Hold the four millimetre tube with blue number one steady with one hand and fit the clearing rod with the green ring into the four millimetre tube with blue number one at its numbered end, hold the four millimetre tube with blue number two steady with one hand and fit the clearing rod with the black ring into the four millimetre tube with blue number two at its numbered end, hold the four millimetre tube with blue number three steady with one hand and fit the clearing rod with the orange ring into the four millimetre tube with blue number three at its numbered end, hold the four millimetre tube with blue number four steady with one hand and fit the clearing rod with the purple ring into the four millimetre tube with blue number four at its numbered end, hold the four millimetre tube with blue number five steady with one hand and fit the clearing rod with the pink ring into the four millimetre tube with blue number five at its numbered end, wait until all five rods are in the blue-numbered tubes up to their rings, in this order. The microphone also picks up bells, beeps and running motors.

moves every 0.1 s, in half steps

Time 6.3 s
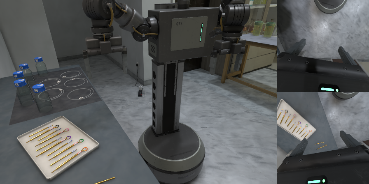C528 R471560392500600500596500529110e443479448 L587573422500600500596500529110e621469469

hold
R500494500 L500494500
R500480500e500482500 L500482500e500482500
R500462500e500464500 L500464500e500464500
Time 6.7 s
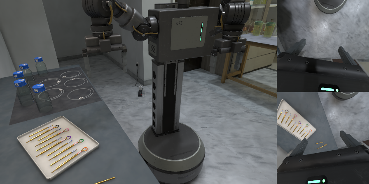C528 R471558392500600500596500529110e443478448 L586570422500600500596500529110e621468469

R501448501e501450501 L501448501e501450501
R501444501e503448503 L500444503e501448504
R501448501e501450501 L501446501e500452503
R500454500e500454500 L500452500e500454500
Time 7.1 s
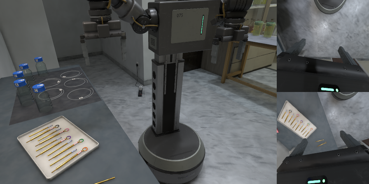C528 R471547393500600500596500529110e444468448 L587560423500600500596500529110e621458470

R500460500e499458499 L501460499e500456497
R500474500e496468496 L500474500e499466493
hold
hold
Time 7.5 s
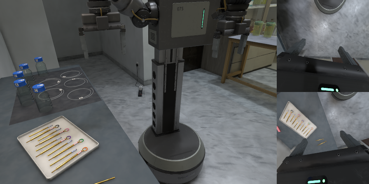C528 R471543393500600500596500529110e443462447 L587555423500600500596500529110e621451469

hold
hold
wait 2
R497498500
R490496498497504500500
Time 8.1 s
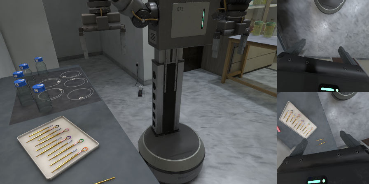C528 R471543392500600500596500529110e443462448 L587555422500600500596500529110e621451469

R477496499497508500500
R465494499494512500500e483500520
R452494500493516501500e479500527
R442492501492520499500e471504534
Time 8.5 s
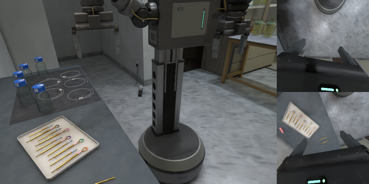C528 R465542392500600497598501522110e440462451 L587555422500600500596500529110e621451469

R430494503492524499500e464510538
R419496505489528499500e459514544
R410500507489530499500e456518550
R404508513489532497500e453526550
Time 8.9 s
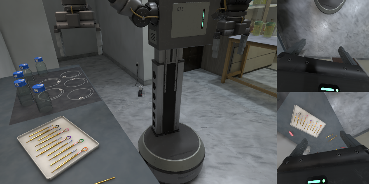C528 R452541393500600491600501507110e432465459 L587555422500600500596500529110e621451469

R401516518489536497500e450532552
R402524523490536495500e450540552
R404536524492538494500e450548549
R406548527495536494500e452556545
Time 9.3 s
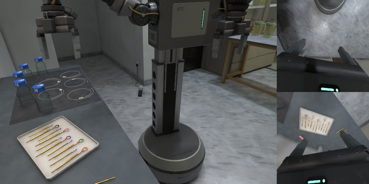C528 R430545397500599483598496480110e422473470 L587555423500600500596500529110e621451469

R413560529495536494500e454562541
R425570530496534493500e458568534
R438578526499532493500e463574528
R450586523502530493500e468578518
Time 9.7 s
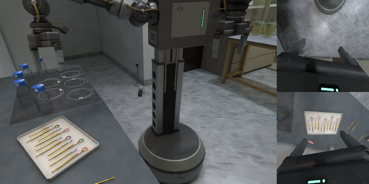C528 R414559403502598480590490458110e414486477 L586555423500600500596500529110e621451469

R464592516502528493500e473580508
R477592510503524495500e479578500
R490592504504520496500e485576489
R500588497504516496500e491572481
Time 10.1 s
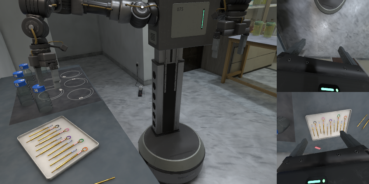C528 R409575405503598482582487444110e409502477 L586555422500600500596500529110e621451469

R509582489506512498500e498566470
R514572482506510500500e501560467
R520564477504508502500e505552461
R521554473504506504500e508544458
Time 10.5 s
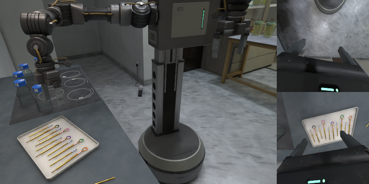C528 R411592402503599485576488436110e409514471 L586555422500600500596500529110e621451469

R523546472504504504500e511534455
R520536471504502507500
R519526470502500509500
R516518470502500509500
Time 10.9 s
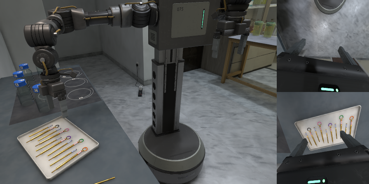C528 R415600396498599488576493435110e412520463 L586555422500600500596500529110e621451469

R512512471499500508500e513512467
R510506472499500508500e513502470 Le500500497
R508502476499500508500e510498475
R507498478499500508500e510498478
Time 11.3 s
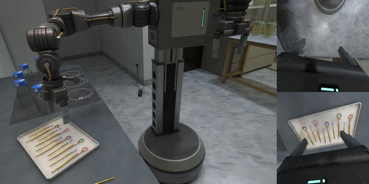C528 R417602391493599488576497435110e414522457 L586555422500600500596500529110e621451469

R504498483e508498482
R501498489500500506500e505498490
Re503498495
hold
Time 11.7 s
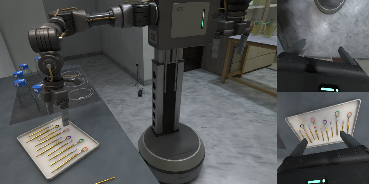C528 R417602388490599488576500435110e416521454 L587555422500600500596500529110e621451469

R501500499
hold
hold
hold
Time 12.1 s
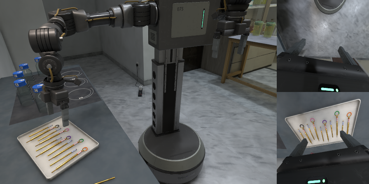C528 R418602388489599488576500435110e416521454 L587555422500600500596500529110e621451469

L500500500
L494504500500498503500
L482512498500496506500
L465522494499492511500
L448532493500486516500
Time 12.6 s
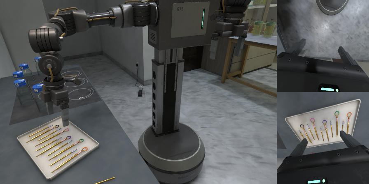C528 R418602388489599488576500435110e416521454 L583557422497600500595503532110e622453467

L431540492500480521500
L414544493503476527500
L398548494505470533500
L386548495509464537500
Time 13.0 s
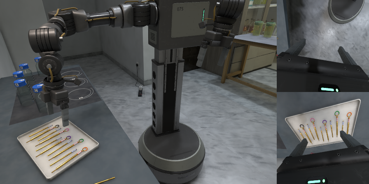C528 R418602388489599488576500435110e416521454 L570565421483598500588516544110e624464458

L373544498514458543500e507584448
L363536499518452548500
L356526500525444552500
L357514499534438556500
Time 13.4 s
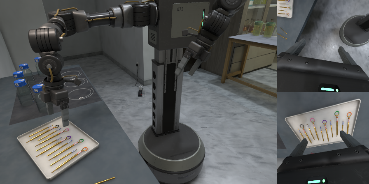C528 R418602388489599488576500435110e416521454 L540573420451587501559533574110e624482448

L361504495542432559500
L369494488549428561500
L379486479557426561500
L398480470564426560500e498634486
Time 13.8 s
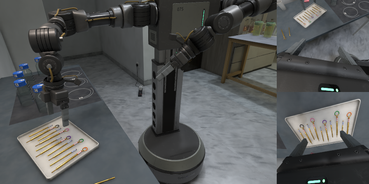C528 R418602388489599488576500435110e416521454 L517574419425566496513521597110e625508441

L416478460570426561500
L435480451576426561500
L457490442577428560500
L475500436580428557500e487630522
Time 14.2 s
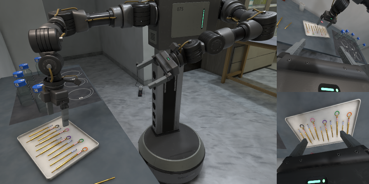C528 R418602388489599488576500435110e416521454 L501570410410538479466468588110e624534441

L494512436578432554500e484616527
L505524439576438553500e484608533
L516536443571442550500e485600537
L524546449567446545500e484592539
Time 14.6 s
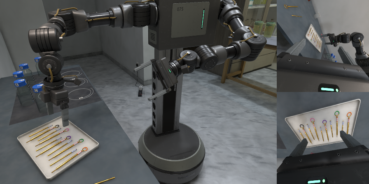C528 R418602388489599488576500435110e416521454 L500574397415523452459414531110e621556447

L529548458559452539500e486578539
L530550465550458533500e487566536
L527546476542464527500e488552532
L522542483536470522500e489542526
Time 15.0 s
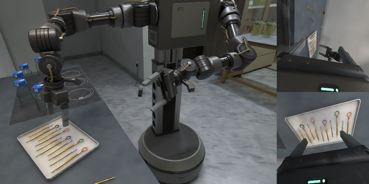C528 R418602388489599488576500435110e416521454 L506584389426525437478403487110e618569454

L518530490525478516500e493528519
L512520492515488511500
L506508498507494505500
hold
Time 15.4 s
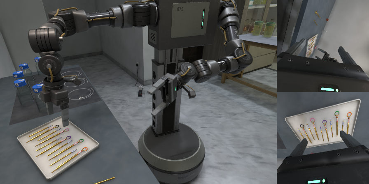C528 R418602388489599488576500435110e416521454 L508589388431527433489405473110e617573457

hold
hold
R509510486500500500460 L500500500500500500460
R520522471500502500460 L500500500500500500460
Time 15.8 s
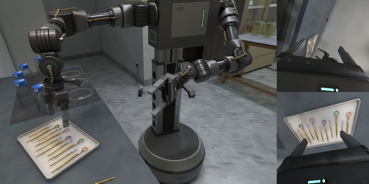C528 R419603386489599488576500435106e416521453 L508588388431528433489405473110e617573457

R531534454500502500460 L501500499500500500460
R536540447500502500460 L501500499500500500460
R536544447500502500460 L500500500500500500460
R531546454500502500460 L501500501500500500460
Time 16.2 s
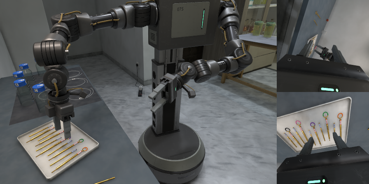C528 R424610377490599489575500434065e423525442 L508588388431528433488405472064e617573457

R522546467499502499460 L501500501500500500466
R512540481497500500468
R506524492499500501500
L499498501
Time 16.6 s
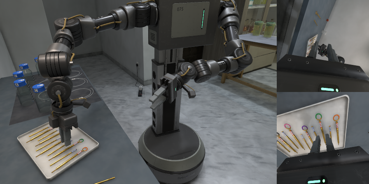C528 R427618372489599488574500433019e428529437 L508589388431528433488405472030e617573457

hold
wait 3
R500500500
R500504500
R499508501500502500500e503496492
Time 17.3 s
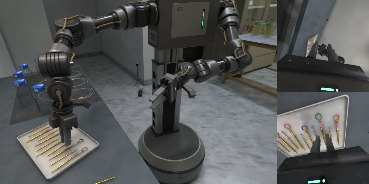C528 R427619372489599488574500433019e428529437 L508588388431528433488405472030e617573457

R499512501
R500512500
R500512500
R500512500
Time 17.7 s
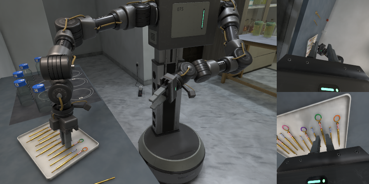C528 R427621372489599488574500432019e428529436 L508588388431528433488405472030e617573457

R500512500
R500512500
R501510499
R503508500
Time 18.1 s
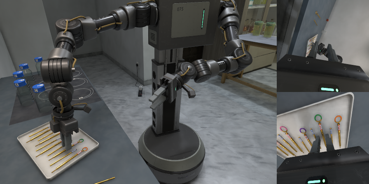C528 R427623372489599488574500432019e429530435 L508588388431528433488405472030e617573457

R501506501
R500506503
R500506500
R500506500
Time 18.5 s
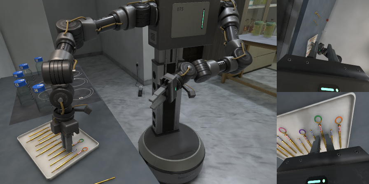C528 R427625372489599488574500432019e429531435 L508588388431528433488405472030e617573457

R500506500
R500506500
R500500500
hold
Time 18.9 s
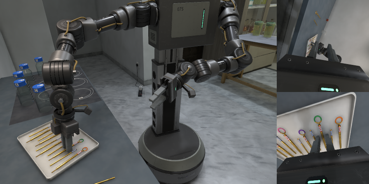C528 R427625372489599488574500433019e429531435 L508588388431528433489405473030e617573457

hold
hold
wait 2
R500500500500500500482
hold
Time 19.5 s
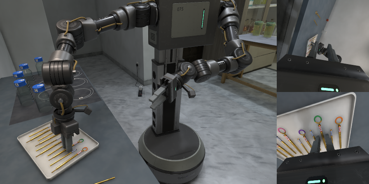C528 R427625372489599488574500432019e429531435 L508588388431528433488405472030e617573457

hold
hold
R500492500
R500474500
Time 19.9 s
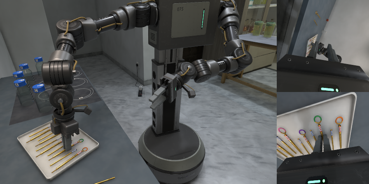C528 R427625372489599488574500432006e429531435 L508588388431528433488405472030e617573457

R507454499
R523438499501498499500
R547436496506494498500
R577448490509490495500
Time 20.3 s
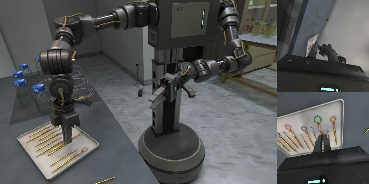C528 R430616372490599488574500433006e428527435 L508588388431528433488405472030e617573457

R600466486512486492500
R610474485512484492500e547486448
R611474484512484492500e554472447
R611472487512486492500e558460445
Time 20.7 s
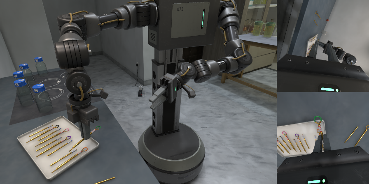C528 R451608369496600496581501441006e437523427 L508589388431528433488405472030e617573457

R610472488512486492500e565458447 Le500500500
R610472488510486494500e572456449
R607474485510486494500e577458451 Le500500500
R610474485512484492500e584466453
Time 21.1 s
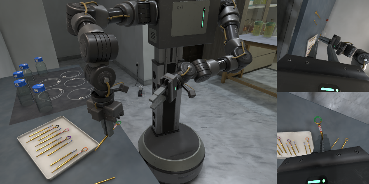C528 R470603366500600502586501448006e451514416 L508588388431528433489405472030e617572458

R604476488512486492500e582474460
R604470488510486494500e583472464
R594474497509488495500 L499502496
R574476511507490496500 L491506481
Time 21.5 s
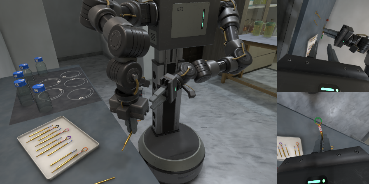C528 R493598364504599511591501458006e466510409 L508589387431528433488405472030e617573457

R552478526504494496500 L486510469
R531484534e490478506 L485510468
R516488534e484476509 L490506477
R509492522 L495502488
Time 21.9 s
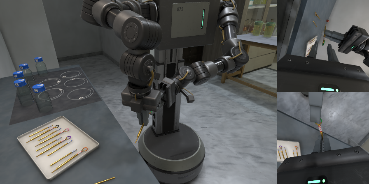C528 R501595369506599513592500461006e466506410 L505590382431528433488405472030e611571456

hold
hold
hold
hold
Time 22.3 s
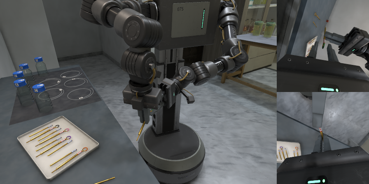C528 R502594370506599513592500460006e466506410 L506591381431528433489405472030e611571456

hold
hold
L501500501500500500470
L500500500
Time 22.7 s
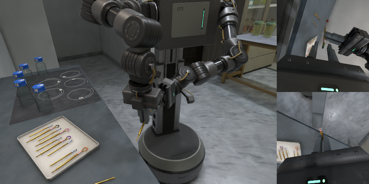C528 R502594370506599513592500460006e466506410 L506591381431528433488405472030e611571456

hold
hold
hold
hold
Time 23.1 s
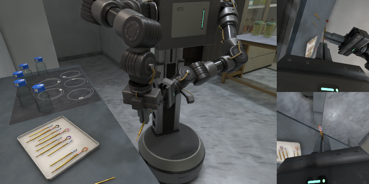C528 R501594370506599513592500460006e466506410 L505591381431528433488405472003e611571456

L501500501
L506496513
L512490529
L521484548
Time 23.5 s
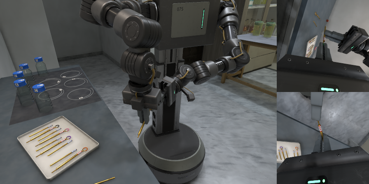C528 R501594370506599513592500460006e466506410 L507589385431528433488405472002e613572457

L526480562
L530476570
L530476573
L528476571
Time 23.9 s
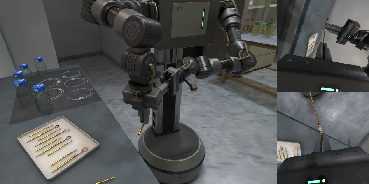C528 R501594370506599513592500460006e466506410 L513585398431528433488405472002e623576459

L528476571
L527478564
L524482557
R492506485 L515488535
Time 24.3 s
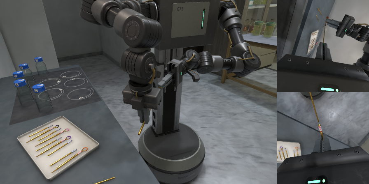C528 R501594370506599513592500461006e466506410 L518581410431528433488405472002e631579462

R478514466499502501500
R448524466496506504500 L499500499
R418528480491510505500 L498502494
R394528498490512506500 L496502496
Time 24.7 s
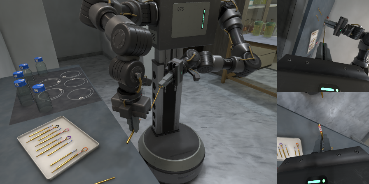C528 R490599365504599509590501456006e465508410 L518581410431528433489405472002e631579462

R386526510487514506500
R387526515488514508500e420508542
R389526513488514508500e427508544 Le503494495
R390526512488514508500e435512542
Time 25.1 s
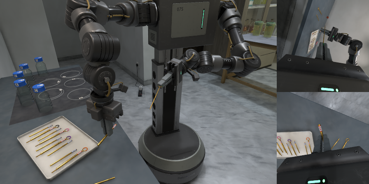C528 R467604367499600501585501448006e449511418 L518581410431528433488405473002e631579461

R387526512488516508500e434522546
R386528513488516508500e433528548
R384528514488516508500
R384528514488514508500
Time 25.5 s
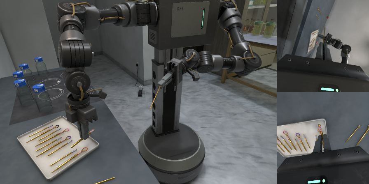C528 R444610370494600494579501439006e436515427 L518581410431528433488405473002e631578461

R389528513488514508500
R409536512490512506500
R436550509491508505500
R466554504496504504500
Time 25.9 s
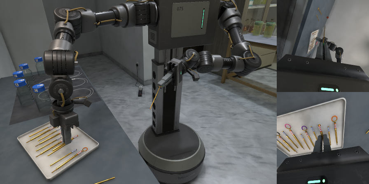C528 R428618372490599488575500434006e430520434 L518581410431528433488405472002e631578461

R487546501
R500534500
R503524500
R501512501
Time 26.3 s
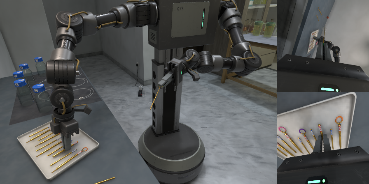C528 R427625372489599488574500433006e431524433 L518581410431528433488405472002e631578461

hold
R500500500
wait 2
R500500500500500500512
hold
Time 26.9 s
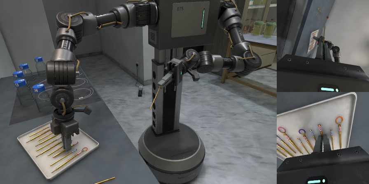C528 R427625372489599488574500433006e431524432 L518581410431528433488405472002e631578461

hold
hold
R500496500
R500484500
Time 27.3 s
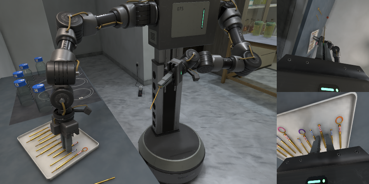C528 R427625372489599488574500433018e431524432 L518581410431528433488405472002e631578461

R499470501
R497462503
R487462506500502500500
R462476518
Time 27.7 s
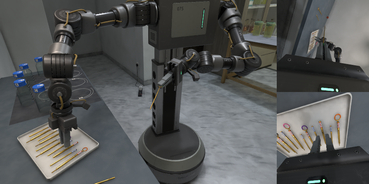C528 R426619372489599488574500433018e429521435 L518581410431528433488405472002e631578461

R438492526500504500500
R423502534500506500500
R423506531
R438512526
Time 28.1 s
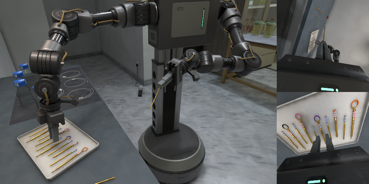C528 R412618378489599488572500431018e424522441 L518581410431528433488405472002e631578461

R458516519500502500500
R478510509
hold
hold
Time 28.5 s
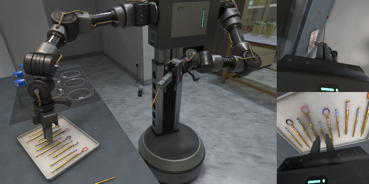C528 R407620380489599488571500430018e423523442 L518581410431528433488405472002e631578461

hold
hold
R504512502500498500500
R504522502
R504526502500498500500
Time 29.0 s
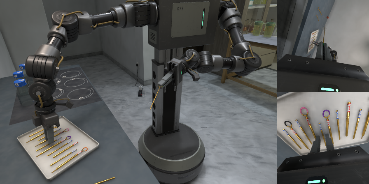C528 R407623381489599488572500431018e423524442 L518581410431528433488405472002e631578461

R500522500
hold
hold
hold
R500500500500500500482
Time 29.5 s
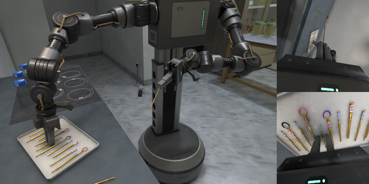C528 R407625381489599488572500431018e424525441 L518581410431528433488405472002e631578461

hold
hold
hold
hold
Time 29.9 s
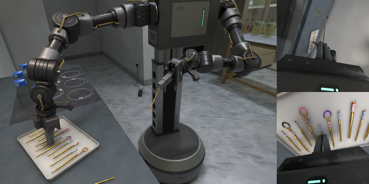C528 R407625381489599488572500431004e424525441 L518581410431528433488405472002e631578461

hold
R501488501
R501468501
R514446498500498500500
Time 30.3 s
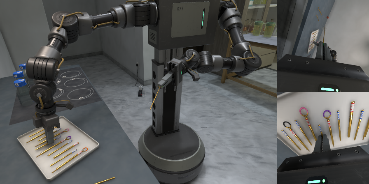C528 R407623381489599488572500431004e423524442 L518581410431528433488405472002e631578461

R536434495504496499500
R566440487506492498500
R595458480509490495500
R613474477510488494500e531482456
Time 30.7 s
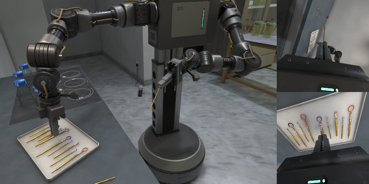C528 R418612378491599490575500434004e424520441 L518581410431528433488405473002e631578461

R619478477510486494500e540482451
R619476477510486494500e543482449
R620476479510488494500e547484448
R619478480510488494500e556484445
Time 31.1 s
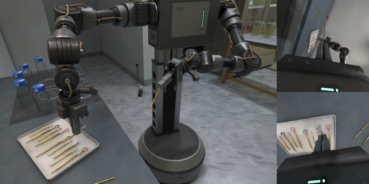C528 R442607374496600497581501441004e432516431 L518581410431528433488405473002e631578461

R617478479510486494500
R618478476510486494500
R617480479510488494500
R617478479509488492500
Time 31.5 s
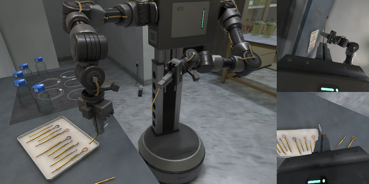C528 R462604370500600503585502448004e445514420 L518581410431528433488405472002e631578461

R617478479507486493500e582480451
R616476480509486495500e589470453
R613476480509488495500
R601478490509490495500
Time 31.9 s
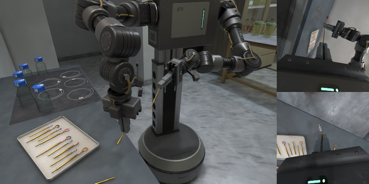C528 R488599365504599510590501457004e462510411 L518581410431528433488405472002e631579461

R582480505506492495500
R557480522503494497500e516478497
R535482536e493472507
R518486535
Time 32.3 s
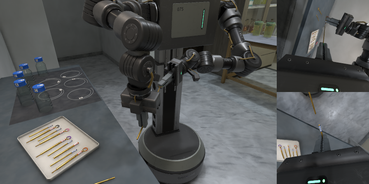C528 R500595367505599512592500461004e467507409 L518581410431528433488405472002e631579461

R507492520
R502498506
hold
hold
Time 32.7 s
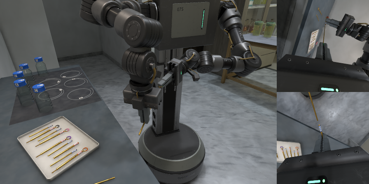C528 R502594370505599513592500461004e466506410 L518581410431528433488405472002e631579461

hold
L500498497
L499498493
L498500491
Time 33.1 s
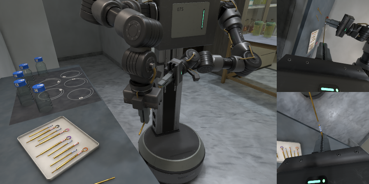C528 R502594371505599512592500461004e466506410 L518581410431528433488405473002e631578461

L498502494
L498502494
L498500494
L496502493
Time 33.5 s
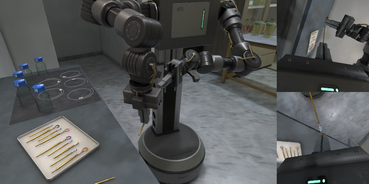C528 R502594370505599513592500461004e466506410 L517581408431528433488405472002e630578460

L498502494
L498502494
L498502494
L496502493
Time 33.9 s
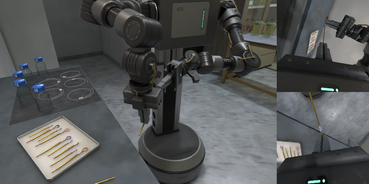C528 R502594370505599513592500461004e466506410 L517582407431528433488405472002e630578460

L496502493
hold
hold
hold
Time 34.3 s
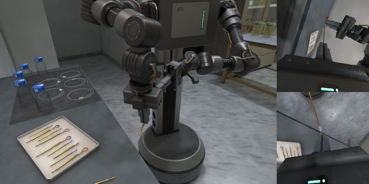C528 R502594370505599513592500461004e466506410 L516582406431528433488405472002e629578460

L496504490
L491508478
L486512469
L485512465499500501500
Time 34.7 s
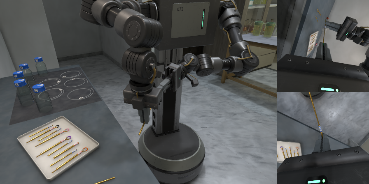C528 R502594370505599512592500461004e466506410 L514584401431528433488405473002e627577460

L481514458
L480516451
L476516446
L478516445
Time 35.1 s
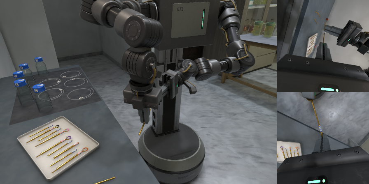C528 R502594370505599512592500461004e466506410 L510587391431527433489404473002e621575458

L479516452
L483514459
L488510468
L490506477
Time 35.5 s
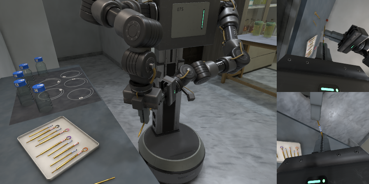C528 R502594370505599512592500461004e466506410 L506590384431527433489404473002e614572457

L493506483
L494504487
L498502491
hold
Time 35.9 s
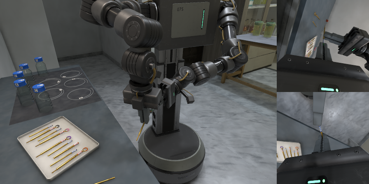C528 R502594370505599512592500461004e466506410 L505590381431527433489404473002e611571457

hold
L500500500499500499528
hold
hold
hold
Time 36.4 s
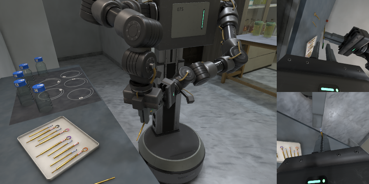C528 R502594370505599512592500461004e466506410 L505590381431527433488404473028e611571457

hold
hold
R497500497 L503498503
R487508479 L508494515
R472516466500502500500 L511490528
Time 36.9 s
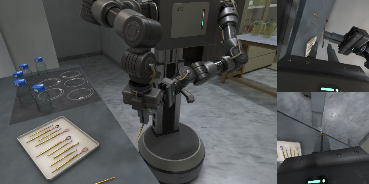C528 R501595369505599513592500461004e466506410 L506590382431527433488404474030e612571457

R441520472497506503500 L514490533
R415522492493508504500 L514492531501502501500
R393522512491510505500 L509496522
R387522520490512506500e414508542
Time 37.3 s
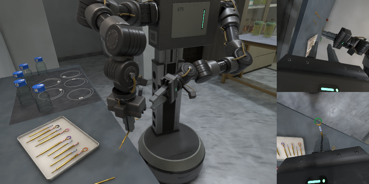C528 R489599366504599510590501457004e459509412 L509589387431527433489404473030e617574457

R388520522490514506500e419502545
R393520521491512505500
R394520522491512505500
R390520523490512506500
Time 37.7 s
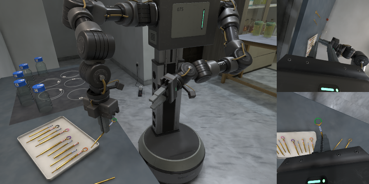C528 R467603370501600504586501449004e444511422 L508589388431527433489404473030e617574457

R388520525491514508500
R388520525493514507500
R391520522491512505500
R391520522490512506500
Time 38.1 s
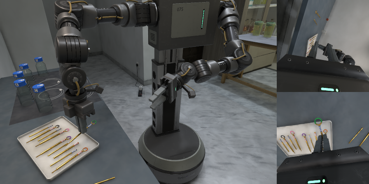C528 R442608375496600497581501441004e432514432 L508588388431527433489404473030e617574457

R390520523490512506500
R390520523491512508500
R390522523493512507500
R398526521491512505500
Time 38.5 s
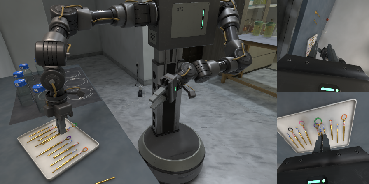C528 R420612380492599491576501435004e423518441 L508588388431527433489404473030e617574457

R421538517493510504500
R450550510496506504500
R477550504
R493540501
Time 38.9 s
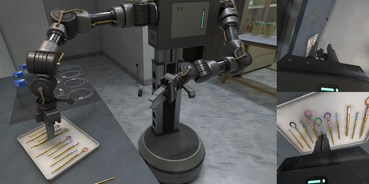C528 R408621382489599489572500431004e422522443 L508588388431527433488404473030e617574457

R500528500
R501518501
R501510501
L500498500
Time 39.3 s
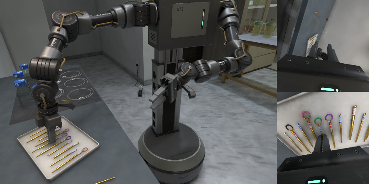C528 R408625383489599489572500431004e423524442 L508588388431527433489404473030e617574457

hold
hold
hold
hold
R501500501500500500514
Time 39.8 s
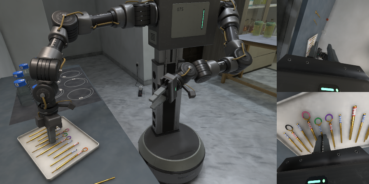C528 R408625383489599489572500431004e423524442 L508588388431527433489404473030e617574457

hold
hold
R500498500
R501496499
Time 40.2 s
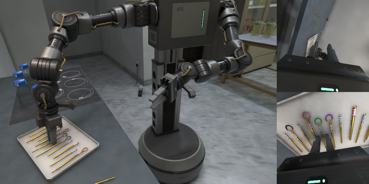C528 R408625383489599489572500431018e423524443 L508588388431527433489404473030e617574457

R501486499
R500474500
R497464503
R494462508
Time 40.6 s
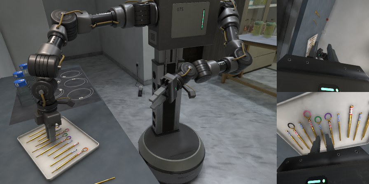C528 R408621383489599489572500431018e422522444 L508588388431527433489404473030e617574457

R476472521500498500500
R457488539500496500500
R445500552500494500500
R443506553500494500500
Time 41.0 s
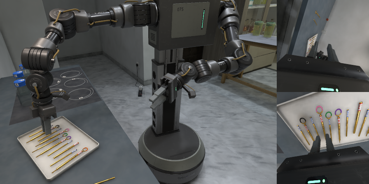C528 R403618388489599488574500432018e417522451 L508588388431527433489404473030e617574457

R452510542500494500500
R464516532
R482512519
hold
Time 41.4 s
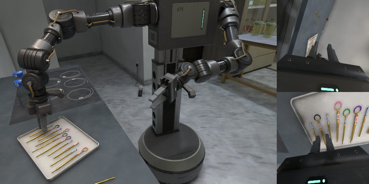C528 R394620396490599488576500435018e414523457 L508588388431527433489404473030e617574457

hold
hold
R500510500
R500522500
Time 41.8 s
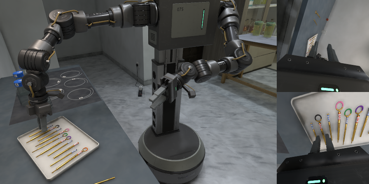C528 R393622396489599488576500435018e414523457 L508588388431527433489404473030e617574457

R500526500
R500522500
hold
R501504499
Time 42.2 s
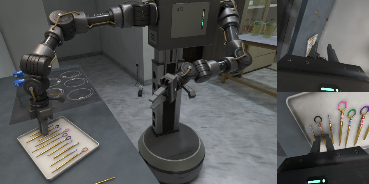C528 R393625396489599488576500435018e415524455 L508588388431527433489404473030e617574457

hold
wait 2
R500500500500500500482
hold
hold
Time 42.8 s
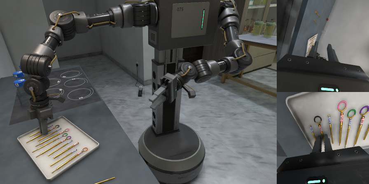C528 R393625396489599488576500435011e415524455 L508588388431527433489404473030e617574457

hold
hold
hold
R501488501
R501468501
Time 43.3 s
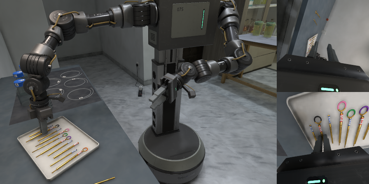C528 R393624396489599488576500435006e415524455 L508588388431527433489404473030e617574457

R510448496
R529436490501498499500
R558442484504494496500
R585462475507492496500
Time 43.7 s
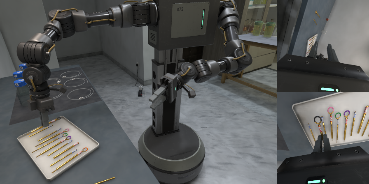C528 R401613394491599489577500436006e414522458 L508588388431527433489404473030e617574457

R604478466507492496500
R610482464509492495500
R611482465509490495500
R611482468509490495500
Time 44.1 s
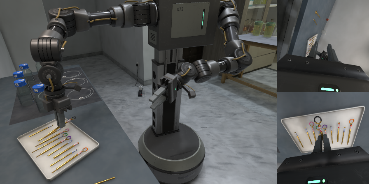C528 R419610387494600493580501441006e419520449 L508588388431527433489404473030e617574457

R611482468509490495500
R610482467507492493500e546482438 Le500498500
R608482465509492495500
R608482465507492496500
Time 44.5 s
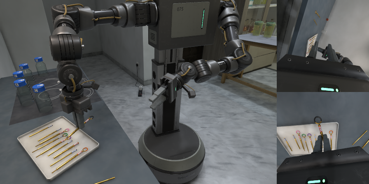C528 R444606380498600499584501446006e427517436 L508588388431527433489404473030e617573457

R610482467507490496500
R610482467507490493500e566484439
R610482467507490493500e572476439
R610480467506492495500e574480442
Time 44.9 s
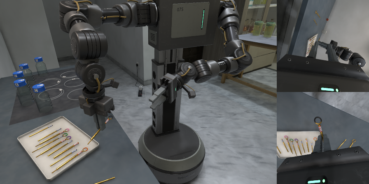C528 R465603373501600504588501452006e440514424 L508588388431527433489404473030e617574457

R610480467507492496500e583482443
R608482468509492495500
R605482468507490493500
R604482469506490495500e595482456
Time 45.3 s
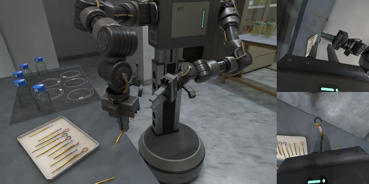C528 R484599367504599509590500457006e457511413 L508588388431527433489404473030e617573457

R592482483506492498500 L496502493
R576480502503494497500 L490508477
R553482520 L488510468
R532484533 L485510471
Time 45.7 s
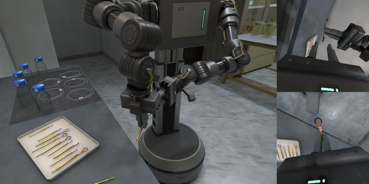C528 R500596367505599512592500461006e467508409 L507590383430527433489404473030e614572457

R514488531501500499500 L490506480
R507492517
hold
R503500500 L503500500
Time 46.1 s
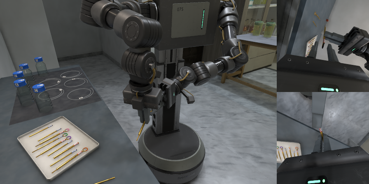C528 R502594370506599513592500461006e465508410 L506590381430527433489404473030e611571457

hold
R499500501
hold
hold
hold
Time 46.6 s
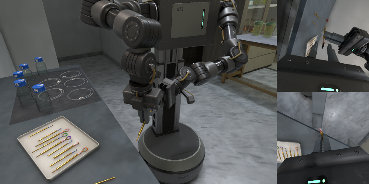C528 R502594370506599513592500461006e465508410 L506591381431527433489404473030e611571457

L500500500500500500469
hold
hold
hold
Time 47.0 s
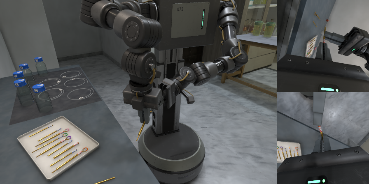C528 R502594370506599513592500461006e465508410 L505591381431527433489404473003e611571457

hold
hold
L503498503
L507494517
L515488535
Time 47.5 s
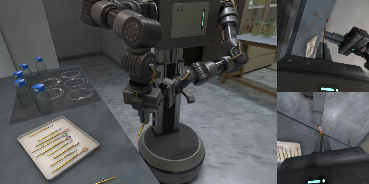C528 R502594370506599513592500461006e465508410 L506591382431527433488404473002e612572457

L522482552
L527478564500500500500
L530476570e553514509
L528476571
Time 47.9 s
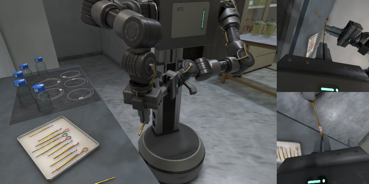C528 R502594370506599513592500461006e465508410 L511586394431527433488404473002e622575458

L530476573
L530478570
L528480561
R497500497 L521484551
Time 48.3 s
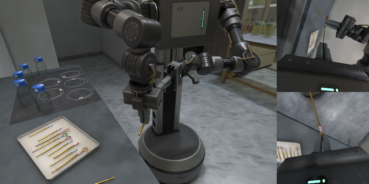C528 R502594370506599513592500461006e465508410 L517582407431527433488404473002e630578461

R486508481 L511490530
R468516467499502501500 L502496509
R436522476497504503500
R408522502494506505500 L498502494
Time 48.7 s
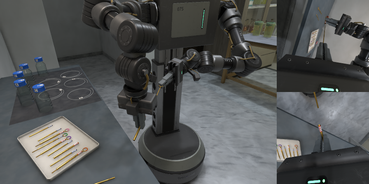C528 R496597366505599512591500460006e466509409 L519581411431527433488404473002e632579462

R390520523491508505500e411504542
R388516533491510505500e409500548
R387516536493510504500 L499498501
R389516535493508504500
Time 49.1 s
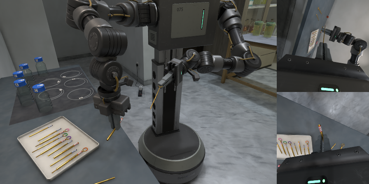C528 R474601372502600506589501454006e448510419 L518581411431527433488404473002e632579461

R386518532491508505500
R388518533493510507500
R386518534493510507500
R386518534493510507500e440508562
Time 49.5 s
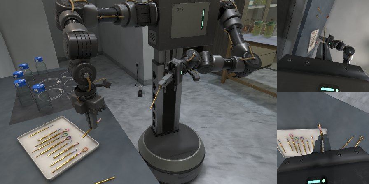C528 R454604377500600502586501449006e433513430 L518581410431527433488404473002e632579461

R386518534491510505500 Le501494499
R388516533491510505500
R388516533491508505500
R386520534493508507500
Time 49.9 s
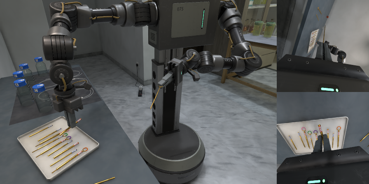C528 R429608385496600496582501443006e422515443 L518581410431527433488404473002e632578461

R386518534493510507500
R388518533491510505500
R386518534491510505500
R393520533491508505500
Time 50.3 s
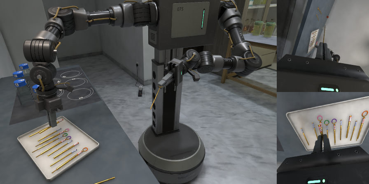C528 R406612392492599491578500438006e416519454 L518581410431527433488404473002e632579461

R413534526494506505500
R441548518496504504500
R470550508
R489542502499502501500
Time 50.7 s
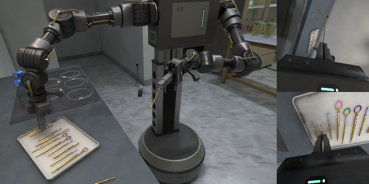C528 R393620396490599488577500436006e415522456 L518581410431527433488404473002e632579461

R500532500
R503522500
R503510500
hold
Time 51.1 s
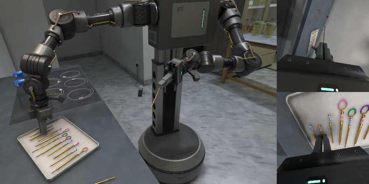C528 R393625396489599488576500435006e416523454 L518581410431527433488404473002e632578461

hold
R501500501500500500512
hold
hold
hold
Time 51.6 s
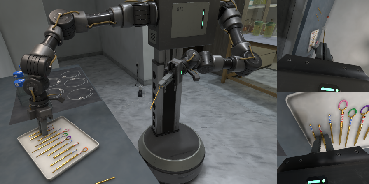C528 R393625396489599488576500435018e416523454 L518581410431527433488404473002e632579461

R500496500
R500486500
R500474500
R503462497
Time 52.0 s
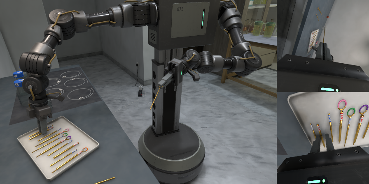C528 R393623396489599488576500435018e415523455 L518581410431527433488404473002e632579461

R512460492
R534472475
R558488459501498499500
R576498444
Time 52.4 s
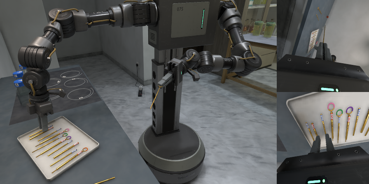C528 R397617393489599487576500435018e416521454 L518581411431527433488404473002e632579461

R584502438
R584504438
R578506447500498500500
R562510456
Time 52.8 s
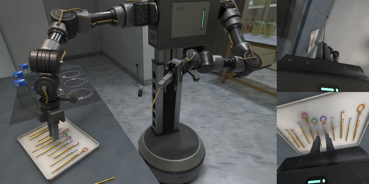C528 R413618381490599488577500436018e423521442 L518581410431527433488404473002e632579461

R546514467
R525512483
R510504494
hold
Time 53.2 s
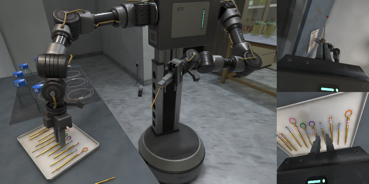C528 R421620375490599488577500436018e427522437 L518581410431527433488404473002e632579461

R500498500
hold
R500506500
R501516499
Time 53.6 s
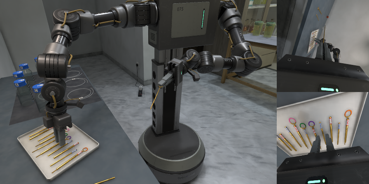C528 R421621375490599488577500436018e427522437 L518581410431527433488404473002e632579461

R501524499
R501524499
R500518500
hold
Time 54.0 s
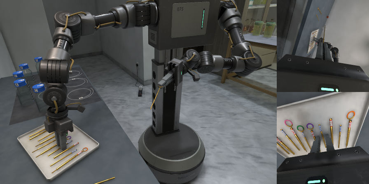C528 R421625375490599488577500436018e428524436 L518581410431527433488404473002e632579461

hold
hold
R500500500500502500482
hold
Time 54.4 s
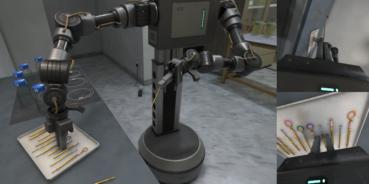C528 R421625375490599488577500436016e428524436 L518581410431527433488404473002e632579461

hold
hold
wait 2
R500488500
R500468500
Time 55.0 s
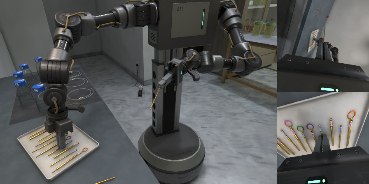C528 R421625375490599488577500436004e428524436 L518581410431527433488404473002e632579461

R513446499500498500500
R534434496501496499500
R564438491506494498500
R592456486512490495500
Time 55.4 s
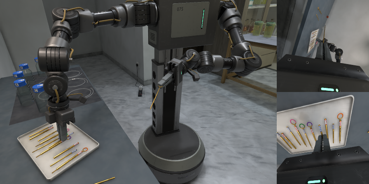C528 R427614374491599489578500438004e427520437 L518581411431527433488404473002e632579461

R610470482513488494500
R616476483512488492500
R616474483510488494500
R617474484512488492500
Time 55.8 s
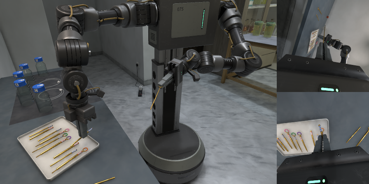C528 R446609371496600495582501443004e436517428 L518581410431527433488404473002e632579461

R616472483512488492500e565482447
R616474483512488492500e570480449
R617474481510486494500
R617476484512488495500e582480451
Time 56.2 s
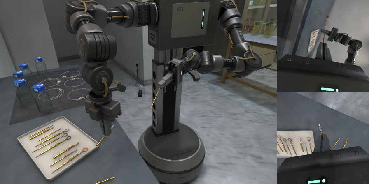C528 R472603367501600504588501452004e449514417 L518581410431527433488404473002e632579461

R614474484510488494500e588474454
R610474485510488494500
R597474494510490494500
R579478510507492496500e545482484
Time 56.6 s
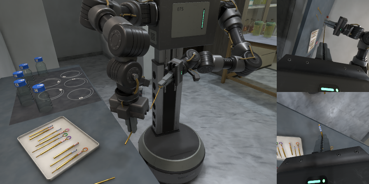C528 R493598364504599511591501459004e466510409 L518581410431527433488404473002e632578461

R552480526504496496500e514474498
R535482539
R516486534
R506492519500500500500
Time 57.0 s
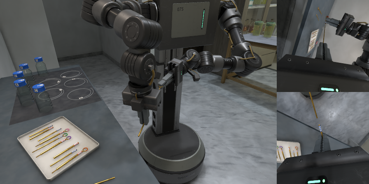C528 R501594370506599513592500461004e466506410 L518581411431527433488404473002e632579461

hold
hold
hold
R501500501
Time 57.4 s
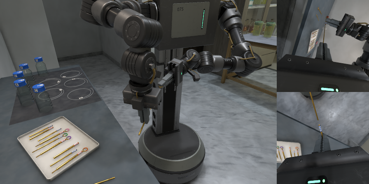C528 R502594370506599513592500461004e466506410 L518581410431527433488404473002e632579461

L499498499
L496498493
L496500490
L496502493
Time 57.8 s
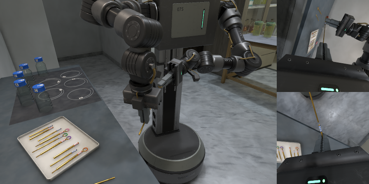C528 R502594370506599513592500461004e466506410 L518581409431527433488404473002e631578461

L496502496
L496502496
L496502493
R500500500 L498502491
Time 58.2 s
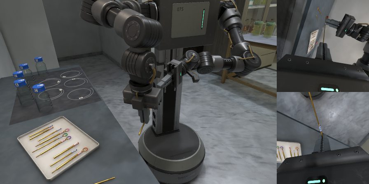C528 R502594370506599513592500461004e466506410 L517581408431527433488404473002e630578460

L499502493
L498502494
L498502494
L496502493
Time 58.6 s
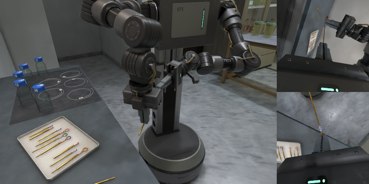C528 R502594370506599513592500461004e466506410 L516582406431527433488404473002e629578460

hold
hold
hold
L496502490
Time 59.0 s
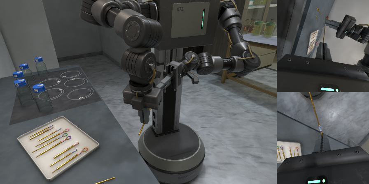C528 R502594370506599513592500461004e466506410 L516582406431527433488404473002e629578460

L490508480
L486512469
L485512465
L481512458
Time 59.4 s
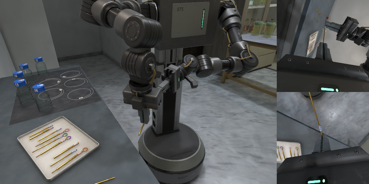C528 R502594370506599513592500461004e466506410 L513584399431527433488404473002e626577459

L480516451
L476518446
L478518445
L479516452
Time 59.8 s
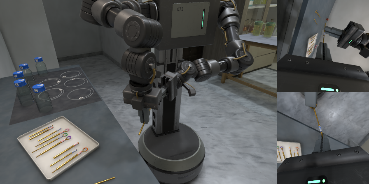C528 R502594370506599513592500461004e466506410 L508588389431527433488404473002e619574458

L483514459
L488510468
L490506477
L493504483
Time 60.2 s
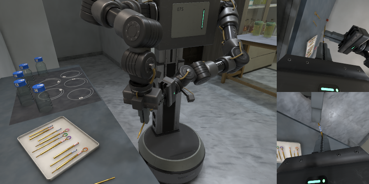C528 R502594370506599513592500461004e466506410 L506590383431527433488404473002e613572457

L494504487
L498502491
hold
hold
L500500500500500500528
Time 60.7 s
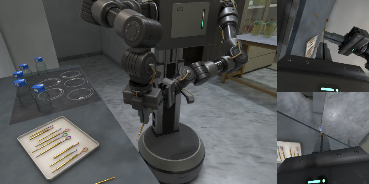C528 R502594370506599513592500461004e466506410 L505590381431527433488404473002e611571456

hold
hold
hold
hold
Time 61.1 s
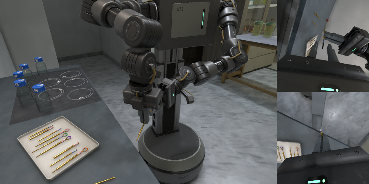C528 R502594370506599513592500461004e466506410 L505591381431527433488404473030e611571456

hold
R494504490 L504496507
R482512471 L509492522
R458518465497502503500 L514490531
R429522477493506504500 L518492532
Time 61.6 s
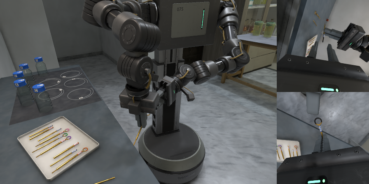C528 R498596366505599513592500460004e468508409 L507589385431528433488404473030e614572457

R405524496491510505500 L513492526
R392524511490512506500
R390524515490512506500e424506538
R390524515490510506500e425504542
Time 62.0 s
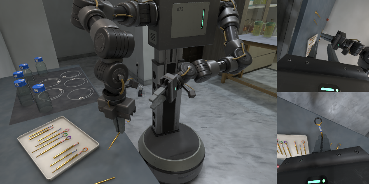C528 R478601367502600506589501454004e454510415 L508588388431528433488404473030e617574457

R392524513490510506500 L503500500
R393522515488512508500
R391522516490512506500
R389524516490512506500
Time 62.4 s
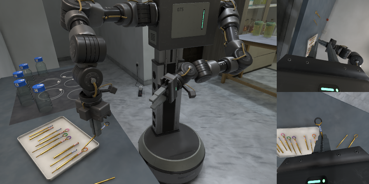C528 R459605369498600500585501448004e441513424 L508588388431527433488404473030e617574457

R390524515490512506500
R390524515488510508500
R393524515488510508500
R393526515490512506500
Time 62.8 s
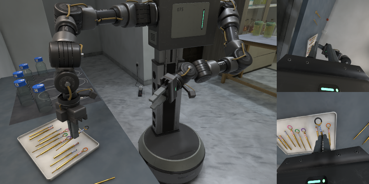C528 R435611373493599492581501441004e431517433 L508588388431527433488404473030e617574457

R410534513491510505500
R436546509493506504500e482532519
R467552505
R489546502499502501500
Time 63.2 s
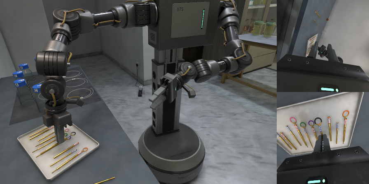C528 R421620375490599488578500437004e427522437 L508588388431527433488404473030e617574457

R501532499
R503522500
R501514501
hold
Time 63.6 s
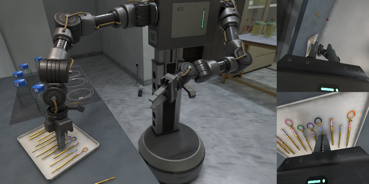C528 R421625375490599488577500437004e428525436 L508588388431527433488404473030e617574457

hold
hold
R500498500
hold
R500500500500500500514
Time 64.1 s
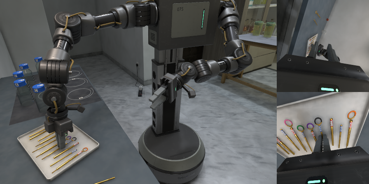C528 R421625375490599488577500437004e428525436 L508588388431527433488404473030e617574457

hold
hold
hold
hold
hold
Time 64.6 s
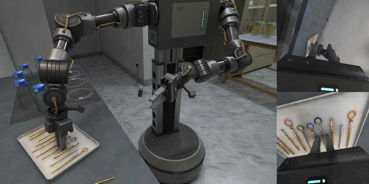C528 R421625375490599488577500437018e428525436 L508588388431527433488404473030e617574457

R500492500
R500480500
R503468500
R504460499
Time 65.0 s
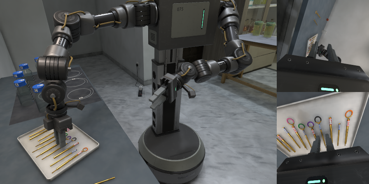C528 R421621375490599488577500437018e427523437 L508588388431527433488404473030e617574457

R515466487
R535480467
R551494449
R557504441
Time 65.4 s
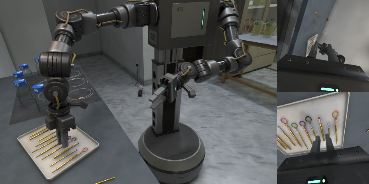C528 R428618368490599488577500437018e431522432 L508588388431527433488404473030e617574457

R554508447
R544514459499498501500
R525514477
R510508491
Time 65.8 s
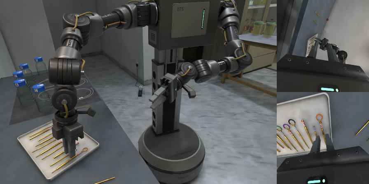C528 R435620360490599488578500437018e440525424 L508588388431527433488404473030e617574457

R503502497
hold
hold
R500510500500502500500
R500522500500504500500
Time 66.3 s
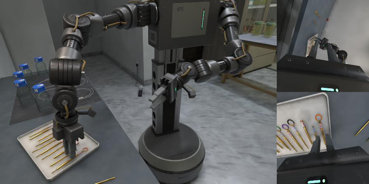C528 R435621360490599487578500437018e440525424 L508588388431527433488404473030e617574457

R500526500e510510491
R501522499
R501510499
hold
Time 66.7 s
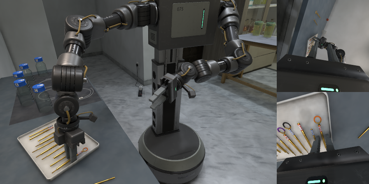C528 R435625360489599488577500436018e442527422 L508588388431527433488404473030e617574457

hold
hold
R500500500500500500482
hold
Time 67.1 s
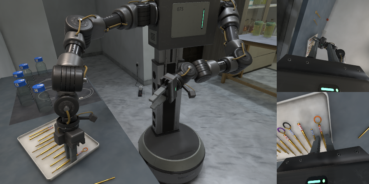C528 R435625360489599488577500436018e442527422 L508588388431527433488404473030e617574457

hold
hold
R501496501
R500480500
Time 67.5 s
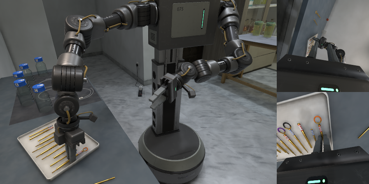C528 R435625360489599488577500436006e442527422 L508588388431527433488404473030e617574457

R503458500
R520438501501498499500
R542432505506496498500
R573442504509490495500
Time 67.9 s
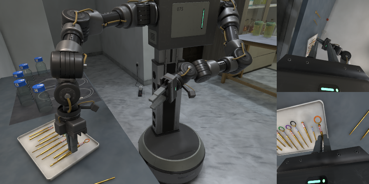C528 R441613360491599489578500437006e440521424 L508588388431527433488404473030e617574457

R597458504512488492500
R612470505515486492500e543478467
R614470505515484492500e552474465
R616470507515484492500
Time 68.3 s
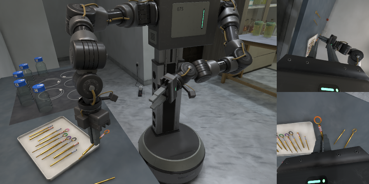C528 R462607361497600497584501446006e448517418 L508588388431527433488404473030e617573458

R614468508513486491500
R614470508513486491500
R613468507513484491500
R609470508515484492500e571472469
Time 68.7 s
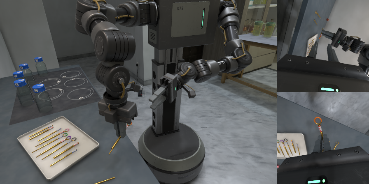C528 R484601362503600506589501455006e459514412 L508588388431527433488404473030e617573458

R600470510513486494500e568468474 L500500497
R582472520509490495500 L494504484
R562476531506494495500e516478497 L488508471
R538482536e496478504 L485510468
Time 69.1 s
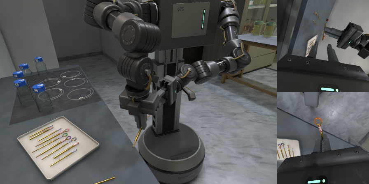C528 R500596366505599512592500461006e468509409 L507590384431527433488404473030e614573457

R522486537e485480508 L487510474
R511492525500500500500 L494504484
hold
L503500500
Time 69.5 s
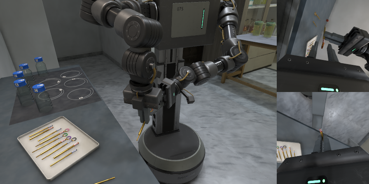C528 R502594370505599512592500461006e466506410 L506590381431527433488404473030e611571457

R500500500
hold
hold
hold
L500498500500500500469
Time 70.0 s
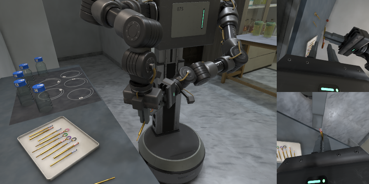C528 R502594370505599512592500461006e466506410 L506591381431527433488404473030e611571457

hold
hold
hold
hold
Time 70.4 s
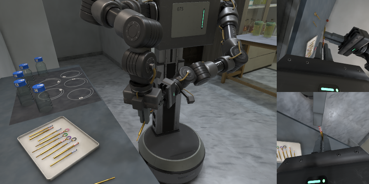C528 R502595370505599512592500461006e466506410 L505591381431528433488405473003e611571457

hold
L504498507
L510494523
L517488541
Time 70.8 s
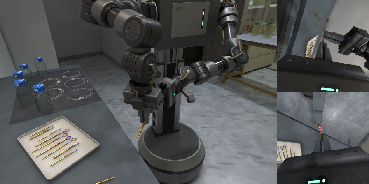C528 R502595370505599512592500461006e466506410 L506590383431528433488405473002e613572457

L525480555
L529476565
L531476571e553516509
L530476573e550514509
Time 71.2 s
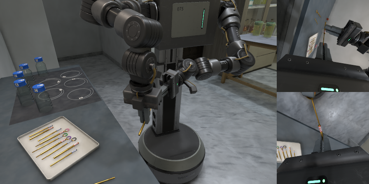C528 R502594370505599512592500461006e466506410 L511587393431528433488405473002e623576459

L528478571
L527478567
L526480560
R496502493 L519484545
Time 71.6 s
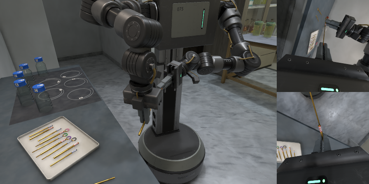C528 R502594370505599512592500461006e466506410 L517582408431528433488404473002e631578461

R482510473
R458520459499502501500
R426528462493508504500 L499502496
R400532474488512508500 L498502494
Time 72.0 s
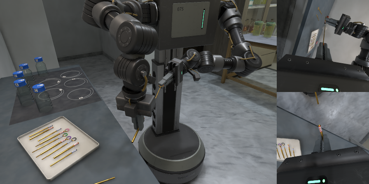C528 R494598364504599511591500459006e466509409 L519581411431528433488405473002e632579461

R386532486485514508500
R383530492485514508500e432512531
R381530493484514509500e436512533
R383530492484514509500e441522533
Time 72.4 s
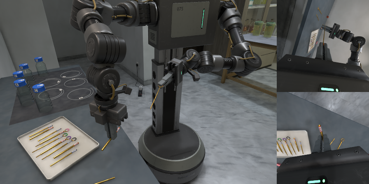C528 R474603362501600503587501451006e453512415 L518581410431527433488404473002e632579461

R383532492487514509500e441530533
R380530491487514509500e450526531
R383530492485514508500e453526531
R393536494485512508500e459534529
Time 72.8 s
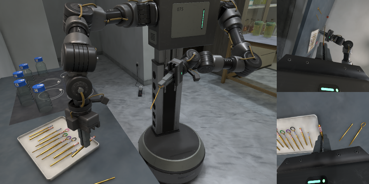C528 R448610360494600492582501442006e443517421 L518581410431528433488404473002e632579461

R417548496490510506500
R445556495494506505500
R475554496
R495542497
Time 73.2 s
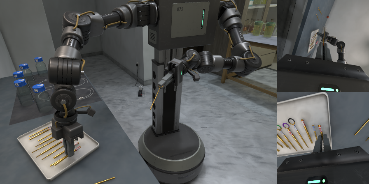C528 R435621360490599488579500438006e441524423 L518581410431528433488405473002e632579461

R503528500497500500500
R501516501
R500508503
hold
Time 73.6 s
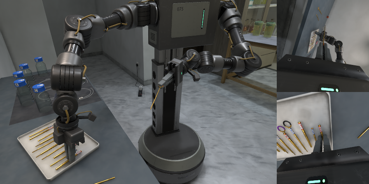C528 R435625360490599487579500438006e442527423 L518581410431527433488404473002e632579461

hold
hold
hold
hold
R500500500500500500512
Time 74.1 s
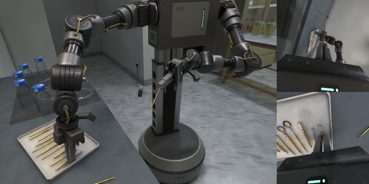C528 R435625360490599487579500438006e442527423 L518581410431527433488404473002e632579461

hold
hold
hold
R501494501
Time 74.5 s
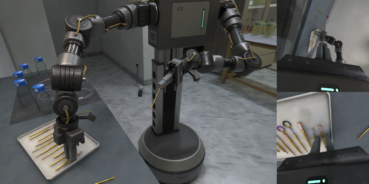C528 R435625360490599487579500438018e442527423 L518581410431527433488404473002e632579461

R501482501
R499470501
R494462505
R483464517501502501500
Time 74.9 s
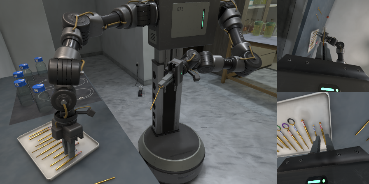C528 R434619360490599487578500438018e440524424 L518581410431527433488404473002e632579461

R464478540
R443492562500504500500
R426500576
R422500580500504500500
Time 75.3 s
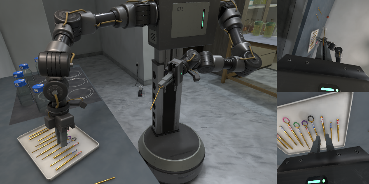C528 R423618372489599487577500436018e429522434 L518581410431527433488404473002e632579461

R422500580501504499500
R423502579501504499500
R428504575500504500500
R435508568500504500500
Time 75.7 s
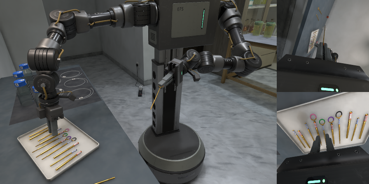C528 R408618388489599488575500434018e418522449 L518581410431527433488404473002e632579461

R447512555
R465514539
R482508519
hold
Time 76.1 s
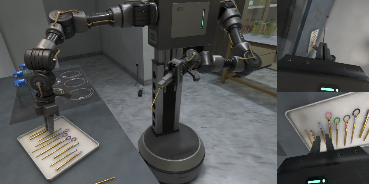C528 R402620394490599488575500434018e415523456 L518581410431528433488404473002e632579461

R500500500
hold
hold
R501508501500498500500
R501518501500496500500
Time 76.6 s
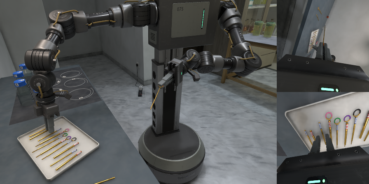C528 R402621395490599488575500434018e415523456 L518581410431527433488404473002e632579461

R501524501
R500522500
R500516500
hold
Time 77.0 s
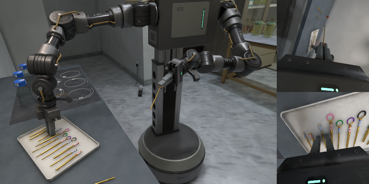C528 R402625395490599488576500435018e415524455 L518581410431528433488404473002e632579461

hold
R500500500500500500482
R500500500
hold
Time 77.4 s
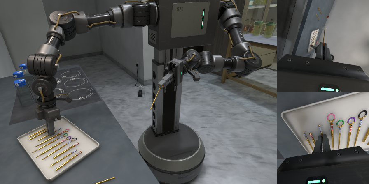C528 R402625395490599488576500435004e415524455 L518581410431527433488404473002e632579461

hold
R500498500
R500482500
R503462500
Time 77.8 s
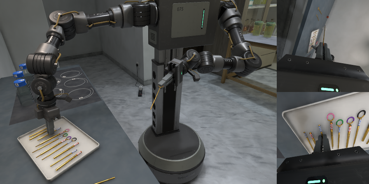C528 R402623395490599488576500435004e415524455 L518581410431528433488404473002e632579461

R517444495500498500500
R539434490501496499500
R571446477506494498500 L501500501
R595464469509492495500e524482452 Le500500500
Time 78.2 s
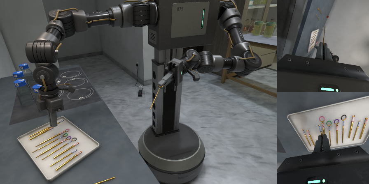C528 R411612392491599489578500437004e415522456 L518581411431527433488404473002e632579461

R611478463512490495500
R611478463509490495500
R611482465509490495500
R611480465509490495500
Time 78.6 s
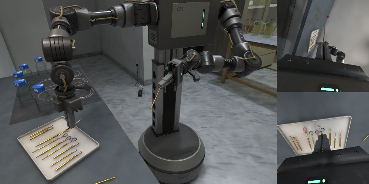C528 R433609384495600495582501443004e422519444 L518581410431527433488404473002e632579461

R611480466509490495500
R614480463507490493500
R613480464510490494500e561484433
R611480465509490495500e569480433
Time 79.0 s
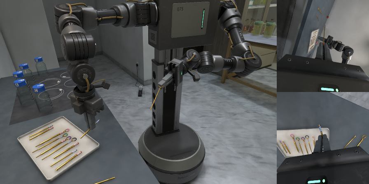C528 R452605378499600500585501448004e432516431 L518581410431528433488404473002e632579461

R610480464509490495500e573482435
R611480465509490495500e577474439
R610480464509490495500
R610478464507490493500
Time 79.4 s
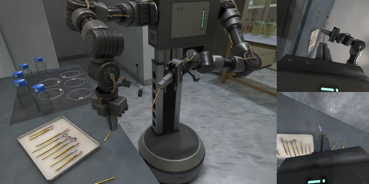C528 R477601370502600507589501455004e448512418 L518581410431527433488404473002e632579461

R610478467507490493500
R605480471507490493500e595484456
R592480486507492496500e578478468
R571480504e549476483
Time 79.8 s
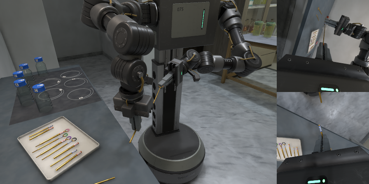C528 R496597365505599512592500460004e466509409 L518581410431527433488404473002e632579461

R548482524501498499500e507486499
R529484536e487490506
R511488528
R505494514
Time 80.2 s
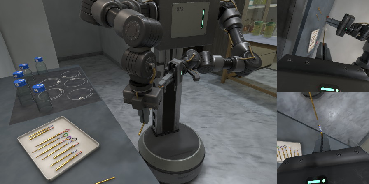C528 R502594370505599512592500461004e466506410 L518581410431527433488404473002e632579461

hold
hold
hold
hold
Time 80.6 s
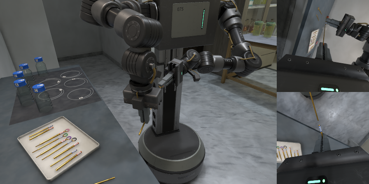C528 R502594371506599513592500461004e465507410 L518581410431527433488404473002e632579461

L497498497
L496498493
L498498491
L496502493
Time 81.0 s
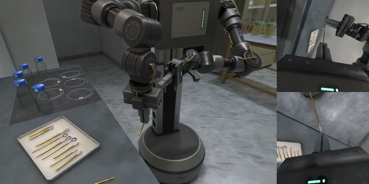C528 R502594371506599513592500461004e465507410 L518581409431528433488404473002e631578461

L498502494
L498502494
L498502494
L496502493
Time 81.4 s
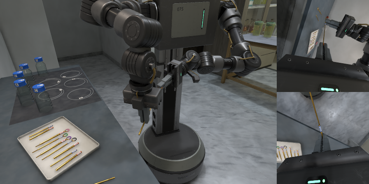C528 R502594371506599513592500461004e465507410 L517581408431527433488404473002e630578461

L496502493
L498500494
L498502494
L498502494
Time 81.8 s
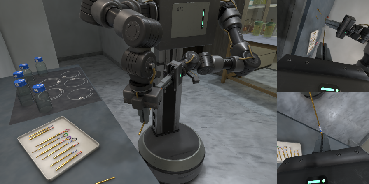C528 R502594371506599513592500461004e465507410 L516582406431528433488404473002e630578460

hold
hold
hold
L496502490
L490508480
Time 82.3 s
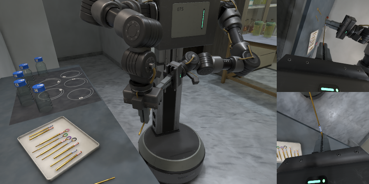C528 R502594371505599513592500461004e465507410 L516582405431527433488404473002e629578460

L485510468
L484512464
L481514458
L480516451
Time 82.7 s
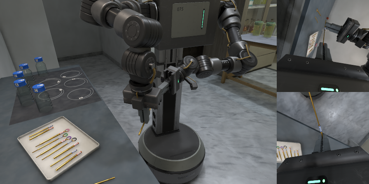C528 R502594371505599513592500461004e465507410 L512585397431527433488404473002e624576459

L478518448
L478518445
L479516452
L481512458
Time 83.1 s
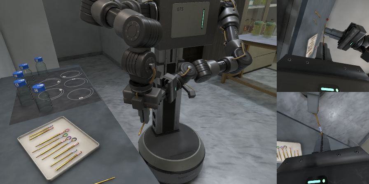C528 R502594371505599513592500461004e465507410 L508588388431527433488404473002e617573457

L488510468
L490508477
L494506484
L494504487
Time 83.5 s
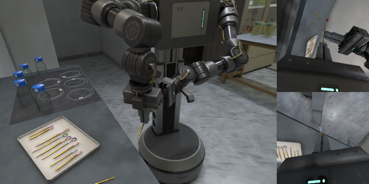C528 R502594371505599513592500461004e465507410 L506590382431527433488404473002e612572457

L498502491
hold
hold
L500500500500500500528
hold
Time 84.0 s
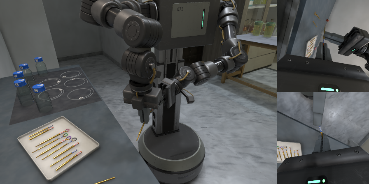C528 R502594371505599513592500461004e465507410 L505590381431527433488404473003e611571457

hold
hold
R497500497 L503498503
R488508481 L508494515
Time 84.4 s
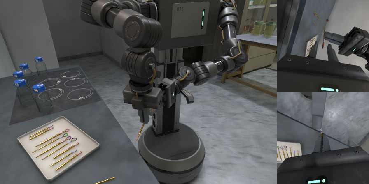C528 R502594370506599513592500461004e465507410 L505590381431528433488405473030e611571457

R472516466 L513490526
R442520477497504503500 L515490532
R416520499493508504500 L514492531
R398520521491510505500 L507496520
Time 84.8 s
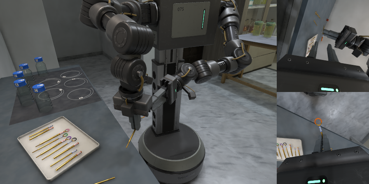C528 R492598366504599511591501458004e462509411 L508589386431528433488405473030e616573457

R392518532491510505500
R393518533491508505500e413504550
R396518534491508505500e419502553
R395518532494510505500 L503500500
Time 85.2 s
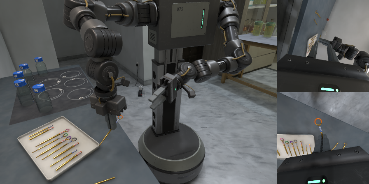C528 R470602373502600505588501453004e445510421 L508589388431528433488405473030e617574458

R393518533494510505500
R393518533491510505500
R393518533491510505500
R393518533491510505500
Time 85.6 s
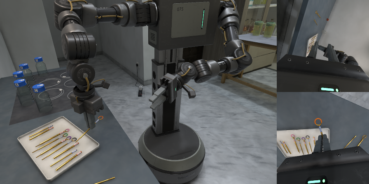C528 R449606379499600500585501447004e431513432 L508589388431528433488405473030e617574458

R395518532493510507500
R395518535493510507500
R395518535491510505500
R395518535491510505500
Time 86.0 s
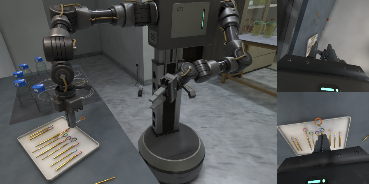C528 R428609386495600494581501441004e421517445 L508589388431528433488405473030e617574458

R393518533491510505500
R395518532493510507500
R402524531493510507500
R425538524
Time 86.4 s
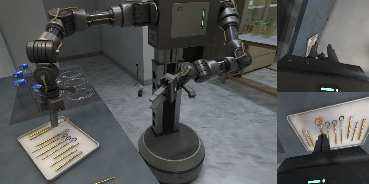C528 R410613392491599490577500436004e415521455 L508588388431528433488405473030e617574458

R452550516497504503500
R478548506
R494540502
R501528499497500500500
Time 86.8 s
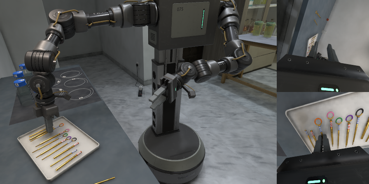C528 R401622395490599489575501434004e415523455 L508589388431528433488405473030e617574458

R503518500
R501508501
hold
R500500500
hold
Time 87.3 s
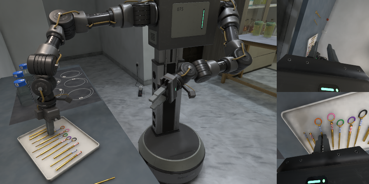C528 R401625395490599488575500434004e416523454 L508589388431528433488405473030e617574458

hold
hold
R500498500500500500514
hold
hold
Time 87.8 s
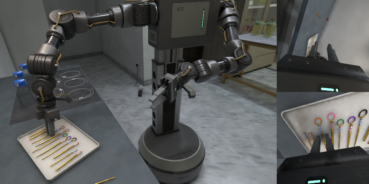C528 R401625395490599488575500434018e416523454 L508589388431528433488405473030e617574458

R501500501
R501494501
R501482501
R501468499
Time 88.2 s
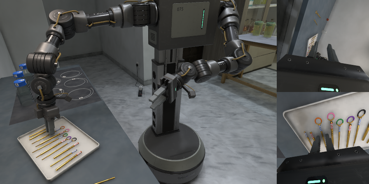C528 R401624395490599488575500434018e415523455 L508589388431528433488405473030e617574458

R503460495
R514466482
R529480461
R542494439501498501500
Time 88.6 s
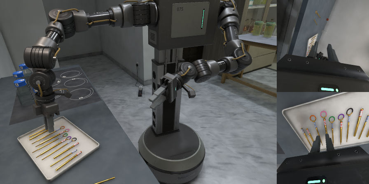C528 R405617390490599488576500434018e416522454 L508588388431528433488404473030e617574458

R550502429
R546508435500498500500 L501500499
R537514451
R522514470
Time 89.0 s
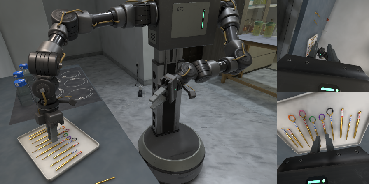C528 R412619379490599488576500435018e423522441 L508589388431528433488405473030e617574458

R512508487
hold
R500500500
hold
R500502500
R501510499
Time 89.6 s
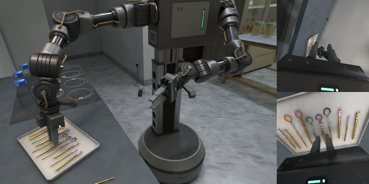C528 R414620377490599488576500435018e425523439 L508588388431528433488405473030e617574458

R501520499
R501524499
R501520499
R500512500
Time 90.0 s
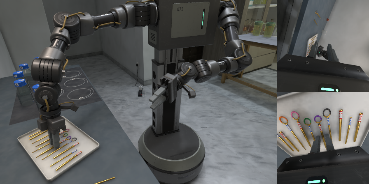C528 R414625376490599488576500435018e426525438 L508589388431528433488405473030e617574458

R500504500
hold
hold
R500500500500500500482
hold
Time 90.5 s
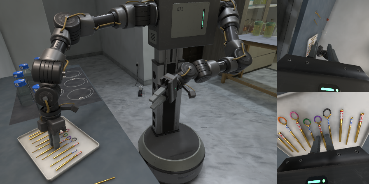C528 R414625376490599488576500435018e427525438 L508588388431528433488405473030e617574458

hold
hold
hold
hold
R501488501
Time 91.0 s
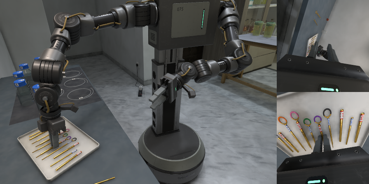C528 R414625376490599488576500435006e427525438 L508588388431528433488405473030e617574458

R501470501
R510448499500498500500
R529436496501496499500
R557438492506494498500
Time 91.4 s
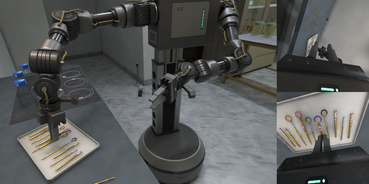C528 R417615376491599488577500437006e425522440 L508588388431528433488404473030e617574458

R587456487509492495500e524474470 Le500500500
R606472481512490495500
R613478480512488495500
R613478483510488494500
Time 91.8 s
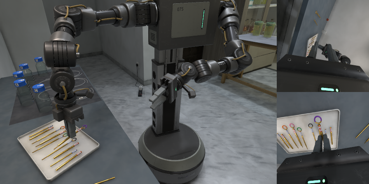C528 R437609372494600494582501442006e431518433 L508589388431528433488405473030e617574458

R613478485510490494500
R611478487510490494500
R611478484510488494500e558484451
R613476483510488494500e565482450
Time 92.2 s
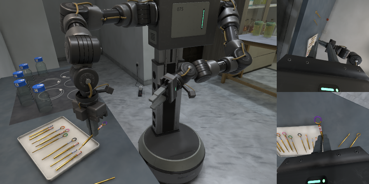C528 R459605369499600501586501449006e440516424 L508588388431528433488405473030e617574458

R613476483510490494500e571484450
R613476483510490494500
R611478484509488495500
R611478484509488495500e583478458
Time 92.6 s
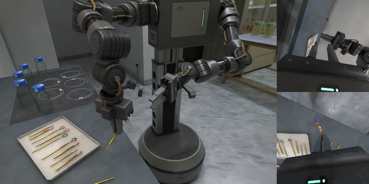C528 R481601365502600507589501455006e455513414 L508589388431528433488405473030e617574458

R606478486509490495500e584478462
R592476496507492493500e565482474 L498502491
R574478511506494495500e535486488 L490506477
R549480526503496497500e507486499 L485510468
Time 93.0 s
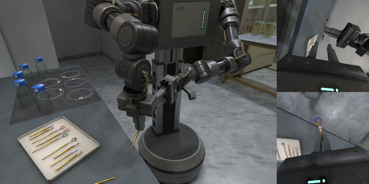C528 R499596365505599512592500460006e468509409 L507589385431527433488404473030e615573457

R529484536e490480506 L485510471
R515488532e484480509 L490508480
R509494519
hold
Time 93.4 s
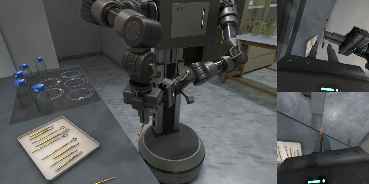C528 R502594370505599512592500461006e466506410 L505591381431527434488404473030e611571457

hold
L501500499
hold
hold
hold
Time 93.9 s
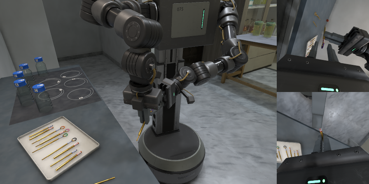C528 R502595370505599513592500460006e466506410 L506591381431528433488405473030e611571457

L501500501500500500469
hold
hold
R500498500
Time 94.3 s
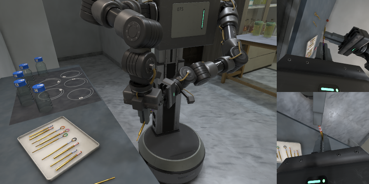C528 R502595370505599513592500460006e466506410 L506591381431528433488405473002e611571457

hold
hold
L501498501
L506494516
L514488533
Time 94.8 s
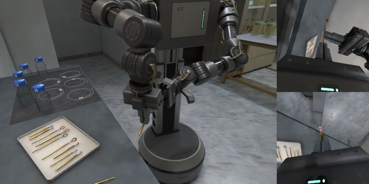C528 R502595370505599513592500460006e466506410 L506591382431528433488405473002e612572457

L522482552e545514503
L526478562e551514506
L531476568
L530476570
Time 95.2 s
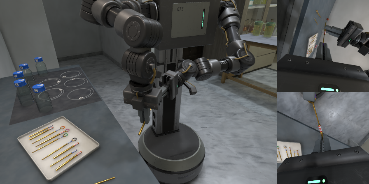C528 R502594370505599513592500460006e466506410 L511586394431528433488405473002e622575458

L530478573
L528478571
L527478564
R499500499 L522482552
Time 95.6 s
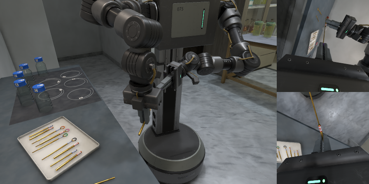C528 R502595370505599513592500460006e466506410 L517582407431528433488405473002e630578461

R487508482 L511490530
R471516464
R440522468497504503500 L499500496
R410524486491508505500 L498502494
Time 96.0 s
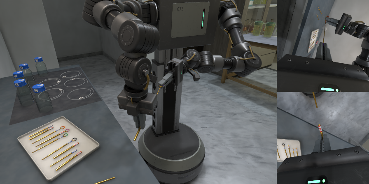C528 R498596366505599513592500460006e467508409 L518581411431528433488405473002e632579462

R389524508488512505500 L497500497
R381522517488512505500e414508542
R383522519490512506500e421506543
R386522516490512506500e429506544
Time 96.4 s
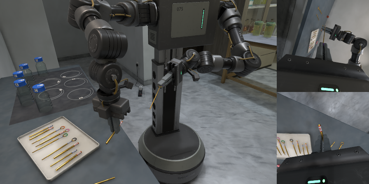C528 R473602368502600505588501453006e451510417 L518581411431528433488404473002e632579462

R386522516490512506500
R384522517490512506500
R383522516490512506500
R381524517490512506500
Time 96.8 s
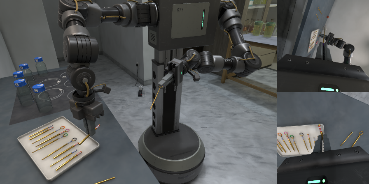C528 R451606371498600498584501445006e438513426 L518581410431528433488404473002e632579461

R383522519490512506500
R384522517491512508500
R384522517491510508500e458530546 Le500498500
R387526517490510506500
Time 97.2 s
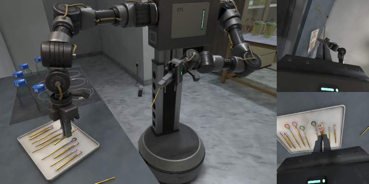C528 R428611374493599492579501439006e428517435 L518581411431528433488405473002e632579461

R406536514491510505500
R434548510493508504500
R467552505
R489546502
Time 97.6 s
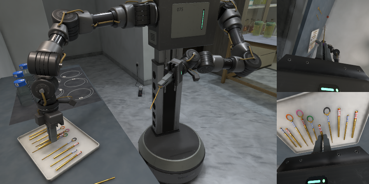C528 R413620377490599488576500435006e425523439 L518581411431528433488405473002e632579461

R501534499
R500522500
R500510500
hold
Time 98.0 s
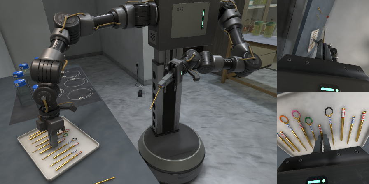C528 R412625377490599488576500435006e426525438 L518581410431528433488405473002e632579461

R503500500
hold
hold
hold
R500498500500500500510
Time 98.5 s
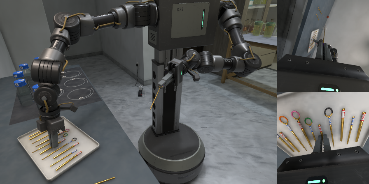C528 R413625377490599488576500435006e426525438 L518581410431528433488405473002e632579461

R500498500500500500506
hold
hold
hold
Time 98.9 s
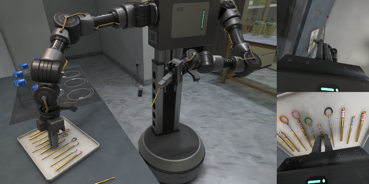C528 R413625377490599488576500435012e426525438 L518581410431528433488405473002e632579461

R500488500
R500476500
R498464504
R492460509
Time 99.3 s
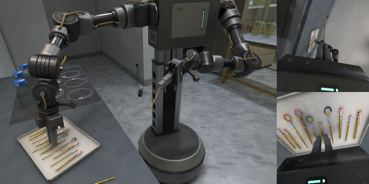C528 R412620377490599488576500435012e425523439 L518581410431528433488405473002e632579461

R476470527500502500500
R455486545500504500500
R435498566501506501500
R429502574500506500500
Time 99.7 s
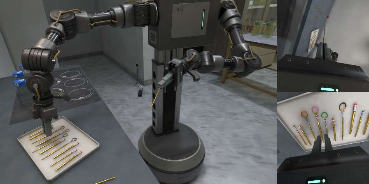C528 R403618387489599488574500433012e419522448 L518581410431528433488405473002e632579461

R429504574500506500500
R435504568
R447510555500502500500
R459514542500502500500
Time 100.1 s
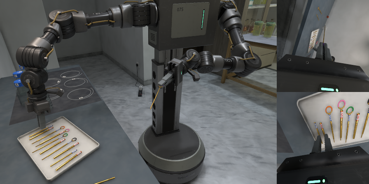C528 R392619398489599488573500431012e413523459 L518581411431528433488404473002e632579461

R477512523
R492506509
hold
hold
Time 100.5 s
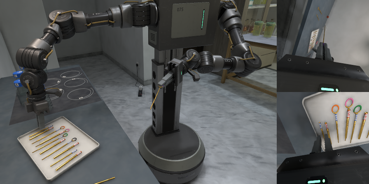C528 R389620401489599488572500431012e412523461 L518581410431528433488405473002e632579461

hold
R500500500
R499506501500496500500
R499510501
R499512501
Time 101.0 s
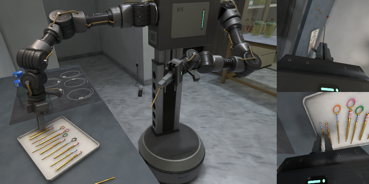C528 R389622401489599488573500432012e413524461 L518581411431528433488405473002e632579461

R500510500
R501508499
R503508500
R501508501
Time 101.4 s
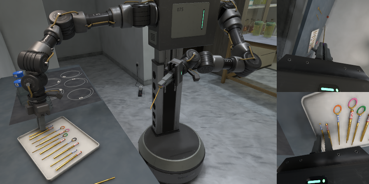C528 R389623401489599488573500432012e413524460 L518581410431528433488405473002e632579461

R501508501
R500508500
R500506500
hold
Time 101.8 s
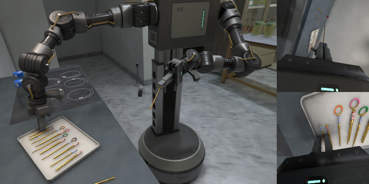C528 R389625401489599488573500432012e413524459 L518581410431528433488405473002e632579461

hold
hold
R500500500500500500488
hold
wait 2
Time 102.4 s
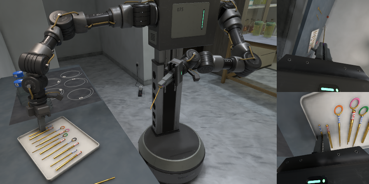C528 R389625401489599488573500432005e413524459 L518581410431528433488405473002e632579461

R500490500
R501468501
R511448498500498500500
R532436491501496499500
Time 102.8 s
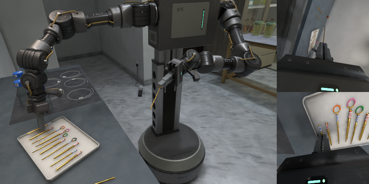C528 R390620401489599488574500432004e412523462 L518581410431528433488405473002e632579461

R559442479504494499500
R587460468507492496500
R607476461509492495500
R614484460509490495500 L501500499
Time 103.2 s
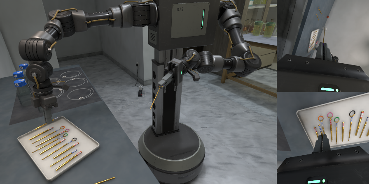C528 R405611396492599491577501436004e414522458 L518581411431528433488404473002e632579461

R614482460509490495500e529486442
R611482463509490495500e534484435
R613480461506490495500
R614482463509490495500
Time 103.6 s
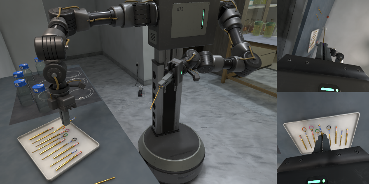C528 R427608388495600496581501441004e420519446 L518581411431528433488405473002e632579461

R614482463509490495500
R613484461509490495500
R614482460506490495500e561480433
R613482461506490495500e568474432
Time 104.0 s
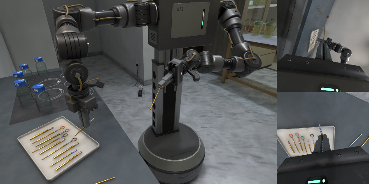C528 R446605381498600501584502446004e431517433 L518581410431528433488405473002e632579461

R613480461507490493500e572470433
R610482464509490495500e580476434
R613480461507490496500e586476437
R613482461506490495500
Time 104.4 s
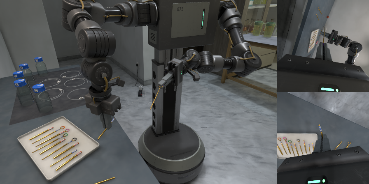C528 R471601372502600507588501453004e446512420 L518581410431528433488405473002e632579461

R611482463506490495500
R608482465507490493500
R598482475506492495500e590488460
R583480494504494496500e562476477
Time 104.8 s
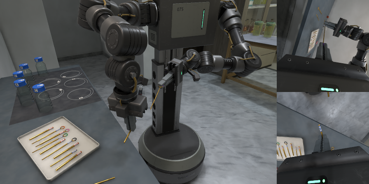C528 R492598365505599512591500459004e464510410 L518581410431528433488405473002e632579461

R560480513501496499500e526474493
R538482533
R518488535
R504494520
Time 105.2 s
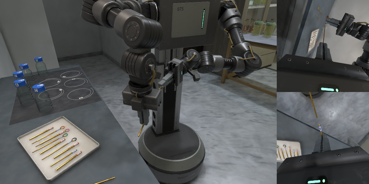C528 R501594370505599512592500461004e466506410 L518581411431527433488404473002e632579461

R502498506
hold
hold
hold
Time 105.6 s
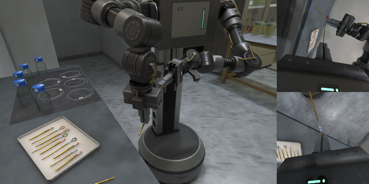C528 R502594370505599512592500461004e465506410 L518581410431528433488405473002e632579461

L497498497
L496498493
L496500490
L498502491
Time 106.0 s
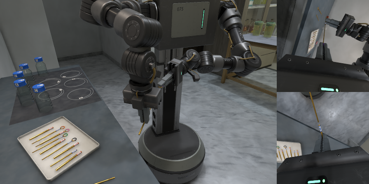C528 R502594370505599512592500461004e465506410 L518581409431528433488405473002e631579461

L498500494
L498500494
L496502493
L496502493
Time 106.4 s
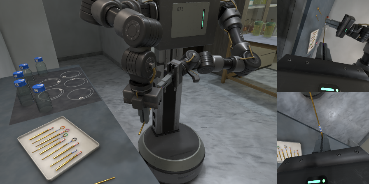C528 R502594370505599512592500461004e465506410 L517581408431528433488405473002e630578461

L498502494
L498500494
L498502494
L496502493
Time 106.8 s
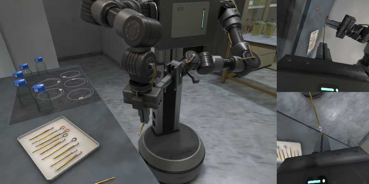C528 R502594370505599512592500461004e465506410 L516582407431528433488405473002e629578461

hold
hold
hold
L496504490
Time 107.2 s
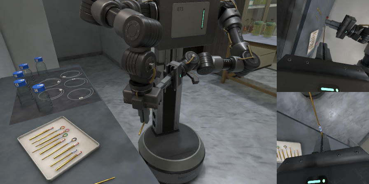C528 R502594370505599512592500461004e465506410 L516582406431528433488405473002e629578460

L491508478
L486512469499498499500
L484512466
L480514459
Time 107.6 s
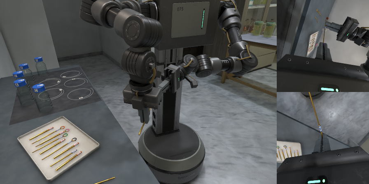C528 R502594370505599512592500461004e465506410 L513584399431528433488404473002e625577460

L480516451
L478516445
L478518445
L479516452500500500500
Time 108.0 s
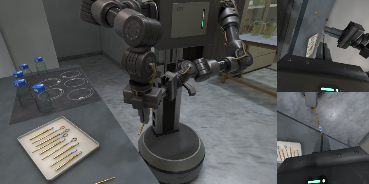C528 R502594370505599512592500461004e465506410 L508588389431528433488404473002e618574458

L483514459
L488510468
L492506475
L494504484
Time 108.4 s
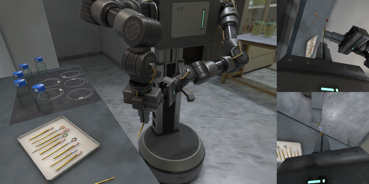C528 R502594370505599512592500461004e465506410 L506590383431527433488404473002e612572457

L494504487
hold
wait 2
L501500499500500500528
hold
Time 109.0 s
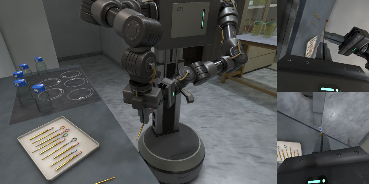C528 R502594370505599512592500461004e465506410 L505590381431528433488404473002e611571457

hold
hold
L499498501
hold
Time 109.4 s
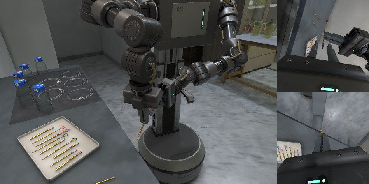C528 R502594370505599512592500461004e465506410 L505591381431528433488404473030e611571457

R494504490 L502496509
R479512470 L509492522
R455518470499502501500 L515492532
R427518490497506503500 L518492532e534508502
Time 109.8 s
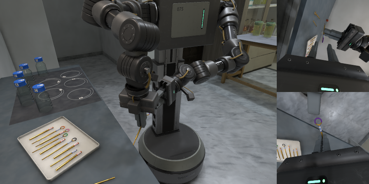C528 R498596366505599513592500460004e467508409 L507589385431528433488404473030e614572457

R404518516494510505500 L513494526
R392516532493510504500
R389516537493510504500 L498498507
R392516537493510504500
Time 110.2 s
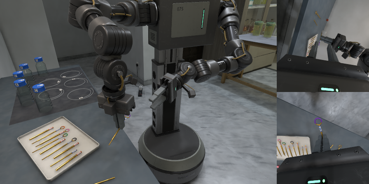C528 R478600371503600508589500455004e450510417 L508588388431528433488404473030e617573457

R393518536494512505500e417508557
R393516536493510507500e424508559
R393516536493510507500e433506560
R390516539494510505500
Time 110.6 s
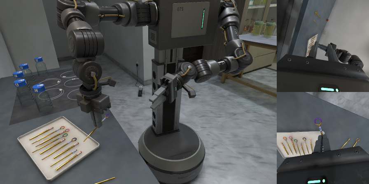C528 R459603377500600503586501449004e435511429 L508588388431528433488404473030e617573457

R392516537494512505500
R392516537494512505500
R393516536491510505500
R393516536491510505500
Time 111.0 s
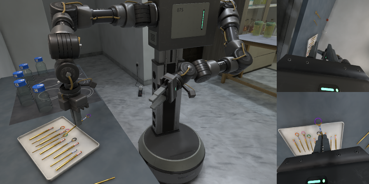C528 R437606385497600499582502442004e423515442 L508588388431528433488404473030e617574457

R393516536493510507500
R393516539494510505500
R393516539494510505500
R393516536494510505500
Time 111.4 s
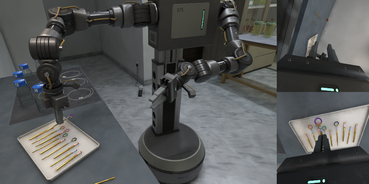C528 R416610392494600494578501437004e416520454 L508588388431528433488404473030e617574457

R392516537493510507500
R393518536493512507500
R409528533494510505500
R434542522496506504500
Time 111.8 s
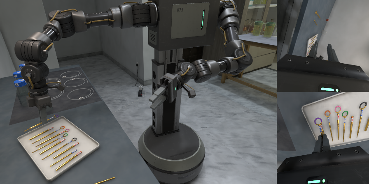C528 R393614400490599490572500431004e412523462 L508588388431528433488404473030e617574457

R462550512497504503500
R486546505
R499536501
R501524501
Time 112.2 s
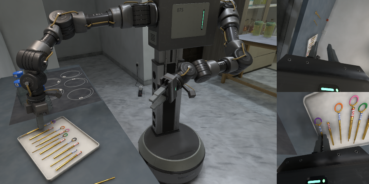C528 R388622402489599489571501430004e413524460 L508588388431528433488404473030e617574457

R501516501
R500508500
L500500500
hold
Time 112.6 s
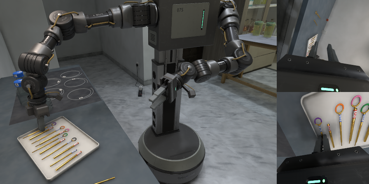C528 R388625402489599489571500430004e413524459 L508588388431528433488404473030e617574457

hold
hold
R500498500500500500511
hold
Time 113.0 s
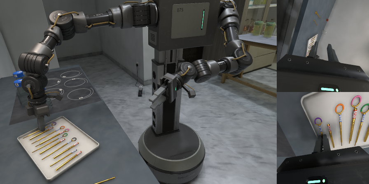C528 R388625402489599489571500430004e413524459 L508588388431528433488404473030e617574457

hold
R501500501
R501498501
R501488501
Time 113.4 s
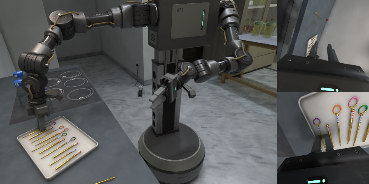C528 R388625402489599489571500430015e413524460 L508588388431528433488404473030e617574457

R501474499
R503462497
R510460494500498500500
R532472479
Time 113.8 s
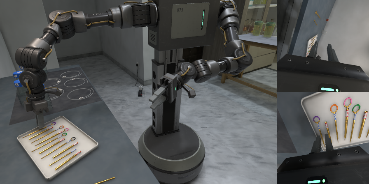C528 R389619401489599489571500430015e412523462 L508588388431528433488404473030e617574457

R556488464500498500500
R572500452500496500500
R575506452500496500500
R562512461
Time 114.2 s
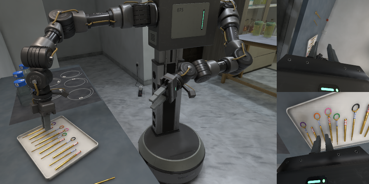C528 R401618393489599488573500431015e415522456 L508588388431528433488404473030e617574457

R547516472
R525512486
hold
hold
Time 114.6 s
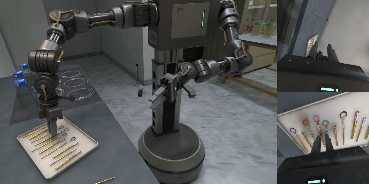C528 R407620389489599489573500432015e417522451 L508588388431528433488404473030e617574457

hold
hold
hold
R501498499
hold
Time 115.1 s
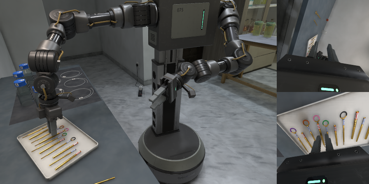C528 R407620389489599488573500432015e417522451 L508588388431528433488404473030e617574457

R500498500
hold
hold
R496500504
R491504505500502500500
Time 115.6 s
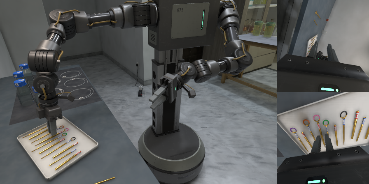C528 R407620390489599488573500432015e417522451 L508588388431528433488404473030e617574457

R493512507500504500500
R497520503
R500522500
R500520500
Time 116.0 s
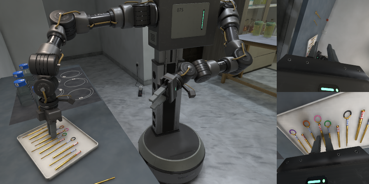C528 R406624390489599489572500430015e418523451 L508588388431528433488404473030e617574457

hold
R501504501
hold
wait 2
R500498500500500500485
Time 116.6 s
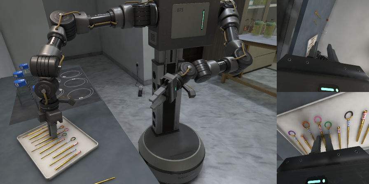C528 R406625390489599489572500430015e418524450 L508588388431528433488404473030e617574457

hold
hold
hold
hold
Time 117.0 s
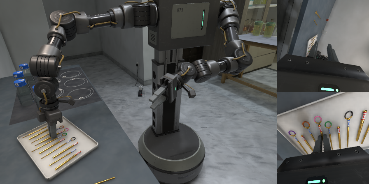C528 R406625390489599489572500430006e418524450 L508588388431528433488404473030e617574457

hold
R500490500
R500470500
R511450498500498500500
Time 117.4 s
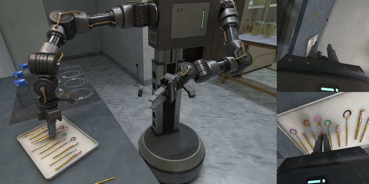C528 R406623390489599489572500430006e417523451 L508588388431528433488404473030e617574457

R529436493501496499500
R556440485506494498500
R582458475507492496500
R602474468509488495500
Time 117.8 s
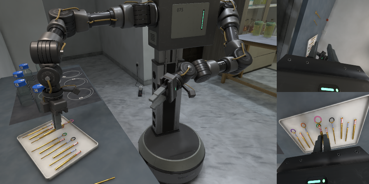C528 R418612387491599491575501434006e418521450 L508588388431528433488404473030e617574457

R608482468509488495500
R609480470510488494500
R609480470510488494500e546482438
R609480470509488495500e548480439
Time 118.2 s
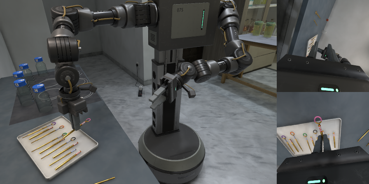C528 R436608381495600496580502440006e426518438 L508588388431528433488404473030e617574457

R609478470507488493500e556482440
R609478470507488493500
R607480469509488495500
R608480468509488495500
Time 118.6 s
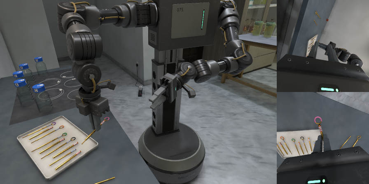C528 R458604375499600501584501446006e437515427 L508588388431528433488404473030e617574457

R608480468509488495500
R609480470507488493500e578484447
R608480471507488493500e590474447
R605478471507488493500e589474453
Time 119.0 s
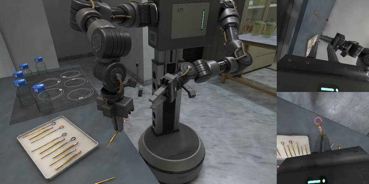C528 R482600368503600508589501455006e453512415 L508588388431528433488404473030e617574457

R604478472507488493500
R590480484507490496500 L498502491
R572482503506492498500 L490508477
R551482521e516480497 L485510468
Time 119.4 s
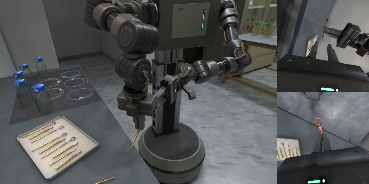C528 R499596366505599513592501461006e468509409 L507589385431528433488404473030e616573457

R531484534e493472507 L485510471
R515486532 L490506480
R506492519
hold
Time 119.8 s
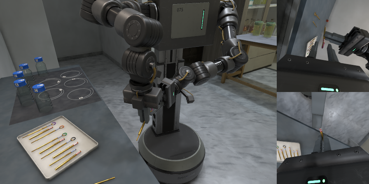C528 R502594371505599512592500461006e466506410 L505590381431528433488404473030e611571456

hold
hold
hold
R500500503
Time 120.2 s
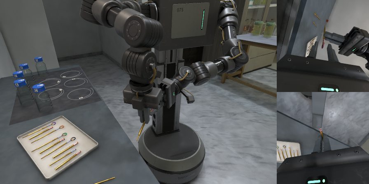C528 R502594370505599513592500461006e466506410 L506591381431528433488404473030e611571456

hold
hold
hold
L500500500501500501469
hold
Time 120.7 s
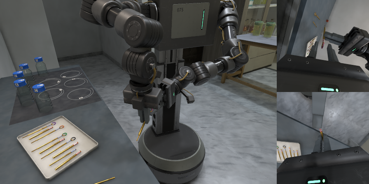C528 R502594371505599513592500461006e466506410 L506591381431528433488404473026e611571456

hold
hold
hold
hold
L505496509
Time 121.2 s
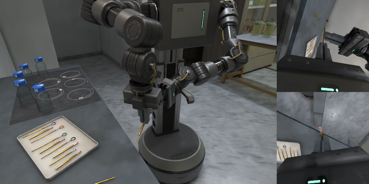C528 R502594371505599513592500461006e466506410 L505591381431528433489405472002e611571456

L513490526
L520486544
L525480558
L527478567
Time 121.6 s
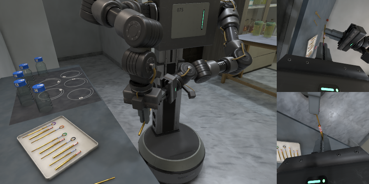C528 R502594371505599513592500461006e466506410 L509588389431528433488405473002e618574457

L530476573
L530476573
L531476571
L527478567
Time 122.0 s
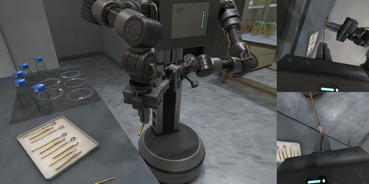C528 R502594371505599513592500461006e466506410 L515583403431528433489405473002e627578460

L524482557
R492504491 L516486539
R479512470 L506494519
R452520467499504501500 L500500503
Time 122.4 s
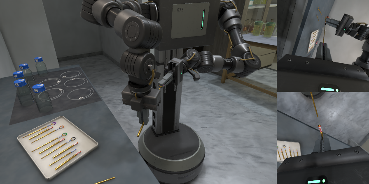C528 R500595369505599513592500461006e467507409 L518580411431527433489405473002e631580462

R423524486494508502500 L498502494
R399524512491510505500
R388520527490512506500
R386518531491512505500
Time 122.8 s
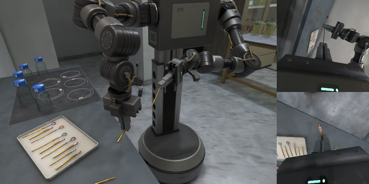C528 R485599368503600509590501456006e455509414 L518581410431528433489405472002e631580462

R388520533491512505500e416504553
R389520532493512507500e420506555 Le502494496
R389520532493512507500e427508557
R386520532493512507500
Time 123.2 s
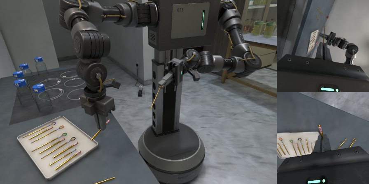C528 R463603374500600503586501449006e439511425 L518581410431527433489404473002e631579461

R386520532490514506500
R389518532490514506500
R389520532490512506500
R386520532493512507500
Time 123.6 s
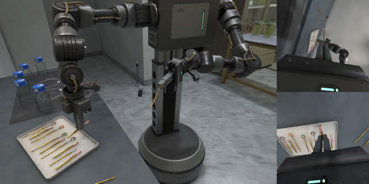C528 R438608381496600496580501440006e426515438 L518581410431528433489405473002e631580461

R386520532493512507500
R389520532491512505500
R389522532490512506500
R402530528493512507500
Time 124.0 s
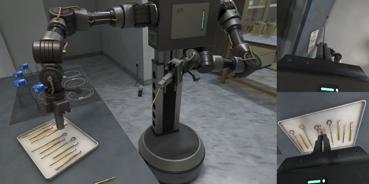C528 R416612388492599491575500434006e418519450 L518581410431528433489405473002e631580461

R428544521494508505500 L500500500
R458550510496506504500
R484546503
R497536500
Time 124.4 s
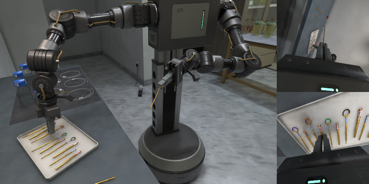C528 R405620391489599489572500430006e417523452 L518581410431528433488405473002e631580461

R501526501
R501516501
hold
hold
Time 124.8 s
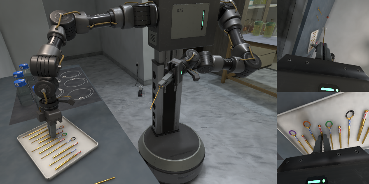C528 R405625391488599488572500430006e418524451 L518581410431528433489405473002e631580461

hold
hold
hold
R501500499
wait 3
R500500500500500500510
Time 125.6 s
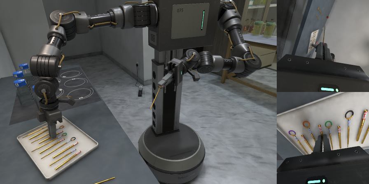C528 R405625390488599488572500430006e418524450 L518581410431528433489405473002e631580461

R500500500501500499509
hold
hold
R500496500
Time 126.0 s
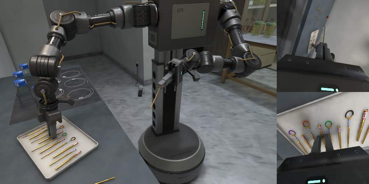C528 R405625390489599489572500430015e418524450 L518581410431528433489405473002e631580461

R501486501
R501474499
R504464496
R509460489
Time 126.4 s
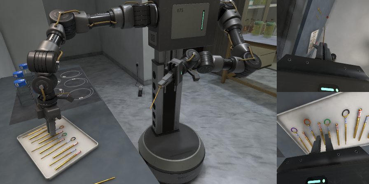C528 R406620390489599489572500430015e417523451 L518581410431528433489405473002e631580461

R527472470500498500500
R547488448
R564500427
R568502420
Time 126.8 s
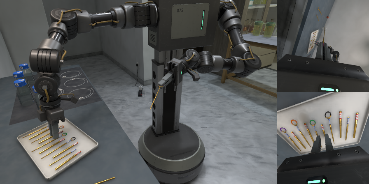C528 R415618379489599489572500431015e422521443 L518581410431528433489405473002e631580461

R568502420
R564504427500498500500
R552512444
R539516457
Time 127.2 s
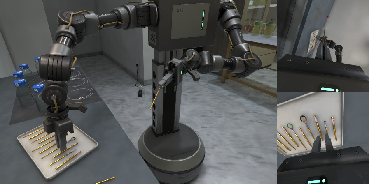C528 R426619366489599489573501432015e434523429 L518581410431528433489405473002e631580461

R521512476
hold
hold
hold
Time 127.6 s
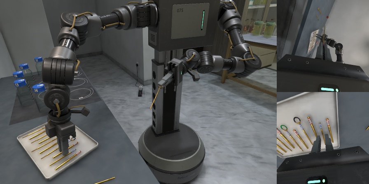C528 R428620364489599489573500432015e437524426 L518581410431528433489405473002e631580461

hold
R500510500499502501500
R499520499499504501500
R499526501500504500500
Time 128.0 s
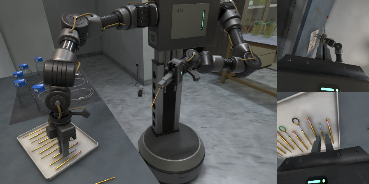C528 R428622364488599488572500431015e437525426 L518581410431528433489405473002e631580461

R500522500
R500512500
hold
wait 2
R500500500
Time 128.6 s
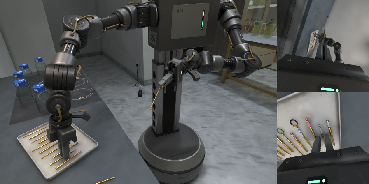C528 R428625363489599489571500430015e438527425 L518581410431528433489405473002e631580461

R500500500500500500485
hold
hold
hold
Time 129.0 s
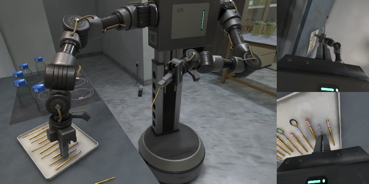C528 R428625363489599489571500430004e438527425 L518581410431528433489405473002e631580461

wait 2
R500490500
R501470501
R510450499
R525436502503498497500
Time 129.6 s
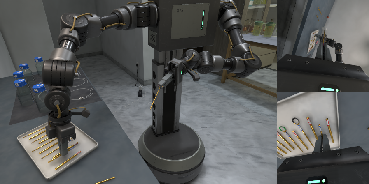C528 R428620363489599489571500430004e437524426 L518581410431528433489405473002e631580461

R551438500504492496500
R581452501509488495500
R602468498512484495500
R611474498513484494500
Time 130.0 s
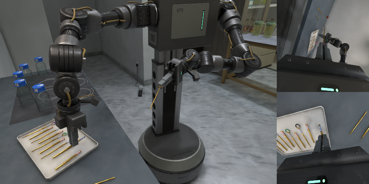C528 R442610363493599493576501435004e439519424 L518581410431528433488405473002e631580461

R612474500512484492500e547478466
R610472501512484492500
R608472501512484492500
R608476501512484492500
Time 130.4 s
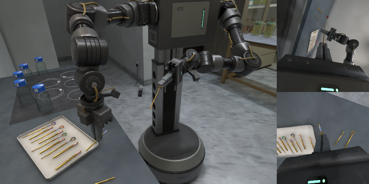C528 R464605363498600500583502444004e449516417 L518581411431527433489405473002e631579461

R608474498512484492500
R609474499512482492500e569480466
R606472502512484492500e571472469
R602472503512484492500e570474473
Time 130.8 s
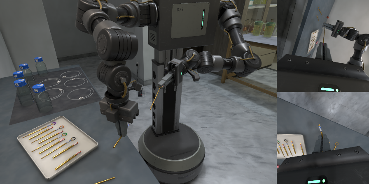C528 R483601363502600507588501453004e462512411 L518581410431528433488405473002e631579461

R587472511509488492500e555478481
R567478521506492495500e526476493
R545480532503496497500e500478503
R526484538e485484508
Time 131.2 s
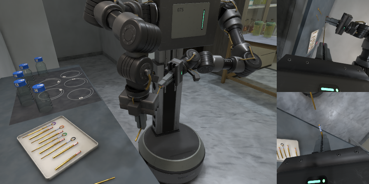C528 R500596366505599513592500460004e468507409 L518581410431527433489405473002e631579461

R515488532
hold
hold
hold
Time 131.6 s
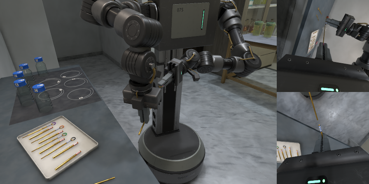C528 R502594370506599513592500460004e466506410 L518581410431528433489405473002e631579461

hold
hold
L500498497
L498498491
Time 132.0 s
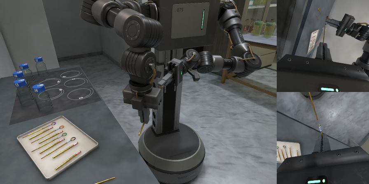C528 R502594370506599513592500460004e466506410 L518581410431528433489405473002e631579461

L498500489
L496502490
L496502493
L498500494
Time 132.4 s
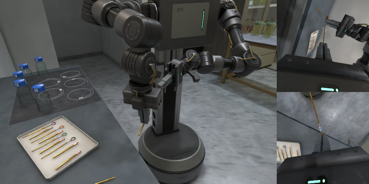C528 R502594370506599513592500460004e466506410 L517581408431528433488405473002e630579460

L498500494
L498502494
L496502493
L498502494
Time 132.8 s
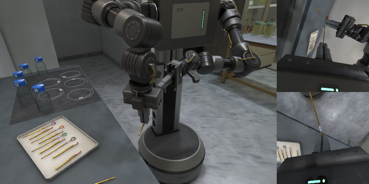C528 R502594370506599513592500460004e466506410 L517581407431528433489405473002e630579460

L496502493
L499502493
hold
L500500497
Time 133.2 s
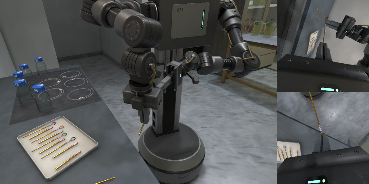C528 R502594370506599513592500460004e466506410 L516582406431528433489405473002e629578460

hold
hold
hold
L495502491
L490508480
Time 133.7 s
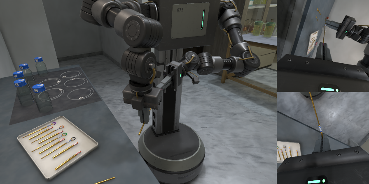C528 R502594370506599513592500460004e466506410 L516582405431528433489405473002e629578460

L486510469499500499500
L484512464
L481514458
L479518452
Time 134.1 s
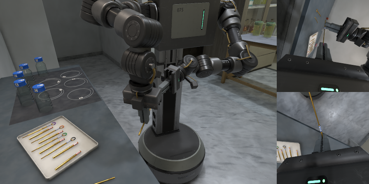C528 R502594370506599513592500460004e466506410 L513585398431528433488404473002e624577459

L478518448
L478518445
L480516451
L481514458
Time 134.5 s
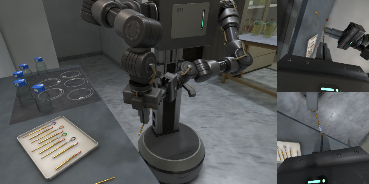C528 R502594370506599513592500460004e466506410 L508588387431528433488404473002e617574457

L488510468
L490506477
L494504484
L494504487
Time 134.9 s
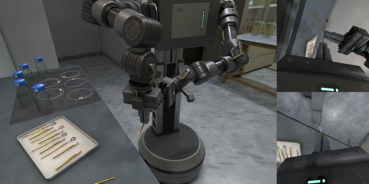C528 R502594370506599513592500460004e466506410 L506590382431528433488404473002e612572456

hold
hold
hold
L500500500500500500528
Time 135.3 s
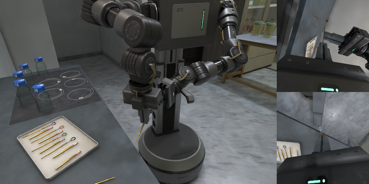C528 R502594370506599513592500460004e466506410 L505590381431528433488404473002e611571456

hold
hold
hold
R499500499 L503498503
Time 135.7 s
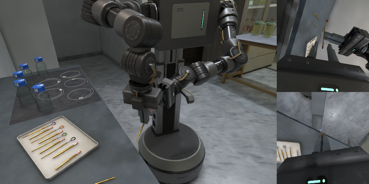C528 R502594370506599513592500460004e466506410 L505590381431528433488404473030e611571456

R488506481 L508494515
R472516463499500501500 L512490529
R443524463496506504500 L515490535
R415528477491510505500 L515494532
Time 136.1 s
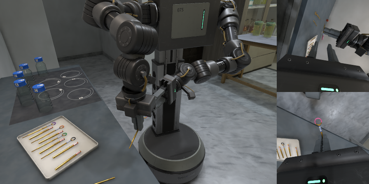C528 R494598364504599511591501458004e468508409 L508589386431528433488404473030e615573457

R393528491487514506500 L507496520
R384528499487516506500e427510533 L501498510
R385528500488516508500
R388528500488516508500
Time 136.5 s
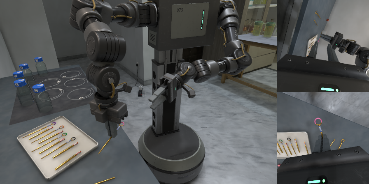C528 R472603364501600503586501449004e454511415 L508588388431528433488404473030e617574457

R391526501487516509500
R388526500487516509500
R387528502488514508500
R388528500488514508500
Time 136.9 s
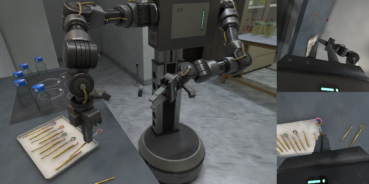C528 R449609364495600495580501440004e443515422 L508588388431528433488404473030e617574457

R390528499488516508500e458528532
R395530499488516508500e466532531
R418542501491512508500e478536517
R448554501494506505500
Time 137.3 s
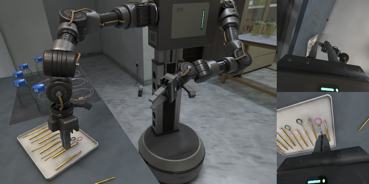C528 R431616364490599489574500433004e436521427 L508589388431528433488404473030e617574457

R479552500497502503500
R494542500
R501528499
R501518501
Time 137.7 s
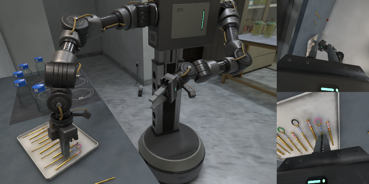C528 R429624364489599489574501433004e438526426 L508588388431528433488404473030e617574457

R501510501
hold
hold
hold
R500498500500500500512
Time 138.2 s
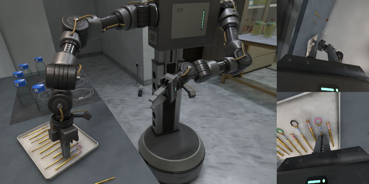C528 R429625364489599488574500433004e438527426 L508588388431528433488404473030e617574457

hold
hold
hold
R501492501 L505496506
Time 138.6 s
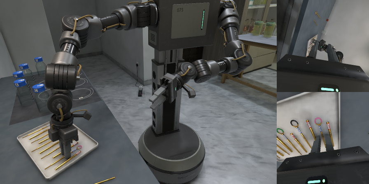C528 R429625364489599488574500433016e438527426 L508588388431528433488404473030e617574457

R501480501 L515492516
R500466500 L525490526
R500454500 L530490527
R496444514 L530488527e537502502
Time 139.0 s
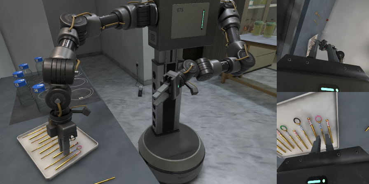C528 R429619364489599488574500433016e436524427 L512587392431528433488404473030e622576458

R488440535 L527488527e535502501
R475442559 L525488526
R467450580 L523490525
R465458587500498500500 L519492518
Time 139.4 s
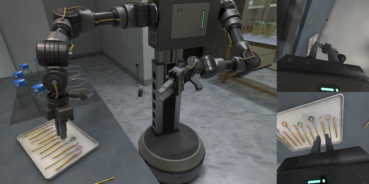C528 R425608374489599488574500433016e426519439 L518585397431528433488404473030e629577458

R467466583 L509496510
R473472569
R480478553
R487486533
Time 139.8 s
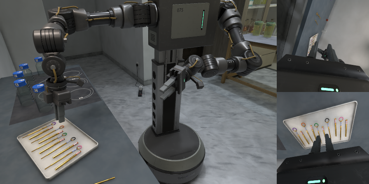C528 R420602388489599488575500433016e416520453 L519584398431528433488404473030e630577459

R493492517
hold
hold
hold
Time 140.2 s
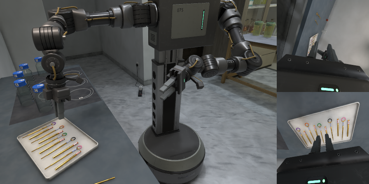C528 R419601390489599488575500433016e415520455 L519584398431528433488404473030e630577459

hold
hold
hold
hold
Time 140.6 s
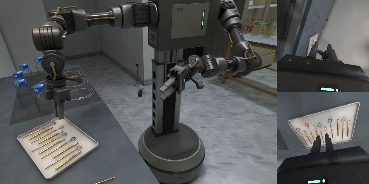C528 R419601390489599488575500433016e415520455 L519584398431528433488404473030e630577459

hold
hold
hold
hold
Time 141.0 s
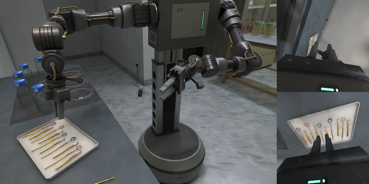C528 R419601390489599488575500433016e415520455 L519584398431528433488404473030e630577459

done
